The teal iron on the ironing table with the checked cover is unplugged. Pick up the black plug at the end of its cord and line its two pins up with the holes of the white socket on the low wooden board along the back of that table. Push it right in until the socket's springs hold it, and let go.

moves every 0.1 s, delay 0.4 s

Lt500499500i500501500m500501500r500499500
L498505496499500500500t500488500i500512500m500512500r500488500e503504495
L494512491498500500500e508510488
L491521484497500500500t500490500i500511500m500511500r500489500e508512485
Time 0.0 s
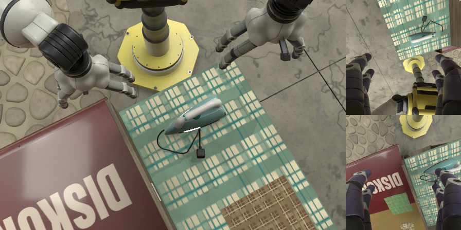C577 R434757332500600500599500515202t529383735i529616735m471616735r471384735e347696407 L566734357500600500401500485201t529617735i529383735m471383735r471617735e624690452

L488526480496501500500t500494500i500511500m500511500r500489500
L486529478496501500500t500495500i500511500m500511500r500489500
L485530477495500500500t500495500i500511500m500511500r500489500
L486530476494500501500t500493500i500511500m500511500r500489500e504511487
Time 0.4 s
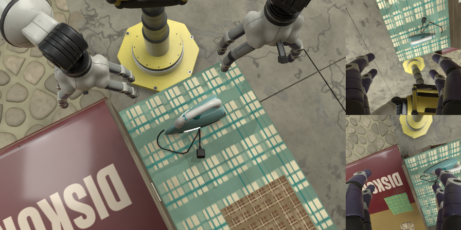C577 R434757332500600500599500515202t529383735i529616735m471616735r471384735e347696408 L563740352500600497401500485180t529603735i529397735m471397735r471603735e626693448

L486530477494501501500t500492500i500511500m500511500r500489500e508516483
L487529478494501501500t500492500i500511500m500511500r500489500e507515484
L486530477494501501500t500492500i500511500m500511500r500489500
L485530477494500501500t500491500i500511500m500511500r500489500
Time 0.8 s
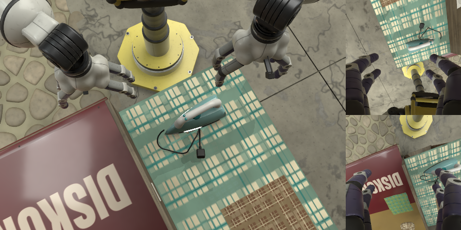C577 R434757332500600500599500515202t529383735i529616735m471616735r471384735e347696407 L558751344501600492401500485160t529596735i529410735m471410735r471590735e625696442

L485530477494500501500t500491500i500511500m500511500r500488500
L486530477494501501500t500490500i500512500m500512500r500488500
L486529478494501501500t500490500i500512500m500512500r500488500e498505490
L486529478494501501500t500490500i500512500m500512500r500488500e496503491
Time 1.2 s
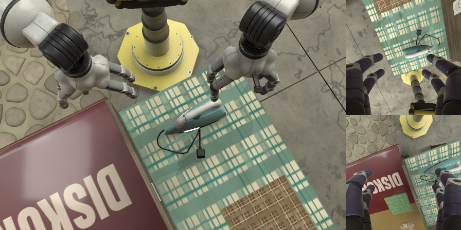C577 R434757332500600500599500515202t529383735i529616735m471616735r471384735e347696407 L553763334502599485401500486135t529585735i529424735m471424735r471576735e626701436

L486529477494501500500t500491500i500512500m500512500r500488500
L487529477494501501500t500489500i500512500m500512500r500488500
L487530477494500501500t500489500i500512500m500512500r500488500
L486529478494500501500t500488500i500512500m500512500r500488500
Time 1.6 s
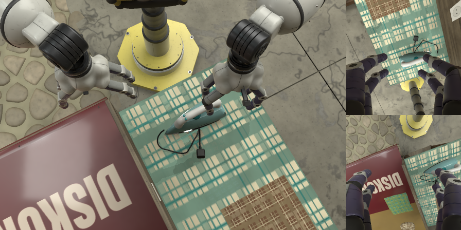C577 R434757332500600500599500515202t529383735i529616735m471616735r471384735e347696407 L547775324502598479401499487108t529572735i529439735m471439735r471561735e624703430

L485529478494501501500t500488500i500511500m500511500r500489500
L486529477494501500500t500488500i500506500m500506500r500494500e493505489
L487530477494501500500t500487500i500504500m500504500r500497500e491505488
L486530478494501501500t500496499i500507499m500507499r500493499e492506487
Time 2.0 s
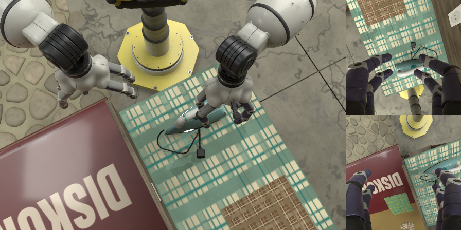C577 R434757332500600500599500515202t529383735i529616735m471616735r471384735e347696407 L541787315502596473401498487079t529558735i529453735m471453735r471546735e621706424

L486530477493501501500t500486496i500522494m500522494r500478494
L487530477493500501500t500494498i500506498m500506498r500493498
L487530477494501500500t500486497i500512496m500512496r500488496
L488530478494501500500t500503502i500487503m500487503r500514503
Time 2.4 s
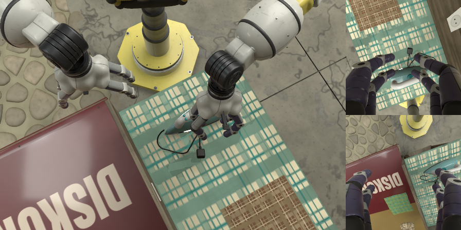C577 R434757332500600500599500515202t529383735i529616735m471616735r471384735e347696407 L536799305502594466401498488056t529543735i529461735m471461735r471539735e616708417

L490530479494501501500i500488503m500488503e490508487
L494528482495500501500
L498525486496500501500e500512490
L500519490496501501500e507516491
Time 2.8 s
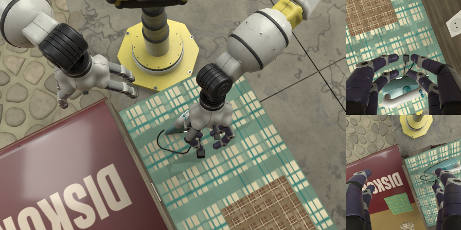C577 R434758332500600500599500515202t529383735i529616735m471616735r471384735e347696407 L530813294503591459401498489040t529535733i529469733m471469733r471531732e611712410

L501513494e510516493
L500505497e508511495
L500502499499500500500
hold
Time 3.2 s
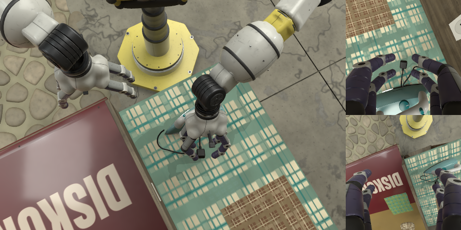C577 R434758332500600500599500515202t529383735i529616735m471616735r471384735e347696407 L529822289502590456401497489051t529539734i529462734m471461734r471539734e610717405

hold
L500502499
L500508497
L500514494
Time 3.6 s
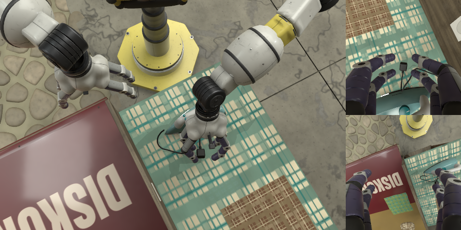C577 R434757332500600500599500515202t529383735i529616735m471616735r471384735e347696407 L529823288502589454401497489052t529539734i529461734m471461734r471539734e612720404

L500521491501500501500
L500524490
L500523490
L500519491
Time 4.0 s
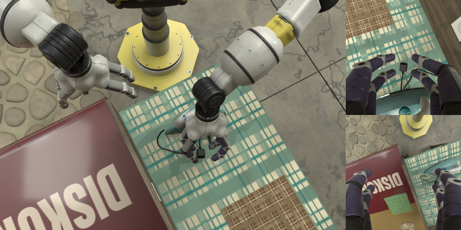C577 R434757332500600500599500515202t529383735i529616735m471616735r471384735e347696407 L529826287502589454401497489052t529539734i529461734m471461734r471539734e611721403

L500517492
L500516495
L500511500
L500504505e501496503
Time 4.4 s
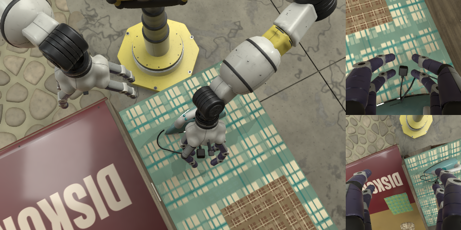C577 R434757332500600500599500515202t529383735i529616735m471616735r471384735e347696407 L529835283501589455401496489052t529539734i529461734m471461734r471539734e610726398

L499500507
L499499505
L499500502
hold
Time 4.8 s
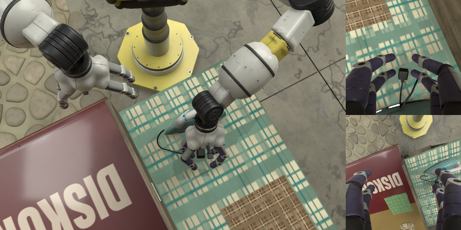C577 R434758332500600500599500515202t529383735i529616735m471616735r471384735e347696407 L529840282501589455401496489052t529539734i529461734m471461734r471539734e610728397

hold
hold
L500501501501501500500
hold
L500501501501500500500
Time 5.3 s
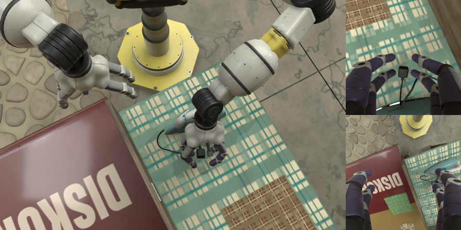C577 R434757332500600500599500515202t529383735i529616735m471616735r471384735e347696407 L528840284501589455401496489052t529539734i529461734m471461734r471539734e610727398

L499500500
Lt500489500i500511500m500511500r500489500
hold
Lt500489500i500512500m500512500r500489500
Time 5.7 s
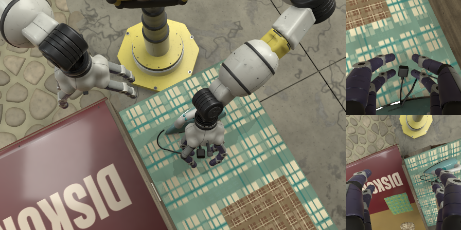C577 R434757332500600500599500515202t529383735i529616735m471616735r471384735e347696407 L529840284501590456401496490052t529539734i529461734m471461734r471539734e610727398

Lt500499500i500501500m500501500r500499500
Lt500493497i500511496m500512496r500489496
Lt500482493i500526489m500529488r500472489
Lt500471487i500542479m500545478r500455479
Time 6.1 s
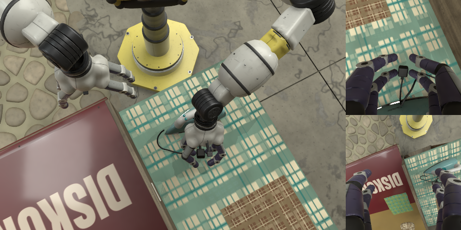C577 R434757332500600500599500515202t529383735i529616735m471616735r471384735e347696407 L528840284501590456401496490028t529527734i529473734m471471735r471530735e610727397

Lt500476488i500535481m500547476r500452476
Lt500485492i500522488m500544478r500456478
Lt500492495i500513493m500537483r500463483
Lt500498498i500506497m500530488r500471488
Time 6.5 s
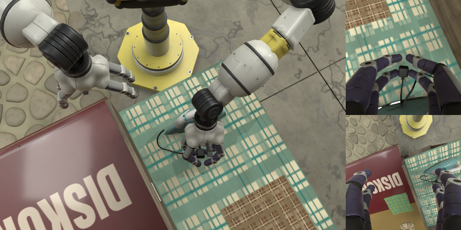C577 R434758332500600500599500515202t529383735i529616735m471616735r471384735e347696407 L528840284501590456401496490000t529512729i529493726m471473734r471528733e610728397

Lt500503500i500498500m500522491r500479492
Lt500508503i500490504m500514495r500486496
Lt500512504i500482506m500506498r500494498
Lt500508503i500488505m500509497r500491498
Lt500490496i500513494m500528489r500472489
Lt500474488i500536482m500545478r500455478
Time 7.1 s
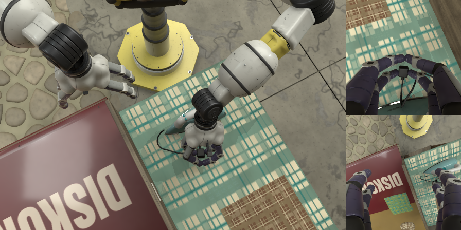C577 R434757332500600500599500515202t529383735i529616735m471616735r471384735e347696407 L528840284501590456401496490000t529515728i529492726m471473734r471528733e610727397

Lt500475488i500535481m500548476r500453476
Lt500486493i500520489m500545478r500456478
Lt500492496i500511494m500537483r500463483
Lt500498499i500504498m500530488r500471488
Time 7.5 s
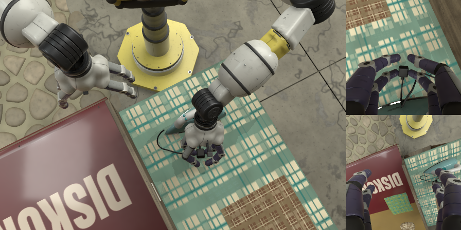C577 R434757332500600500599500515202t529383735i529616735m471616735r471384735e347696407 L528840284501590456401496490002t529516729i529488727m471472734r471528734e610727397

Lt500504501i500496502m500522492r500479492
Lt500509503i500489504m500514495r500486495
Lt500513505i500482507m500506498r500495499
Lt500499500i500501500m500522492r500478492
Lt500480491i500526487m500540481r500460481
Lt500473487i500536480m500548476r500452476
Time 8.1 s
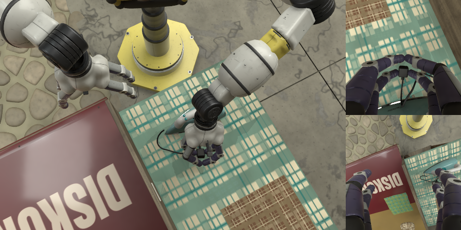C577 R434757332500600500599500515202t529383735i529616735m471616735r471384735e347696407 L528840284501590456401496490003t529518729i529489727m471473734r471528733e610727397

Lt500483492i500524487m500547476
Lt500490496i500515493m500541481r500460482
Lt500496498i500507497m500533486r500467486
Lt500502500i500501500m500526490r500474490
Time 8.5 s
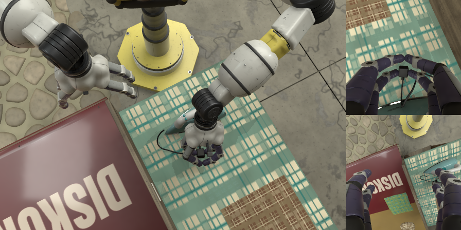C577 R434757332500600500599500515202t529383735i529616735m471616735r471384735e347696407 L528840284501590456401496490000t529513727i529493725m471473733r471528733e610727397

Lt500507502i500493503m500518494r500482494
Lt500511504i500485506m500510497r500490497
Lt500507503i500490504m500513496r500487496
Lt500489496i500513494m500532487r500469487
Lt500474488i500535481m500548476r500452476
Li500531483
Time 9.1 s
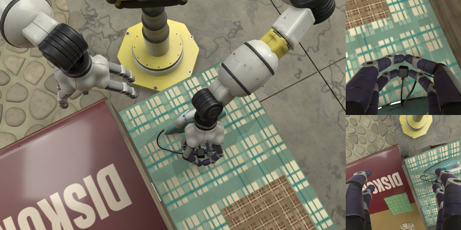C577 R434757332500600500599500515202t529383735i529616735m471616735r471384735e347696407 L528840284501590456401496490003t529518728i529489727m471473734r471528733e610727397

Lt500487494i500519490m500544478r500456479
Lt500493497i500511495m500537483r500463484
Lt500499499i500503498m500529487r500471488
Lt500504501i500496502m500522492r500478492
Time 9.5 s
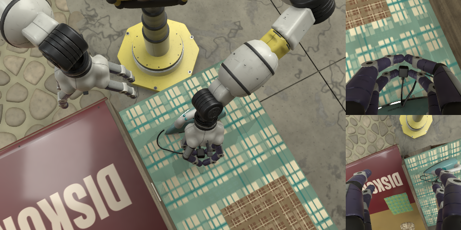C577 R434757332500600500599500515202t529383735i529616735m471616735r471384735e347696407 L528840284501590456401496490000t529513727i529493725m471473733r471528733e610727397

Lt500509503i500488504m500514495r500486495
Lt500514505i500482507m500506498r500494498
Lt500499500i500501500m500522492r500478492
Lt500480491i500526487m500540481r500460481
Lt500473488i500537481m500548476r500452477
Lt500483492i500524487m500547476r500453477
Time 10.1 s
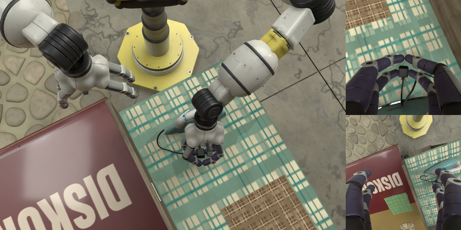C577 R434757332500600500599500515202t529383735i529616735m471616735r471384735e347696407 L528840284501590456401496490015t529523730i529482729m471472734r471529734e610727398

Lt500490496i500515493m500540481r500460482
Lt500496498i500507497m500533486r500467486
Lt500502500i500499500m500526490r500475490
L500496501t500507502i500492503m500518493r500482494
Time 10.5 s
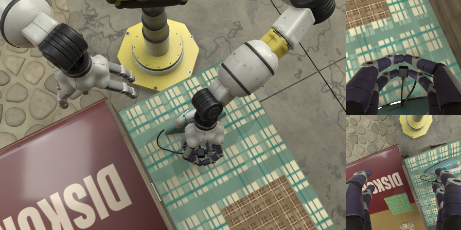C577 R434757332500600500599500515202t529383735i529616735m471616735r471384735e347696407 L528840284501590456401496490000t529513727i529493725m471473733r471528733e610727397

L500490502t500512504i500485506m500510497r500490497
L500483503t500507503i500490504m500513496r500487496
L500481504t500489496i500514494m500532487r500469487
L500484503t500473488i500535481m500548475r500453476
L500489502i500531484m500547476
L500494501t500488494i500519490m500544478r500456479
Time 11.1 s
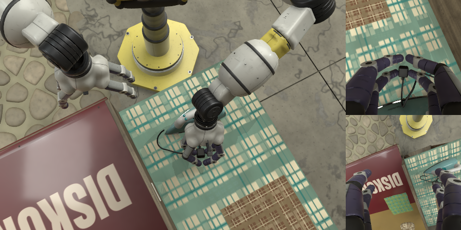C577 R434757332500600500599500515202t529383735i529616735m471616735r471384735e347696407 L528836285501590455401496490017t529524731i529481730m471472734r471528733e610726399

Lt500494497i500511495m500537484r500463484
Lt500499499i500503498m500529488r500471488
Lt500505502i500496502m500522492r500478493
Lt500510504i500488505m500514496r500486496
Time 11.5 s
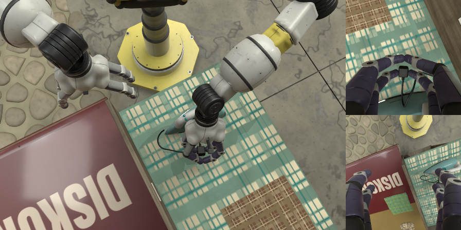C577 R434757332500600500599500515202t529383735i529616735m471616735r471384735e347696407 L528832286501590456401496490000t529512727i529493725m471473733r471528733e611724400

Lt500514505i500482507m500506499r500494499
Lt500496498i500504498m500525490r500475490
Lt500478490i500529485m500543479r500457480
Lt500473488i500536481m500548475r500452476
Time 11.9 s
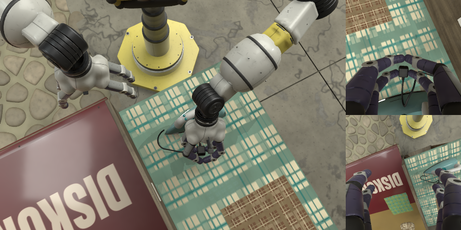C577 R434757332500600500599500515202t529383735i529616735m471616735r471384735e347696407 L528831286501590456401496490004t529518729i529489727m471473734r471529734e611724400

Lt500486493i500521489m500545477r500454477
Lt500492496i500512494m500538482r500462482
Lt500498499i500505498m500531487r500469487
Lt500504501i500497501m500523491r500477491
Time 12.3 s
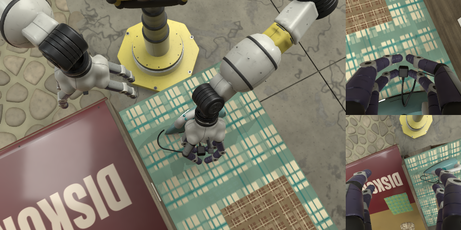C577 R434757332500600500599500515202t529383735i529616735m471616735r471384735e347696407 L528831286501590456401496490000t529513727i529493724m471473733r471528733e611724400

Lt500509503i500489505m500516495r500485495
Lt500513505i500482507m500507498r500493498
Lt500506503i500492504m500513496r500487496
Lt500487495i500517492m500532486r500468487
Lt500472487i500538480m500548476r500452476
Lt500477489i500532483m500547476
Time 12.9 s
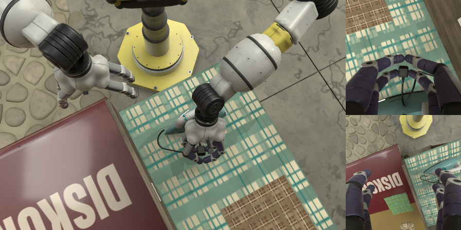C577 R434757332500600500599500515202t529383735i529616735m471616735r471384735e347696407 L528831286501590456401496490008t529520729i529486728m471473734r471529733e611724400

Lt500486494i500519490m500545478r500454478
Lt500492496i500512494m500538482r500462482
Lt500498499i500504498m500531487r500469487
Lt500504501i500497501m500523491r500477491
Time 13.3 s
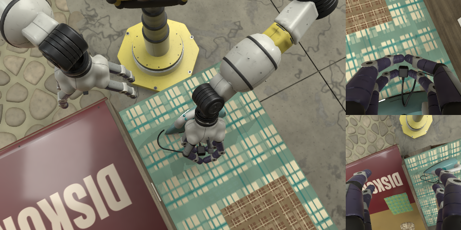C577 R434757332500600500599500515202t529383735i529616735m471616735r471384735e347696407 L528831286501590456401496490000t529513727i529493725m471473733r471528733e611724400

Lt500509503i500489505m500515495r500484495
Lt500513505i500482507m500507498r500493498
Lt500500501i500499500m500521492r500479492
Lt500482492i500524488m500539482r500461482
Lt500473487i500536481m500548476r500452476
Lt500482491i500525487m500547476r500453477
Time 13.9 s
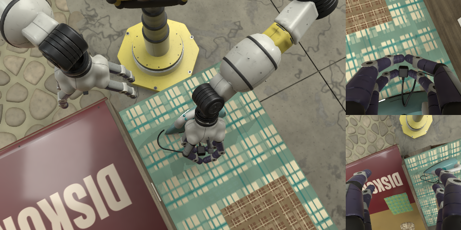C577 R434757332500600500599500515202t529383735i529616735m471616735r471384735e347696407 L528831286501590456401496490014t529523730i529483729m471472734r471529734e611724400

Lt500489495i500515492m500542480r500458480
Lt500495498i500508497m500535485r500466486
Lt500501500i500501500m500527489r500473490
Lt500506502i500493503m500520493r500481493
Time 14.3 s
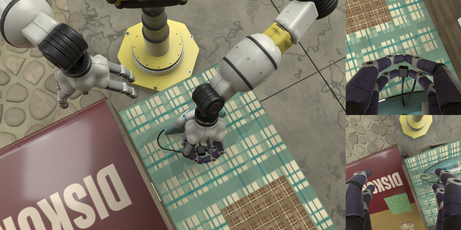C577 R434757332500600500599500515202t529383735i529616735m471616735r471384735e347696407 L528831286501590456401496490000t529514727i529494725m471473733r471528733e611724400

Lt500510504i500486506m500512497r500489497
Lt500510504i500484506m500509497r500491497
Lt500493497i500508496m500528488r500472489
Lt500476489i500532483m500545477r500455478
Lt500475488i500534482m500547476r500452476
Lt500486494i500520490m500545478r500454478
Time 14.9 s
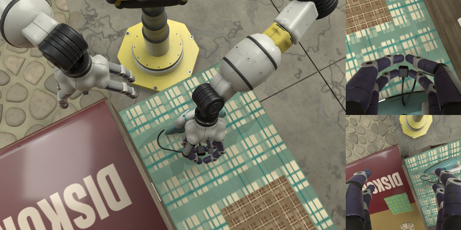C577 R434757332500600500599500515202t529383735i529616735m471616735r471384735e347696407 L528831286501590456401496490012t529522730i529484729m471472734r471529734e611724400

Lt500493497i500512495m500538483r500462483
Lt500498499i500504498m500531487r500469487
Lt500504501i500497501m500523491r500477491
Lt500509503i500489504m500515495r500484495
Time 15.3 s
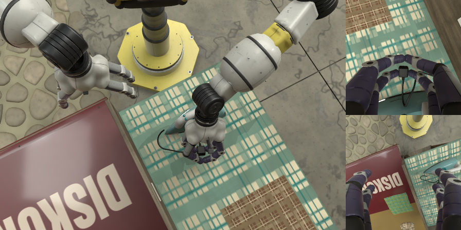C577 R434757332500600500599500515202t529383735i529616735m471616735r471384735e347696407 L528831286501590456401496490000t529513727i529493725m471473733r471528733e611724400

Lt500513505i500482507m500507498r500493498
Lt500502501i500497502m500518494r500481494
Lt500483493i500522490m500537484r500463484
Lt500473487i500537480m500548476r500452476
Lt500480491i500527485m500547476
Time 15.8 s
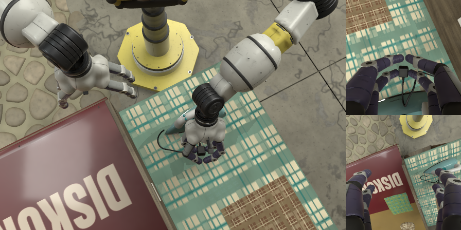C577 R434757332500600500599500515202t529383735i529616735m471616735r471384735e347696407 L528831286501590456401496490014t529522730i529483729m471472734r471529734e611724400

Lt500489495i500516492m500542480r500458480
Lt500495498i500508496m500535485r500465485
Lt500501500i500501500m500527489r500473489
Lt500506502i500494503m500519493r500480493
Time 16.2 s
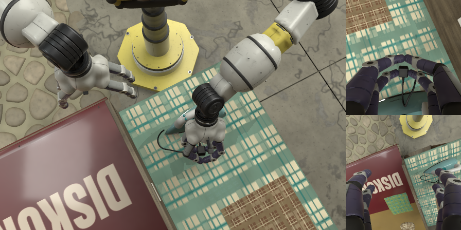C577 R434757332500600500599500515202t529383735i529616735m471616735r471384735e347696407 L528831286501590456401496490000t529513727i529493725m471473733r471528733e611724400

Lt500511503i500486505m500511496r500488496
L497497497498502502500t500513504i500482506m500506498r500494498
L492494492494506504500t500495498i500506497m500526490r500475490
L488490487491509505500t500477491i500530485m500543480r500457480
L484488484488511506500t500473488i500536481m500548476r500453476e517505507
L483487483487513508500t500485493i500521489m500546477r500454477e521508507
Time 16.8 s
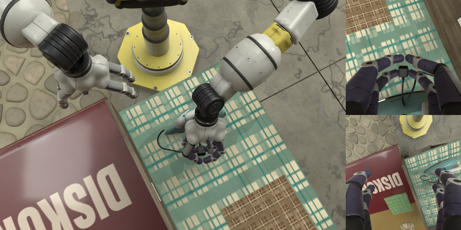C577 R434757332500600500599500515202t529383735i529616735m471616735r471384735e347696407 L528831286501590456401496490012t529522730i529484729m471472734r471528734e612725400

L484488483486514509500t500492496i500513494m500539482r500461482
L486488484486514509500t500498499i500505498m500532487r500468487
L487491486486513509500t500503501i500498501m500524491r500476491
L488492488486513509500t500508503i500490504m500516494r500484494
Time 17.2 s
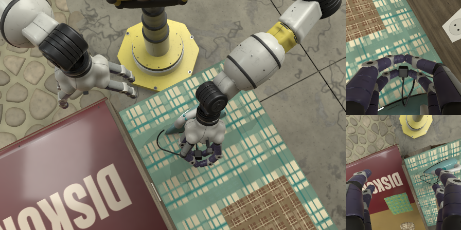C577 R434758332500600500599500515202t529383735i529616735m471616735r471384735e347696407 L522827280489583445401489504000t529512727i529493724m471473733r471528733e617727402

L490493489485514509500t500512505i500483507m500508498r500492498
L492493489485514509500t500504501i500494502m500517494r500484494
L492494490485514509500t500486494i500519491m500535485r500465485
L492496490486514509500t500473488i500536481m500548476r500453477
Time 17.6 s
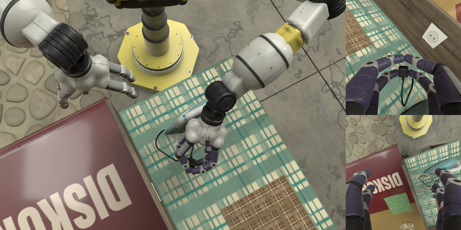C577 R434758332500600500599500515202t529383735i529616735m471616735r471384735e347696407 L515822273470569435405482524000t529515728i529492725m471473733r471528733e627734404

L493496491486514509500t500479491i500529485r500453477
L493495490486513509500t500489495i500517492m500543479r500458480
L494495490485513509500t500495497i500509496m500536484r500465485
L494496490485513509500t500500499i500502499m500528488r500472489
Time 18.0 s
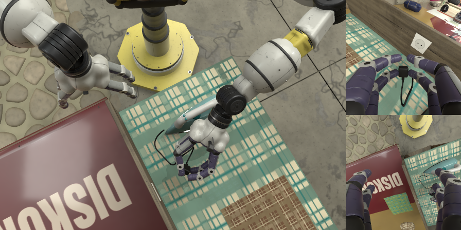C577 R434757332500600500599500515202t529383735i529616735m471616735r471384735e347696407 L511818268451552430413479546000t529514727i529492725m471473733r471528733e636745405

L494496490485513509500t500506502i500494503m500521493r500480493
L493497490486514509500t500510504i500487506m500513496r500488497
L493497490486513509500t500512505i500483507m500507498r500493498
L492496489486513509500t500495498i500506497m500526489r500474490
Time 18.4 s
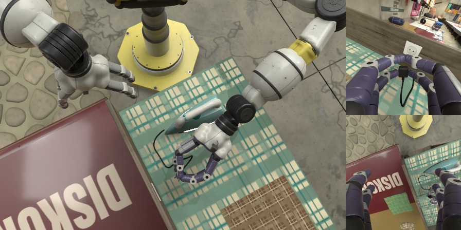C577 R434757332500600500599500515202t529383735i529616735m471616735r471384735e347696407 L507816264434533433426482564000t529514727i529493725m471473733r471528733e641759403

L491498488486512509500t500477490i500530484m500544479r500456479e487537483
L487498488489510507500t500474488i500535481m500548476r500453476e482532481
L483500488492507505500t500485493i500521489m500546477r500454477e480526482
L484498491495503504500t500492496i500513494m500539482r500461482e483518485
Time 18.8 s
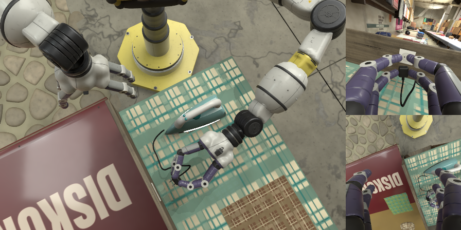C577 R434757332500600500599500515202t529383735i529616735m471616735r471384735e347696407 L503813260419513443442488580019t529525732i529480731m471472734r471529734e638769398

L489499494497501502500t500498499i500505498m500532487r500468487e490510492
L495500497t500503501i500498501m500524491r500476491
L499500498500499501500t500508503i500490504m500516495r500484495
Lt500513504i500483506m500508497r500492497
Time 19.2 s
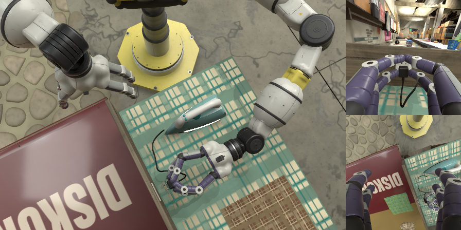C577 R434758332500600500599500515202t529383735i529616735m471616735r471384735e347696407 L498811256411499454454496589000t529513727i529493725m471473733r471528733e630778390

Lt500504501i500494502m500517494r500484494
Lt500486494i500519491m500535485r500465485
Lt500473488i500536481m500548476r500452476
Li500529485
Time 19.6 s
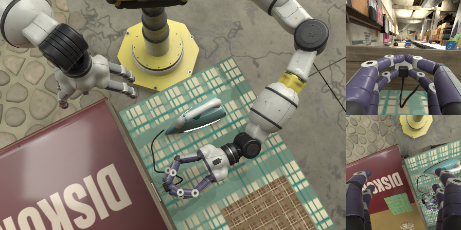C577 R434758332500600500599500515202t529383735i529616735m471616735r471384735e347697407 L496811255411497454455497589006t529519729i529487728m471472734r471528734e629779390

Lt500488495i500517492m500543479r500458480
Lt500494497i500509496m500536484r500465485
Lt500500499i500502500m500528489r500472489
Lt500505502i500494503m500520493r500480493
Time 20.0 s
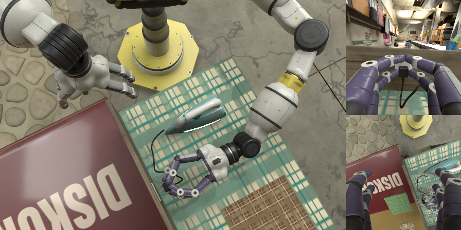C577 R434757332500600500599500515202t529383735i529616735m471616735r471384735e347697407 L496811255411497454454497589000t529513727i529494724m471473733r471528733e629779390

Lt500510504i500486505m500512496r500488496
Lt500514505i500480507m500504499r500496499
Lt500501500i500499500m500518493r500482493
Lt500482492i500524488m500537483r500464484
Lt500471487i500539480m500548476r500452477
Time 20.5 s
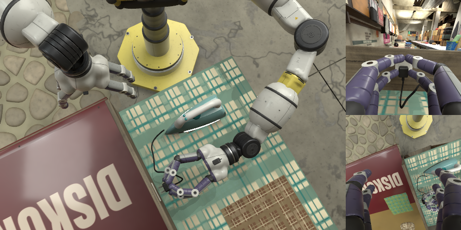C577 R434757332500600500599500515202t529383735i529616735m471616735r471384735e347697407 L496811255411497454454497589011t529521730i529484729m471472734r471528734e629779390

Lt500480491i500528486r500453477
Lt500488495i500516492m500543480r500458480
Lt500494497i500509496m500536484r500465485
Lt500500499i500502500m500528489r500473490
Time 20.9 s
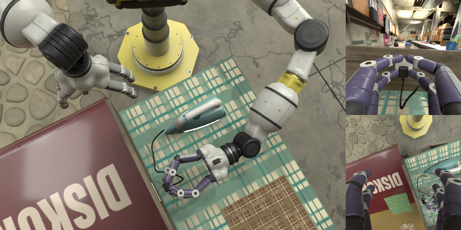C577 R434757332500600500599500515202t529383735i529616735m471616735r471384735e347697407 L496811255411497454454497589000t529513727i529493724m471473733r471528733e629779390

Lt500505502i500494503m500520493r500480493
Lt500510503i500486505m500513496r500488496
Lt500512504i500482506m500507498r500493498
Lt500495498i500506497m500526490r500474490
Lt500477490i500530485m500544479r500457480
Lt500474489i500536482m500548476r500453477
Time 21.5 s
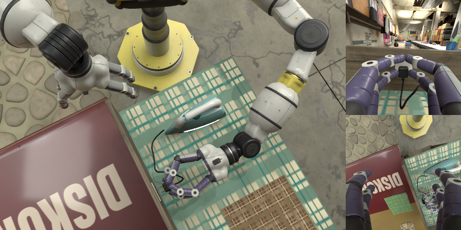C577 R434757332500600500599500515202t529383735i529616735m471616735r471384735e347697407 L496811255411497454454497589001t529517728i529491726m471472733r471528733e629779390

Lt500485493i500522489m500547476
Lt500490496i500515493m500541481r500459481
Lt500496498i500507497m500534486r500466486
Lt500502500i500499500m500526490r500474490
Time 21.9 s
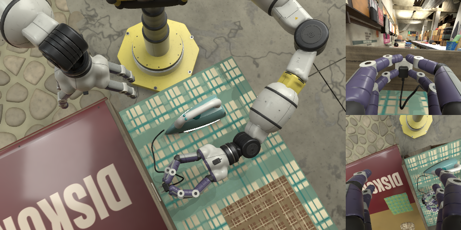C577 R434757332500600500599500515202t529383735i529616735m471616735r471384735e347697407 L496811255411497454454497589000t529513726i529493724m471473733r471528733e629779390

Lt500507502i500492503m500519493r500481494
Lt500511504i500485506m500511497r500489497
Lt500510504i500485506m500508497r500492497
Lt500493497i500509496m500527489r500473489
Lt500476489i500533483m500544478r500455478
Lt500475489i500535482m500547476r500453477
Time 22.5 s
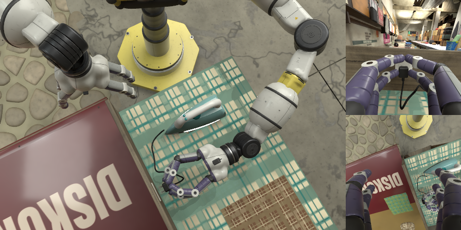C577 R434757332500600500599500515202t529383735i529616735m471616735r471384735e347697407 L496811255411497454454497589004t529518728i529489727m471473734r471528734e629779390

Lt500486494i500520490m500545478r500455478
Lt500492497i500512494m500538483r500462483
Lt500498499i500505498m500531487r500469488
Lt500504501i500497501m500524491r500477491
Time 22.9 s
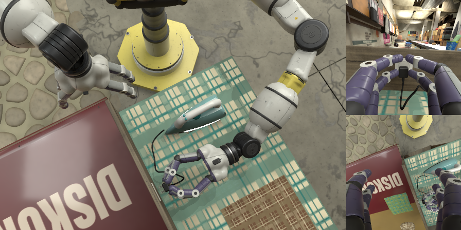C577 R434757332500600500599500515202t529383735i529616735m471616735r471384735e347697407 L496811255411497454454497589000t529513726i529493724m471473733r471528733e629779390

Lt500509503i500490504m500516495r500485495
Lt500513505i500483507m500508498r500493498
Lt500502501i500496502m500519494r500482494
Lt500483493i500521489m500537483r500463484
Lt500473487i500536480m500548475r500452476
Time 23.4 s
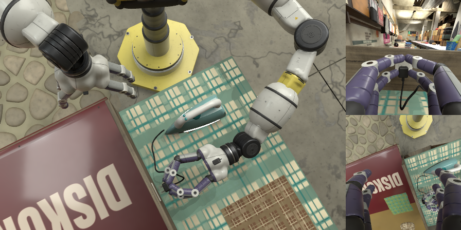C577 R434757332500600500599500515202t529383735i529616735m471616735r471384735e347697407 L496811255411497454454497589002t529517728i529490726m471473733r471528733e629779390

Lt500480491i500527486m500547476
Lt500488494i500517491m500543479r500457479
Lt500494497i500510496m500536484r500464484
Lt500500499i500503500m500529489r500471489
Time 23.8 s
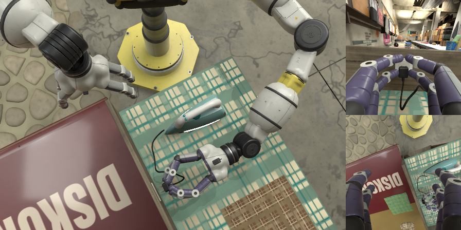C577 R434757332500600500599500515202t529383735i529616735m471616735r471384735e347697407 L496811255411497454454497589000t529513727i529493724m471473733r471528733e629779390

Lt500505502i500495503m500521493r500479493
Lt500510504i500487505m500513496r500487496
Lt500513505i500480507m500505499r500495499
Lt500504501i500493502m500514495r500487495
Lt500485494i500519491m500532486r500468486
Lt500471487i500540479m500548475r500452476
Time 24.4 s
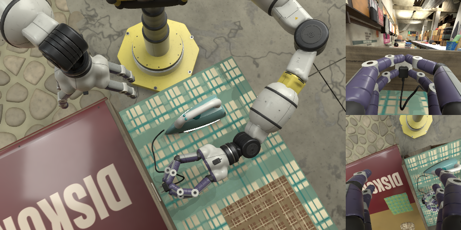C577 R434757332500600500599500515202t529383735i529616735m471616735r471384735e347697407 L496811255411497454454497589000t529517728i529491726m471473734r471528733e629779390

Lt500477490i500532484
Lt500488494i500518491m500544478r500456479
Lt500494497i500511495m500537483r500463484
Lt500499499i500503499m500530488r500471489
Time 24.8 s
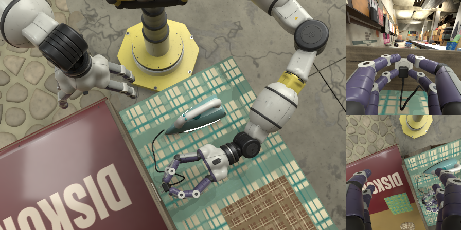C577 R434757332500600500599500515202t529383735i529616735m471616735r471384735e347697407 L496811255411497454454497589000t529515727i529491725m471473733r471528733e629779390

Lt500505501i500496502m500522492r500478492
Lt500509503i500488505m500514495r500486496
Lt500513505i500481507m500506498r500494499
Lt500504502i500494502m500514495r500486495
Lt500486494i500519491m500533486r500467486
Lt500472487i500538480m500548476r500452476
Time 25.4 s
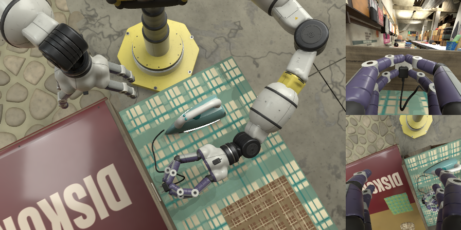C577 R434757332500600500599500515202t529383735i529616735m471616735r471384735e347697407 L496811255411497454454497589004t529518728i529489727m471473734r471528733e629779390

Lt500478490i500531484
Lt500488495i500517492m500543480r500458480
Lt500494498i500509496m500535485r500465485
Lt500500499i500502500m500528489r500472489
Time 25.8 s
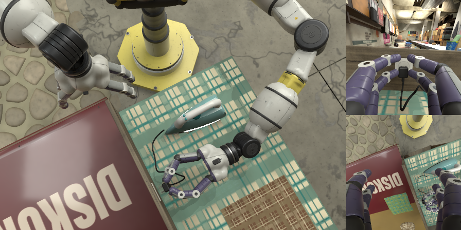C577 R434757332500600500599500515202t529383735i529616735m471616735r471384735e347697407 L496811255411497454454497589000t529515727i529492725m471473733r471528733e629779390

Lt500505502i500494503m500520493r500480493
Lt500510503i500487505m500512496r500488496
Lt500514505i500480507m500504499r500496499
Lt500499500i500501500m500521493r500479493
Lt500480492i500526487m500539482r500461483
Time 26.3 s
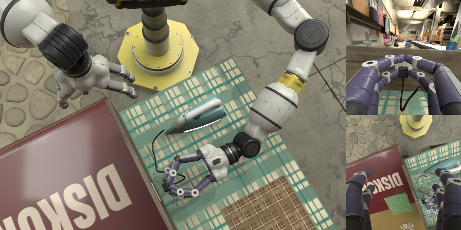C577 R434757332500600500599500515202t529383735i529616735m471616735r471384735e347697407 L496811255411497454454497589001t529517728i529490727m471473734r471528733e629779390

Lt500472487i500538480m500548476r500453476
Lt500481491i500526486
Lt500489495i500516492m500542480r500458480
Lt500495498i500509496m500535485r500466485
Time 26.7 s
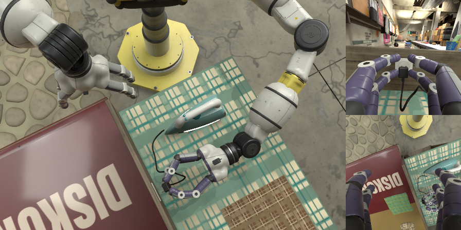C577 R434757332500600500599500515202t529383735i529616735m471616735r471384735e347697407 L496811255411497454454497589001t529516728i529489727m471473733r471528733e629779390

Lt500501500i500501500m500528489r500473490
Lt500506502i500494503m500520493r500481493
Lt500511504i500486506m500512497r500489497
Lt500510504i500485506m500509498r500491498
Lt500493497i500508496m500528489r500472489
Lt500476489i500532483m500546477r500455478
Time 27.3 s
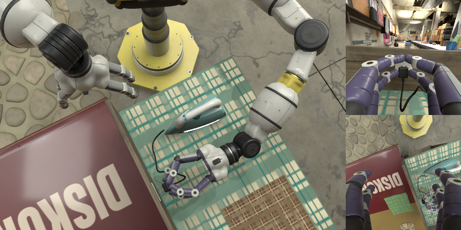C577 R434757332500600500599500515202t529383735i529616735m471616735r471384735e347697407 L496811255411497454454497589000t529516728i529492726m471473733r471528733e629779390

Lt500475488i500534481m500548475r500453476
Lt500486494i500520489m500546477r500455478
Lt500493497i500512494m500538482r500462483
Lt500498499i500505498m500531487r500469487
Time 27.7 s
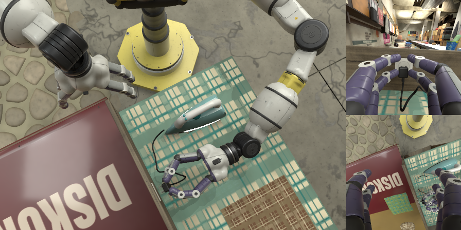C577 R434757332500600500599500515202t529383735i529616735m471616735r471384735e347697407 L496811255411497454454497589004t529517728i529488727m471473734r471528734e629779390

Lt500504501i500497501m500524491r500477491
Lt500509503i500490504m500516495r500485495
Lt500513505i500483507m500508498r500493498
Lt500502501i500496502m500519493r500481494
Lt500484493i500521490m500537483r500463484
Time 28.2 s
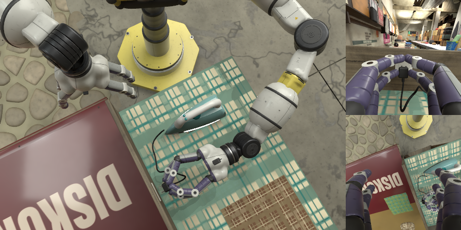C577 R434757332500600500599500515202t529383735i529616735m471616735r471384735e347697407 L496811255411497454454497589000t529515727i529492725m471473734r471528733e629779390

Lt500473487i500536480m500548475r500452476
Lt500480491i500528485m500547476
Lt500489495i500516492m500542480r500458480
Lt500495498i500508496m500535485r500465485
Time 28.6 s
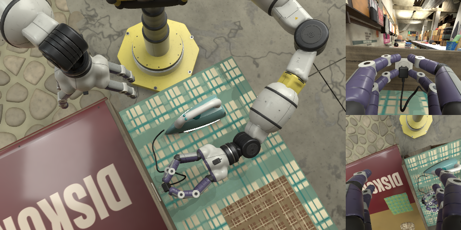C577 R434757332500600500599500515202t529383735i529616735m471616735r471384735e347697407 L496811255411497454454497589004t529517728i529488727m471473734r471528734e629779390

Lt500501500i500501499m500527489r500473489
Lt500506502i500494503m500519493r500481493
Lt500511504i500486505m500511496r500489496
Lt500515505i500480507m500503499r500497499
Lt500499500i500501500m500520493r500480493
Lt500480492i500527488m500538483r500462483
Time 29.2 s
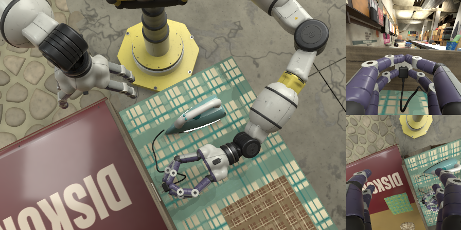C577 R434757332500600500599500515202t529383735i529616735m471616735r471384735e347697407 L496811255411497454454497589000t529514727i529492725m471473733r471528733e629779390

Lt500471487i500539480m500548476r500452476
Lt500481491i500527485m500547476
Lt500490496i500515493m500540481r500459482
Lt500496498i500507497m500533486r500467486
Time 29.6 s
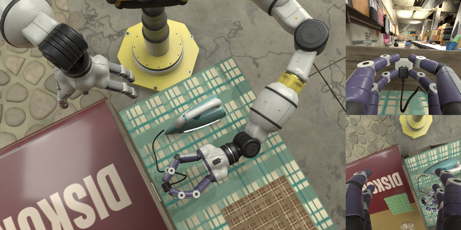C577 R434757332500600500599500515202t529383735i529616735m471616735r471384735e347697407 L496811255411497454454497589015t529522730i529482729m471473733r471528733e629779390

Lt500501500i500500501m500526490r500474490
Lt500507502i500492503m500518494r500482494
Lt500511504i500485506m500510497r500490497
Lt500507503i500490504m500513496r500487496
Lt500489496i500514494m500531487r500468487
Lt500474488i500535481m500548476r500452476
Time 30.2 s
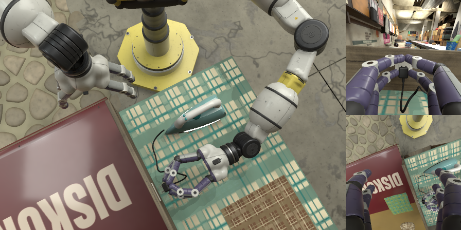C577 R434757332500600500599500515202t529383735i529616735m471616735r471384735e347697407 L496811255411497454454497589000t529515727i529492726m471473733r471528733e629779390

Li500531483
Lt500487494i500519490m500544478r500456479
Lt500493497i500511495m500537483r500463484
Lt500499499i500503498m500530487r500471488
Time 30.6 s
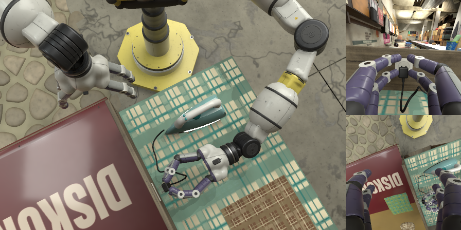C577 R434757332500600500599500515202t529383735i529616735m471616735r471384735e347697407 L496811255411497454454497589000t529515728i529491726m471473734r471528733e629779390

Lt500504502i500496502m500522492r500478492
Lt500509503i500488504m500514495r500486495
Lt500514505i500482507m500506498r500494498
Lt500501500i500499501m500520493r500480493
Lt500482492i500524488m500538482r500462483
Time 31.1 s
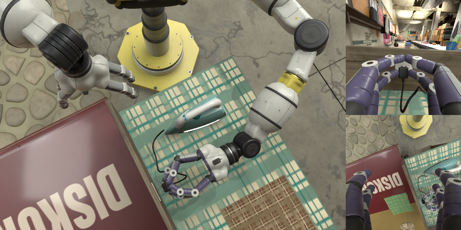C577 R434757332500600500599500515202t529383735i529616735m471616735r471384735e347697407 L496811255411497454454497589000t529515728i529492726m471473734r471528733e629779390

Lt500472487i500537480m500548476r500452476
Lt500481491i500526485m500547476
Lt500488494i500517491m500543479r500457479
Lt500494497i500510495m500536484r500464484
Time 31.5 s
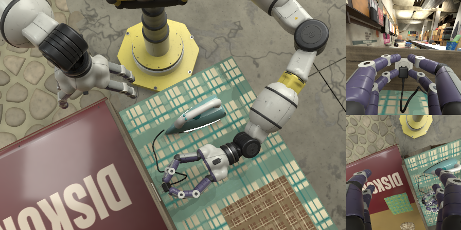C577 R434757332500600500599500515202t529383735i529616735m471616735r471384735e347697407 L496811255411497454454497589002t529517728i529489727m471473733r471528733e629779390

Lt500499500i500503500m500529489r500471489
Lt500505502i500495502m500521492r500479492
Lt500510504i500488505m500513496r500487496
Lt500514505i500481507m500505499r500495499
Lt500501500i500499500m500519493r500481493
Lt500482492i500524488m500537483r500463483
Lt500472487i500538480m500548475r500452476
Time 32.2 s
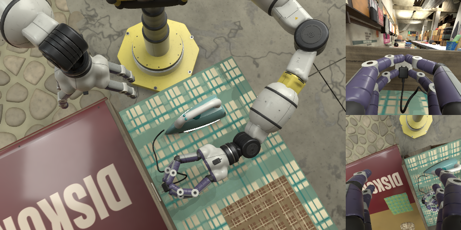C577 R434757332500600500599500515202t529383735i529616735m471616735r471384735e347697407 L496811255411497454454497589000t529516728i529491726m471473733r471528733e629779390

Lt500480491i500527486m500547476r500453477
Lt500488495i500516492m500543480r500458480
Lt500494497i500509496m500535484r500465485
Lt500500499i500502500m500528489r500472490
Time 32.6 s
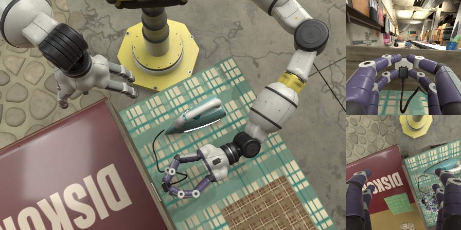C577 R434757332500600500599500515202t529383735i529616735m471616735r471384735e347697407 L496811255411497454454497589000t529514727i529493724m471473733r471528733e629779390

Lt500505502i500494503m500520493r500480493
Lt500510503i500487505m500512496r500488496
Lt500512504i500483506m500507498r500493498
Lt500495498i500506497m500526490r500474490
Lt500477490i500530484m500544479r500457479
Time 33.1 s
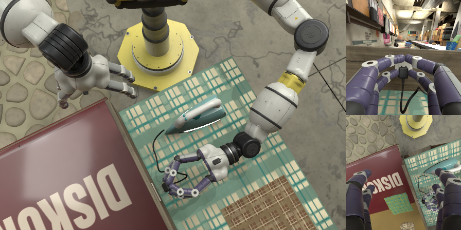C577 R434757332500600500599500515202t529383735i529616735m471616735r471384735e347697407 L496811255411497454454497589000t529516728i529492726m471473733r471528733e629779390

Lt500474489i500535482m500548476r500453477
Lt500486493i500521489m500546477
Lt500492496i500513494m500539482r500461482
Lt500498499i500505498m500532487r500468487
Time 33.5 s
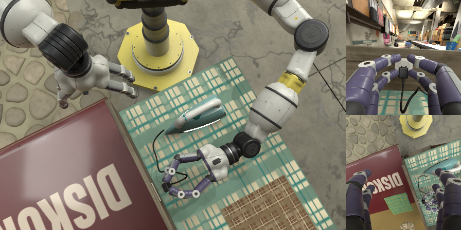C577 R434757332500600500599500515202t529383735i529616735m471616735r471384735e347697407 L496811255411497454454497589000t529514727i529493725m471473733r471528733e629779390

Lt500503501i500498501m500524491r500476491
Lt500508503i500490504m500516494r500484495
Lt500513505i500483507m500508498r500492498
Lt500504502i500494503m500517495r500483495
Lt500485494i500519491m500535485r500465485
Lt500473487i500536480m500548475r500452476
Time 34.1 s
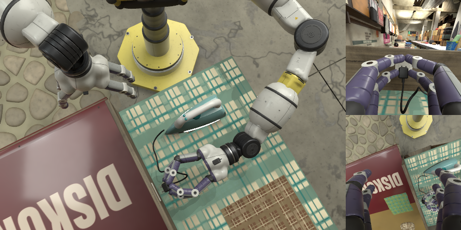C577 R434757332500600500599500515202t529383735i529616735m471616735r471384735e347697407 L496811255411497454454497589001t529517728i529490726m471473733r471528733e629779390

Lt500479490i500529485m500547476
Lt500489495i500517492m500543480r500458480
Lt500495497i500509496m500535484r500465484
Lt500500499i500502500m500528489r500472489
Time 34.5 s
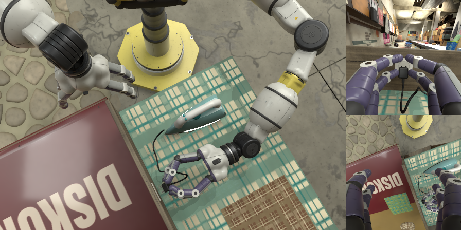C577 R434757332500600500599500515202t529383735i529616735m471616735r471384735e347697407 L496811255411497454454497589000t529513727i529493724m471473733r471528733e629779390

Lt500505502i500494503m500520493r500480493
Lt500510504i500486506m500512496r500488496
Lt500512505i500482507m500507498r500493498
Lt500495498i500506497m500526490r500474490
Lt500477490i500531484m500544479r500457480
Lt500474488i500536481m500548476r500453477
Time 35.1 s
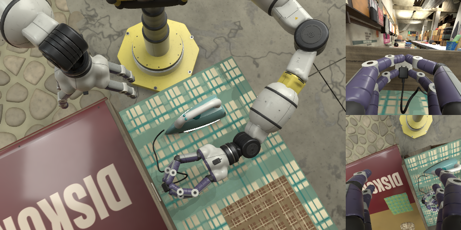C577 R434757332500600500599500515202t529383735i529616735m471616735r471384735e347697407 L496811255411497454454497589001t529517728i529491727m471473734r471528733e629779390

Lt500485493i500521489m500546477
Lt500492496i500513493m500539482r500461482
Lt500497498i500505497m500532486r500468486
Lt500503501i500498501m500524491r500476491
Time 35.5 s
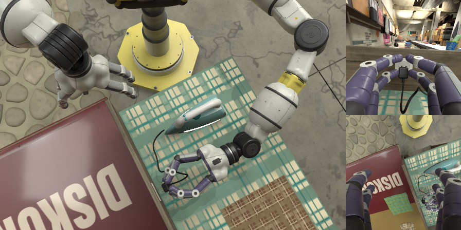C577 R434757332500600500599500515202t529383735i529616735m471616735r471384735e347697407 L496811255411497454454497589000t529513727i529493725m471473733r471528733e629779390

Lt500508502i500490504m500516494r500484494
Lt500513505i500483507m500508498r500492498
Lt500504501i500494502m500516494r500483494
Lt500486494i500519491m500535485r500465485
Lt500473488i500536481m500548476r500452476
Li500529485m500547476
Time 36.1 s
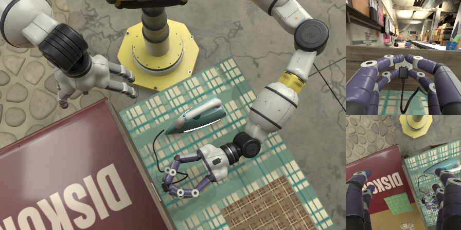C577 R434757332500600500599500515202t529383735i529616735m471616735r471384735e347697407 L496811255411497454454497589017t529524731i529481730m471472734r471529734e629779390

Lt500488495i500517492m500542480r500457480
Lt500495498i500509496m500535485r500464485
Lt500501500i500502499m500528489r500472489
Lt500505502i500494503m500520493r500480493
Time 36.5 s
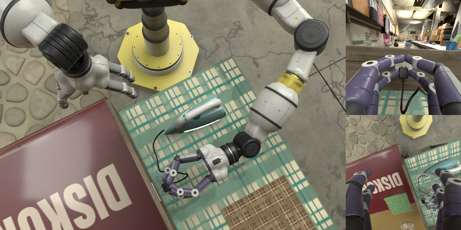C577 R434757332500600500599500515202t529383735i529616735m471616735r471384735e347697407 L496811255411497454454497589000t529513727i529493725m471473733r471528733e629779390

Lt500510504i500487505m500512496r500488496
Lt500512504i500483506m500507498r500493498
Lt500495498i500506497m500526490r500474490
Lt500477490i500530485m500543479r500456480
Lt500474488i500535481m500547475r500452476
Lt500486493i500521489m500546477r500454477
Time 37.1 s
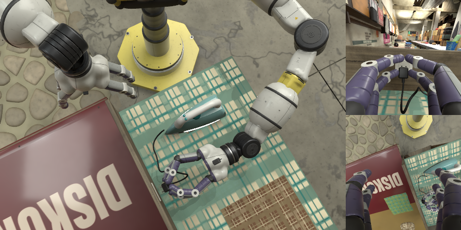C577 R434757332500600500599500515202t529383735i529616735m471616735r471384735e347697407 L496811255411497454454497589011t529521730i529484729m471473734r471529734e629779390

Lt500492496i500513493m500539482r500461482
Lt500498499i500505498m500532487r500468487
Lt500503501i500498501m500524491r500476491
Lt500508502i500490504m500516494r500484494
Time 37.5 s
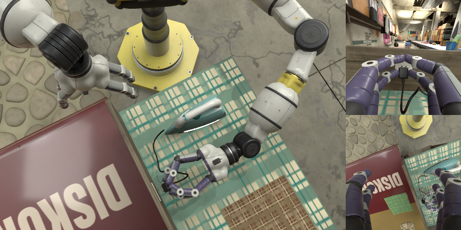C577 R434757332500600500599500515202t529383735i529616735m471616735r471384735e347697407 L496811255411497454454497589000t529513727i529493725m471473733r471528733e629779390

Lt500513504i500483506m500508497r500492497
Lt500504502i500494503m500517494r500483494
Lt500486495i500519491m500535485r500465485
Lt500473488i500536481m500548476r500452476
Lt500479490i500529484m500547476
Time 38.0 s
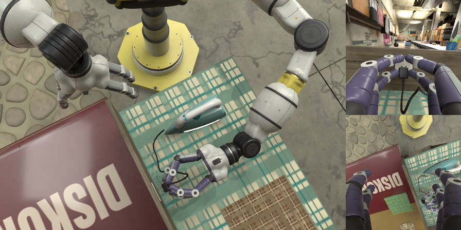C577 R434757332500600500599500515202t529383735i529616735m471616735r471384735e347697407 L496811255411497454454497589017t529524730i529481730m471472734r471529733e629779390

Lt500488495i500516492m500542480r500457480
Lt500494497i500509496m500535484r500465485
Lt500500499i500501500m500528489r500472489
Lt500505502i500494503m500520493r500480493
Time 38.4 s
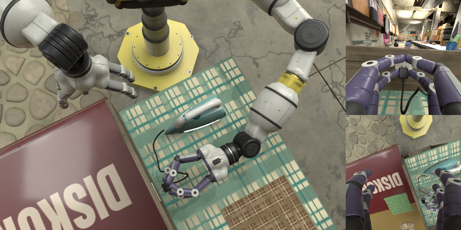C577 R434757332500600500599500515202t529383735i529616735m471616735r471384735e347697407 L496811255411497454454497589000t529513727i529493725m471473733r471528733e629779390

Lt500510503i500486505m500512496r500488496
Lt500514505i500480507m500504499r500496499
Lt500506503i500492504m500511497r500489497
Lt500487495i500518493m500530488r500470488
Lt500471487i500539480m500547477r500453477
Lt500475488i500534481m500547475r500453476
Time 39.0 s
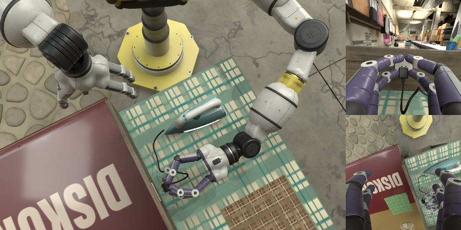C577 R434757332500600500599500515202t529383735i529616735m471616735r471384735e347697407 L496811255411497454454497589018t529524730i529480730m471472734r471529734e629779390

Lt500486494i500520489m500545477r500455478
Lt500492497i500512494m500538483r500462483
Lt500498499i500505498m500531487r500469487
Lt500504501i500497501m500523491r500477491
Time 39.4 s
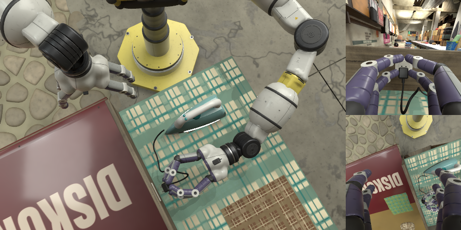C577 R434757332500600500599500515202t529383735i529616735m471616735r471384735e347697407 L496811255411497454454497589000t529513726i529493725m471473733r471528733e629779390

Lt500509503i500490504m500515495r500484495
Lt500513505i500483507m500507498r500492498
Lt500500501i500499500m500521492r500479492
Lt500482492i500524488m500539482r500461482
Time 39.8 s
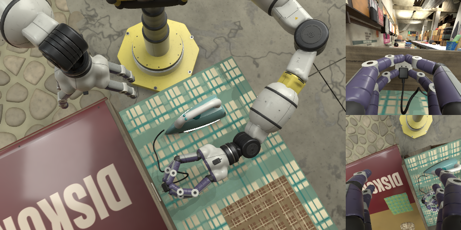C577 R434757332500600500599500515202t529383735i529616735m471616735r471384735e347697407 L496811255411497454454497589000t529516728i529491726m471473733r471528733e629779390

Lt500473487i500535481m500548476r500452476
Lt500482491i500525487m500547476r500453477
Lt500489495i500515493m500541481r500459481
Lt500495498i500507497m500534486r500466486
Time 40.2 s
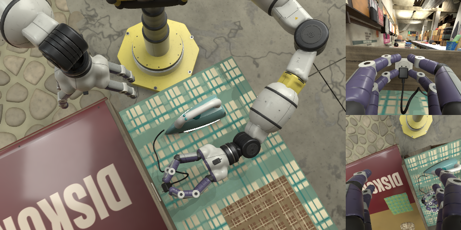C577 R434757332500600500599500515202t529383735i529616735m471616735r471384735e347697407 L496811255411497454454497589000t529516728i529490726m471473733r471528733e629779390

L499500500t500501500i500500501m500526490r500474490
L497498500498500503500t500506502i500492503m500519493r500482494
L496496500496499505500t500511504i500485506m500511497r500490497
L496495500495499507500t500514505i500479508m500502500r500498500
L496493499494499508500t500499499i500501499m500519493r500481493
L497495499495499507500t500480491i500527487m500538483r500462483
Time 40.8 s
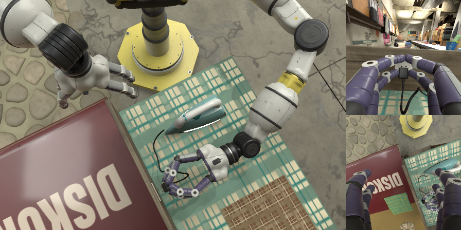C577 R434757332500600500599500515202t529383735i529616735m471616735r471384735e347696407 L495811255411495454454497589000t529516728i529492726m471473733r471528733e629781389

L498498499497499505500t500471487i500540479m500548476r500452476
L500498500t500480491i500527486m500547476
Lt500490496i500515493m500540481r500459482
Lt500496498i500507497m500533485r500467486
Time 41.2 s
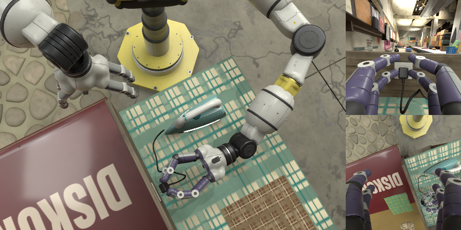C577 R434758332500600500599500515202t529383735i529616735m471616735r471384735e347696407 L493808254413484454453499588000t529513726i529493725m471473733r471528733e629790389

Lt500502501i500500501m500526490r500474491
Lt500507502i500492503m500518493r500482494
Lt500511504i500485506m500510497r500490497
Lt500514505i500480507m500501499r500498499
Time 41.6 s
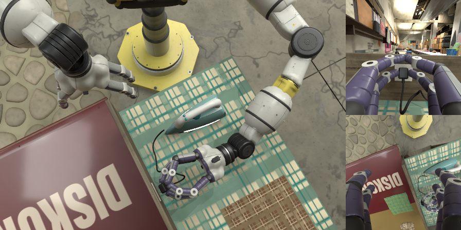C577 R434757332500600500599500515202t529383735i529616735m471616735r471384735e347696407 L493808254413482453453499588000t529513727i529493725m471473733r471528733e629792389

Lt500496499i500504498m500521492r500479492
Lt500478491i500529486m500539482r500461482
Lt500471487i500540480m500548476r500452477
Lt500482492i500526487r500453477
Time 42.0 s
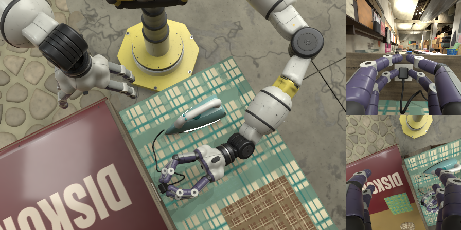C577 R434757332500600500599500515202t529383735i529616735m471616735r471384735e347697407 L493808254413482454453499588020t529525731i529479731m471472734r471529734e629792389

Lt500490496i500515493m500540482r500461482
Lt500496498i500507497m500533486r500468487
Lt500502500i500499500m500525491r500476491
Lt500507502i500492503m500517494r500483494
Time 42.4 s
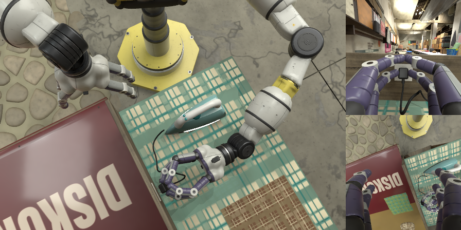C577 R434757332500600500599500515202t529383735i529616735m471616735r471384735e347697407 L493808254413482454453499588000t529513728i529493725m471473733r471528733e629792389

Lt500511504i500484506m500509498r500491498
L498499499500501500500t500512505i500482507m500504499r500497500
L496499498t500495498i500506497m500523491r500477491
L495499498t500477490i500531485m500541481r500459481
L496499498t500472487i500539480m500548476r500452476
L496499498t500484492i500523488m500546477r500454477
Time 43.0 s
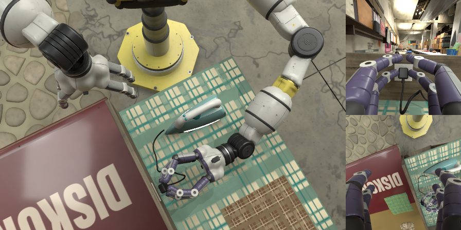C577 R434757332500600500599500515202t529383735i529616735m471616735r471384735e347697407 L493808254413482454453499588020t529525732i529479731m471472734r471529734e629792389

Lt500491496i500514494m500539483r500461483
L497500499t500497498i500506497m500531487r500468487
Lt500502501i500499501m500524491r500476491
Lt500507503i500491504m500516495r500484495
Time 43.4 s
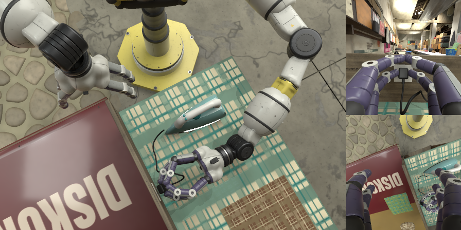C577 R434757332500600500599500515202t529383735i529616735m471616735r471384735e347697407 L492807254413482454454499589000t529513727i529493725m471473733r471528733e627792388

Lt500512504i500484506m500508498r500492498
L500500500t500511504i500484506m500505499r500494499
Lt500493497i500509496m500525490r500475490
Lt500476490i500533484m500542480r500457480
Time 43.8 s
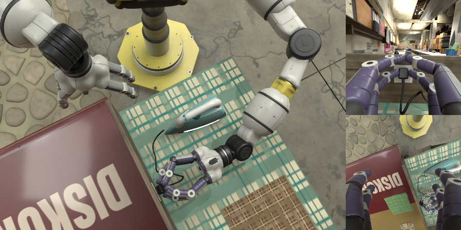C577 R434757332500600500599500515202t529383735i529616735m471616735r471384735e347697407 L491807253413482454454499589004t529518729i529488728m471473734r471528733e627792387

Lt500473487i500537480m500548475r500452476
Lt500485493i500521489m500545478r500455478
L500500500t500492496i500513494m500538483r500462483
Lt500497499i500505498m500531488r500469488
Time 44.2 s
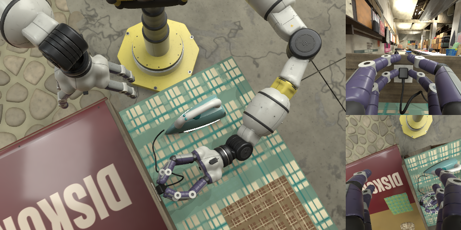C577 R434757332500600500599500514202t529383735i529616735m471616735r471384735e347697407 L491807253413482454454499589000t529513727i529493725m471473733r471528733e627792387

Lt500503501i500498501m500523491r500477492
Lt500508503i500490504m500516495r500485495
Lt500513504i500483506m500508498r500493498
Lt500506502i500491503m500513496r500487496
Lt500487495i500516493m500532487r500468487
Lt500472487i500537480m500548475r500452476
Lt500477489i500532483m500547476
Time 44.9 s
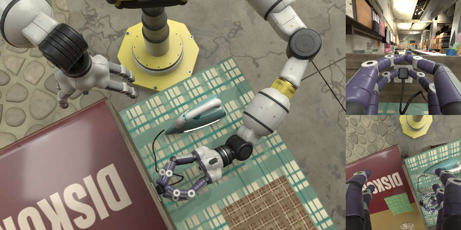C577 R434757332500600500599500515202t529383735i529616735m471616735r471384735e347697407 L491807253413482454454499589012t529522730i529484729m471472734r471529734e627792387

Lt500488494i500518491m500543479r500457479
Lt500494497i500510495m500536484r500464484
Lt500499500i500503499m500529489r500471489
Lt500505501i500495502m500521492r500479492
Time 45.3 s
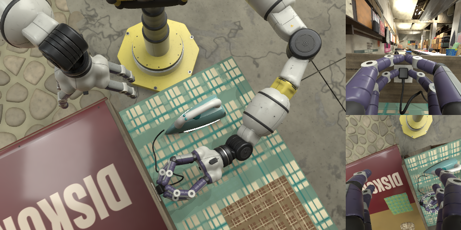C577 R434757332500600500599500515202t529383735i529616735m471616735r471384735e347697407 L491807253413482454454499589000t529513727i529493725m471473733r471528733e627792387

Lt500510504i500488505m500513496r500487496
Lt500514505i500481507m500505499r500495499
Lt500502502i500496502m500516495r500484495
L500501500t500483493i500521490m500535485r500465485
L500502500t500471487i500539480m500548476r500452476
L500504500t500479490i500530484m500547476
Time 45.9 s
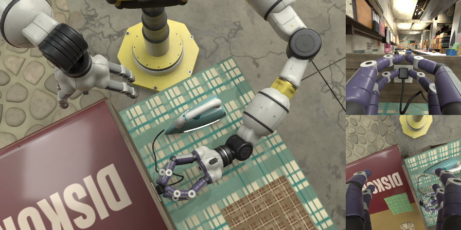C577 R434757332500600500599500515202t529383735i529616735m471616735r471384735e347697407 L491807253413482454454499589021t529526732i529479731m471472734r471529734e627792387

L500505500t500488494i500519490m500544478r500456479
L500506500t500493496i500511495m500537483r500463484
L500507500t500499499i500503499m500529488r500471488
L500509500t500505501i500496502m500522492r500478492
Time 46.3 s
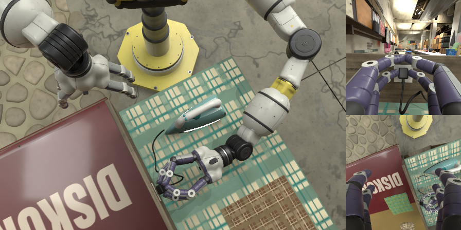C577 R434757332500600500599500515202t529383735i529616735m471616735r471384735e347697407 L491808253413482454454499589000t529513727i529493725m471473733r471528733e627793387

L500509500t500509503i500488504m500514495r500486495
L499508500t500513505i500481507m500506498r500494498
L498505499t500498500i500501500m500522492r500478492
L498504499t500480491i500526487m500540481r500460482
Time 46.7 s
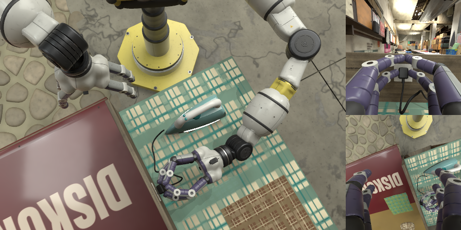C577 R434757332500600500599500515202t529383735i529616735m471616735r471384735e347697407 L491809254413481454454499589000t529515728i529492726m471473734r471528733e627794387

L498503499t500473488i500537481m500548476r500452477
Lt500483492i500524487m500547476r500453477
Lt500491496i500515493m500540481r500460482
L499502499t500497498i500507497m500533486r500467486
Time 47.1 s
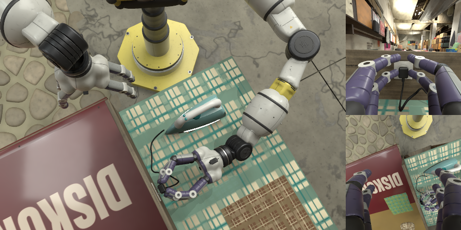C577 R434757332500600500599500515202t529383735i529616735m471616735r471384735e347697407 L491811254413482454454499589000t529515728i529490726m471473733r471528733e626795387

Lt500502500i500500501m500526490r500475490
Lt500507502i500492503m500518494r500482494
Lt500512504i500485506m500510497r500490497
Lt500509504i500487505r500490497
Lt500491497i500511495m500529488r500471489
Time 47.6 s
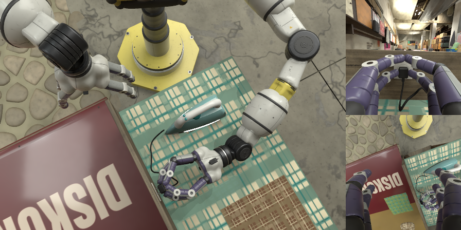C577 R434757332500600500599500515202t529383735i529616735m471616735r471384735e347697407 L491812254413482454454499589000t529514727i529493725m471473733r471528733e626795387

Lt500474488i500534482m500546477r500454478
Lt500475489i500534482m500547476r500453477
Lt500487494i500519490m500545478r500456479
Lt500493497i500511495m500538484r500463484
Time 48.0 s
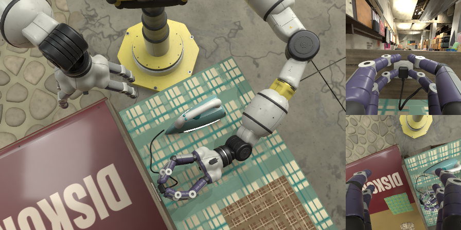C577 R434757332500600500599500515202t529383735i529616735m471616735r471384735e347697407 L491812254413482454454499589013t529522730i529483729m471472733r471528733e626795387

Lt500499499i500504498m500531488r500470488
Lt500504501i500497502m500523492r500478492
Lt500509503i500489504m500515495r500486495
Lt500513505i500482507m500507498r500494499
Lt500502501i500496501m500518493r500483494
Lt500484493i500521490m500536484r500464485
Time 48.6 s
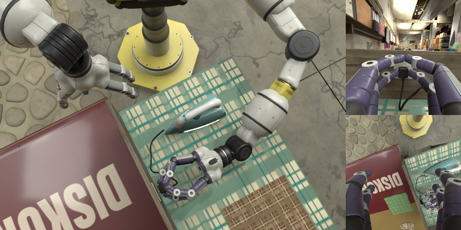C577 R434757332500600500599500515202t529383735i529616735m471616735r471384735e347697407 L491812254413482454454499589000t529514727i529493725m471473733r471528733e626795387

Lt500473487i500537480m500548476r500452476
Lt500480491i500528486m500547477r500453477
Lt500489495i500516492m500542480r500458480
Lt500495498i500508496m500535485r500466485
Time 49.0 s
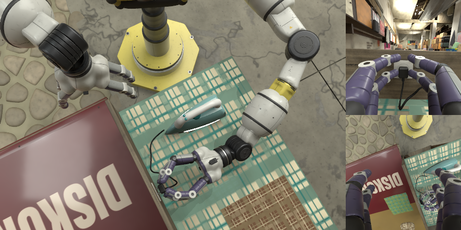C577 R434757332500600500599500515202t529383735i529616735m471616735r471384735e347697407 L491812254413482454454499589004t529518728i529488727m471473733r471528733e626795387

L498500499t500501500i500501500m500527490r500473490
L497500498499500501500t500506502i500493503m500519493r500481493
L495500497499500502500t500511504i500486506m500511497r500489497
L492500496t500510504i500485506m500509498r500491498
L490499496t500493497i500509496m500527489r500472489
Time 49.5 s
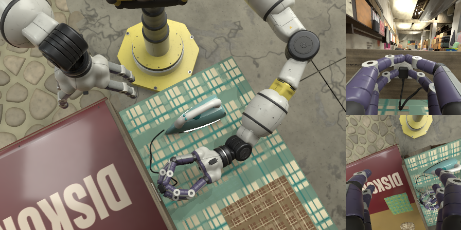C577 R434757332500600500599500515202t529383735i529616735m471616735r471384735e347697407 L491812254413482454454499589000t529514727i529493725m471473733r471528733e626795387

L490499496t500476489i500532483m500545478r500455479
L490500496t500475489i500534482m500547477r500453477
L489500495t500486494i500520490m500545479r500455479
L488500495t500493497i500512494m500537484r500462484
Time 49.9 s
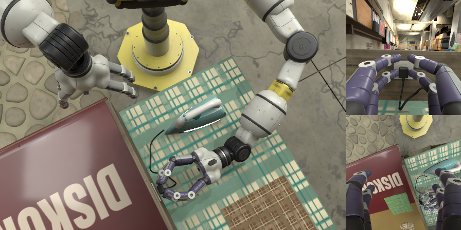C577 R434757332500600500599500515202t529383735i529616735m471616735r471384735e347697407 L490812252413481455454499589014t529522730i529482730m471473733r471529733e624796386

L488500495t500499499i500505498m500530488r500469489
R499501499 L487500495t500504501i500497501m500522492r500477493
Lt500509503i500489504m500515496r500484496
Lt500513505i500482507m500506499r500492499
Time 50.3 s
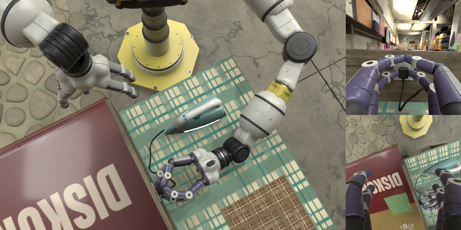C577 R435757332500600500599500515202t529383735i529616735m471616735r471384735e347697407 L489812252413481455454499589000t529513727i529493725m471474732r471528732e623796386

Lt500502501i500497502m500517495r500481495
Lt500483493i500522490m500535485r500463485
L491500497t500473488i500537481m500546478r500452478
Li500527485
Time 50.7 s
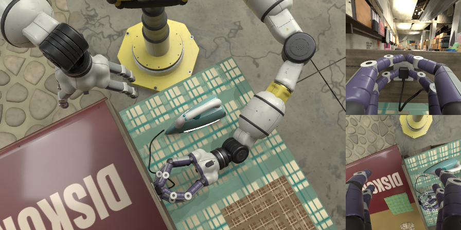C577 R435757332500600500599500514202t529383735i529616735m471616735r471384735e347697407 L488812251413482455454499589014t529522730i529483729m471474732r471529733e622795385

Lt500489495i500517491m500541482r500457482
R499500500 L492500497t500494497i500509495m500534486r500464486
Lt500500499i500502499m500527490r500472490
Lt500506502i500494502m500519494r500479494
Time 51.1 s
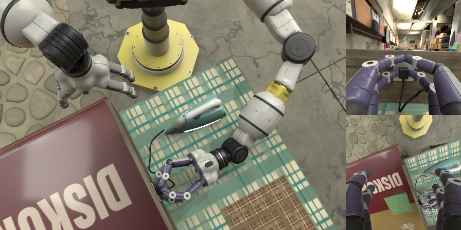C577 R435757332500600500599500515202t529383735i529616735m471616735r471384735e347697407 L487812251413482455454499589000t529513727i529493725m471474732r471528732e622795385

Lt500511504i500487505m500511498r500487498
Lt500514505i500480507m500503500r500496500
Lt500496499i500504499m500522493r500477493
Lt500478490i500529485m500540482r500459482
Lt500472487i500538480m500546478r500452478
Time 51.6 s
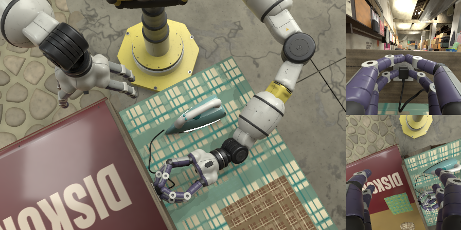C577 R435757332500600500599500515202t529383735i529616735m471616735r471384735e347697407 L487812251413482455454499589006t529519729i529488727m471474732r471529732e622795385

L492500497t500484492i500523487
L495500499t500490496i500515493m500540483r500458483
R499501499 L499500501t500496498i500508497m500533487r500465487
L502500502t500501500i500500501m500525491r500473491
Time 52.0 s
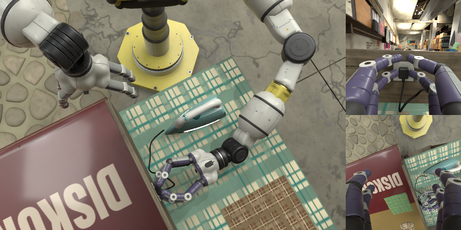C577 R435757332500600500599500515202t529383735i529616735m471616735r471384735e347697407 L487812251413482455454499589000t529513726i529493724m471474732r471529732e622795385

L503500503t500507502i500493503m500518494r500481494
R500499500 L503500503t500511504i500485505m500511497r500489497
L503499503t500508504i500488505
L503499502t500491497i500511495m500530488r500471488
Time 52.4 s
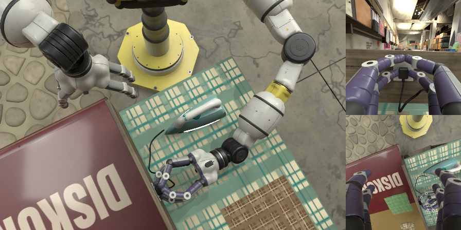C577 R434758332500600500599500514202t529383735i529616735m471616735r471384735e347697407 L488812252413481455454499589000t529514727i529493725m471473733r471528733e623796385

Lt500474488i500534482m500548476r500454477
Lt500476489i500533483r500453477
L504499502t500487493i500519490m500546477r500456478
L504499502t500493496i500511494m500539482r500463483
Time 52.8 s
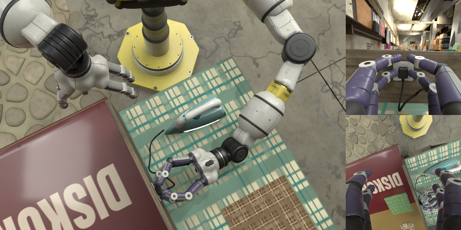C577 R434757332500600500599500515202t529383735i529616735m471616735r471384735e347697407 L488812252413480454454499589011t529521730i529484729m471472734r471528733e624797386

Lt500499499i500504498m500531487r500471488
Lt500504502i500496502m500524491r500478492
Lt500509503i500489505m500516494r500486495
Lt500513504i500482507m500508497r500494498
L504499501t500501500i500499500m500522491r500480492
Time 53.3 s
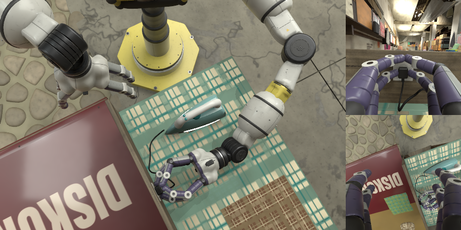C577 R434757332500600500599500515202t529383735i529616735m471616735r471384735e347697407 L488812252413480454454499589000t529514727i529493725m471472734r471527733e623798386

R501500500 Lt500482492i500524488m500540481r500462482
Lt500473488i500536481m500549475r500453476
Lt500481492i500526487
R500500501 Lt500489496i500515493m500542480r500460481
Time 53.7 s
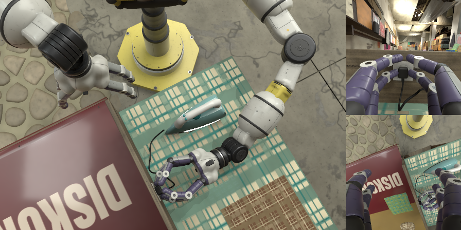C577 R434757332500600500599500515202t529383735i529616735m471616735r471384735e347697407 L488812252413480454454499589019t529525731i529480730m471471734r471528734e623798386

Lt500495498i500508496m500535484r500467485
Lt500501500i500501500m500527489r500474490
Lt500506502i500493503m500520493r500482493
Lt500511504i500485506m500512496r500490497
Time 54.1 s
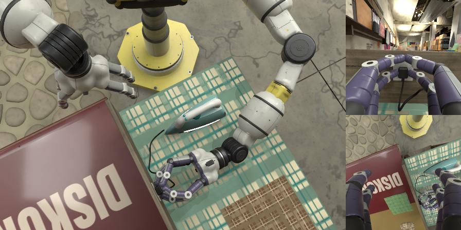C577 R434757332500600500599500515202t529383735i529616735m471616735r471384735e347697407 L488812252413480455454499589000t529513727i529493725m471473734r471527733e623798385

Li500487505m500512496
Lt500492497i500511495m500531487r500471488
Lt500475488i500534481m500547475r500454476
Lt500476489i500533482m500548475r500453476
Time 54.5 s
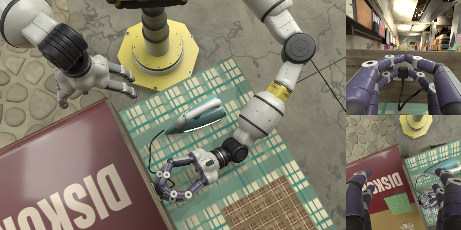C577 R434757332500600500599500515202t529383735i529616735m471616735r471384735e347697407 L488812252413480455454499589007t529520729i529486728m471472734r471528734e623798386

Lt500487494i500519490m500546477r500456478
Lt500493497i500511495m500538482r500463483
Lt500499499i500503499m500531487r500470488
Lt500504501i500496502m500523491r500478491
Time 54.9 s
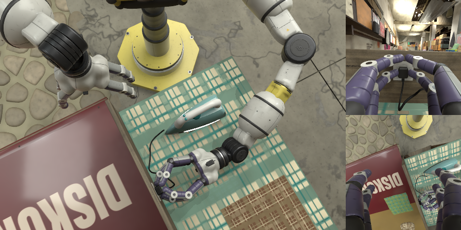C577 R434758332500600500599500515202t529383735i529616735m471616735r471384735e347697407 L488812252413480455454499589000t529513727i529494724m471473734r471527733e623797386

Lt500509503i500489505m500515495r500486495
Lt500513505i500482507m500507498r500494498
Lt500500501i500499501m500521492r500480493
Lt500482492i500524488m500539481r500462482
Lt500473488i500536481m500548475r500452476
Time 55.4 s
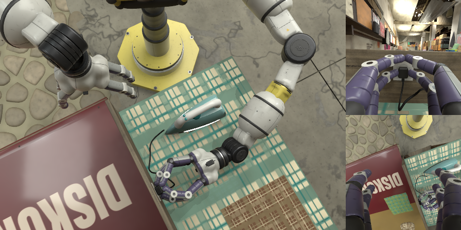C577 R434758332500600500599500515202t529383735i529616735m471616735r471384735e347697407 L488812252413480455454499589003t529518728i529489727m471472734r471528734e623797386

Li500526486r500453476
Lt500489495i500517492m500543479r500458480
Lt500495497i500509495m500536483r500465484
Lt500500499i500502499m500529488r500473489
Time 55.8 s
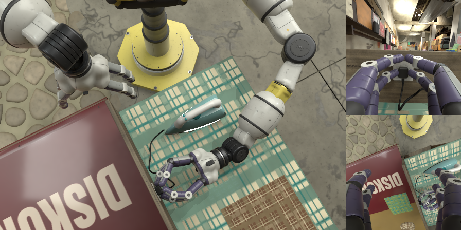C577 R434758332500600500599500515202t529383735i529616735m471616735r471384735e347697407 L488812252413480455454499589000t529513727i529493725m471473734r471527733e623797386

Lt500506502i500494502m500521492r500480493
Lt500510504i500487506m500513496r500488496
Lt500512505i500483507m500508498r500494498
Lt500495498i500506497m500527489r500474489
Lt500477490i500530484m500544478r500457479
Lt500474488i500535481m500548475r500453476
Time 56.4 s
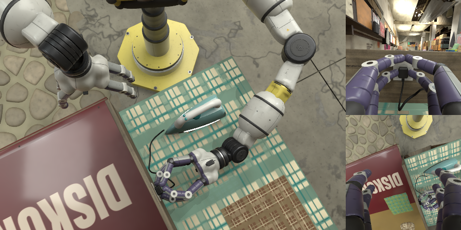C577 R434757332500600500599500515202t529383735i529616735m471616735r471384735e347697407 L488812252413480455454499589006t529519729i529488727m471472734r471528734e624797386

Lt500485492i500521488
Lt500491495i500514493m500541480r500460481
Lt500497498i500507497m500534485r500467486
Lt500502501i500499501m500526490r500475490
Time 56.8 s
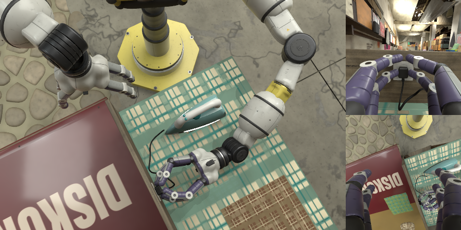C577 R434758332500600500599500515202t529383735i529616735m471616735r471384735e347697407 L488812252413480455454499589000t529513727i529493724m471473734r471527733e624797386

L502499501t500507503i500491504m500518493r500483494
L499500500t500512504i500484506m500510496r500491497
L497500499t500511504i500484506m500508497r500493498
L497500499t500514503i500482505m500499499r500502499
Lt500519503i500477504m500487500r500513500
R500500500 Lt500520502i500477503m500482501r500518501
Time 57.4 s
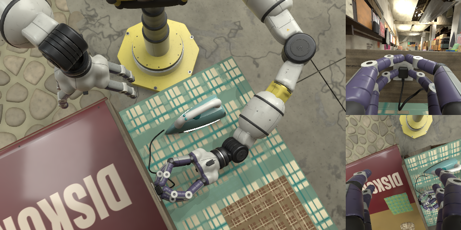C577 R434757332500600500599500515202t529383735i529616735m471616735r471384735e347697407 L488812252413480454454499589010t529521730i529485728m471472734r471528734e623797386

L499500500m500484501
Lm500488501r500510501
Lt500501501i500498500m500493501r500506501
L499500499r500505501
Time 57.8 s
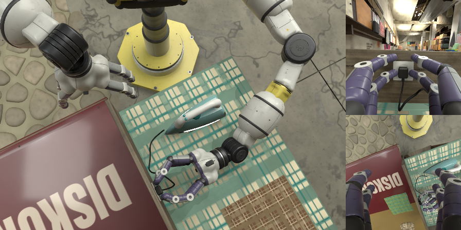C577 R434757332500600500599500514202t529383735i529616735m471616735r471384735e347697407 L488812252413480455454499589064t529546734i529456735m471460734r471541734e623797385

L502500501t500499500m500497501
L508501504
R499500500 L515502508t500499500i500501500m500499500r500501500
L521504511m500502500r500498500
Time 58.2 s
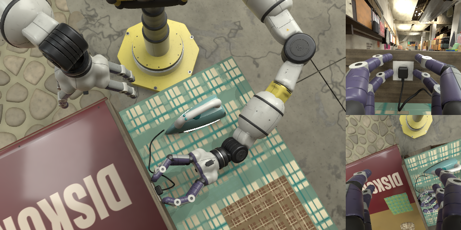C577 R434757332500600500599500514202t529383735i529616735m471616735r471384735e347697407 L488812252413480455454499589070t529548735i529452735m471453734r471546734e623797385

L525504512
L528502514r500498500
L532499516
R500500500 L536494518
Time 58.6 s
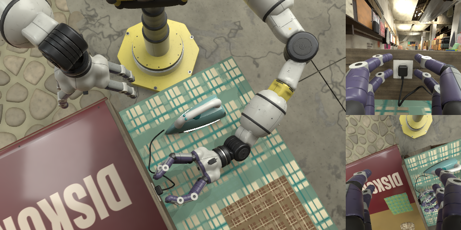C577 R434757332500600500599500515202t529383735i529616735m471616735r471384735e347697407 L493813255413480454453499588069t529547735i529453735m471451735r471549735e628797388

L537492519
L534491517
L528494515
L519495510e512491511
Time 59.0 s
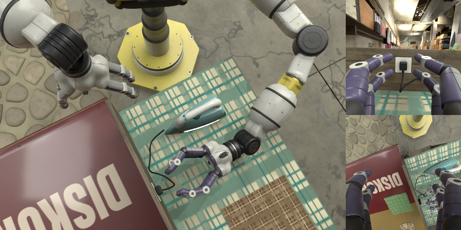C577 R434757332500600500599500515202t529383735i529616735m471616735r471384735e346697407 L506813261414480453453498588068t529547735i529453735m471453735r471547735e639796396

L511497505e506494506
Le501498501
L501501500
L500501500
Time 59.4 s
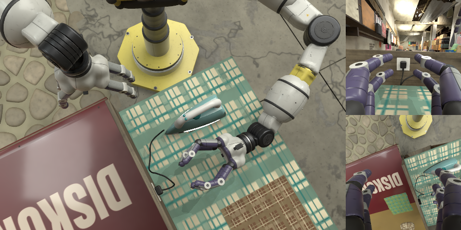C577 R434757332500600500599500515202t529383735i529616735m471616735r471384735e346697407 L518810268414480454453499588068t529547735i529453735m471453735r471547735e648793404

hold
hold
hold
hold
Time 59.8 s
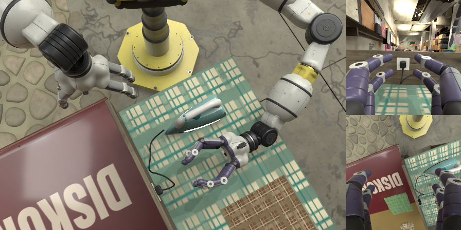C577 R434758332500600500599500515202t529383735i529616735m471616735r471384735e347697407 L518810268413480454454499589068t529547735i529453735m471453735r471547735e648792404

hold
hold
hold
hold
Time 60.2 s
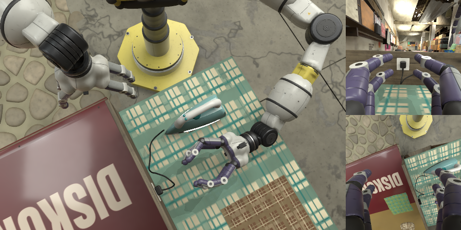C577 R434758332500600500599500515202t529383735i529616735m471616735r471384735e347697407 L518810268413480455454499589068t529547735i529453735m471453735r471547735e648792404

hold
hold
hold
hold
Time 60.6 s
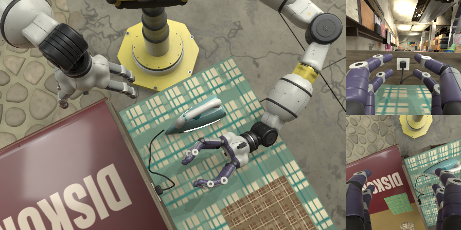C577 R434757332500600500599500515202t529383735i529616735m471616735r471384735e347697407 L518810268413480455454499589068t529547735i529453735m471453735r471547735e648792404

hold
hold
hold
hold
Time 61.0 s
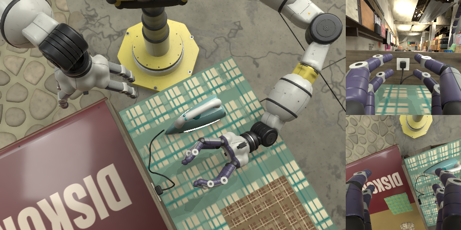C577 R434757332500600500599500515202t529383735i529616735m471616735r471384735e347697407 L518810268413480455454499589068t529547735i529453735m471453735r471547735e648792404

done
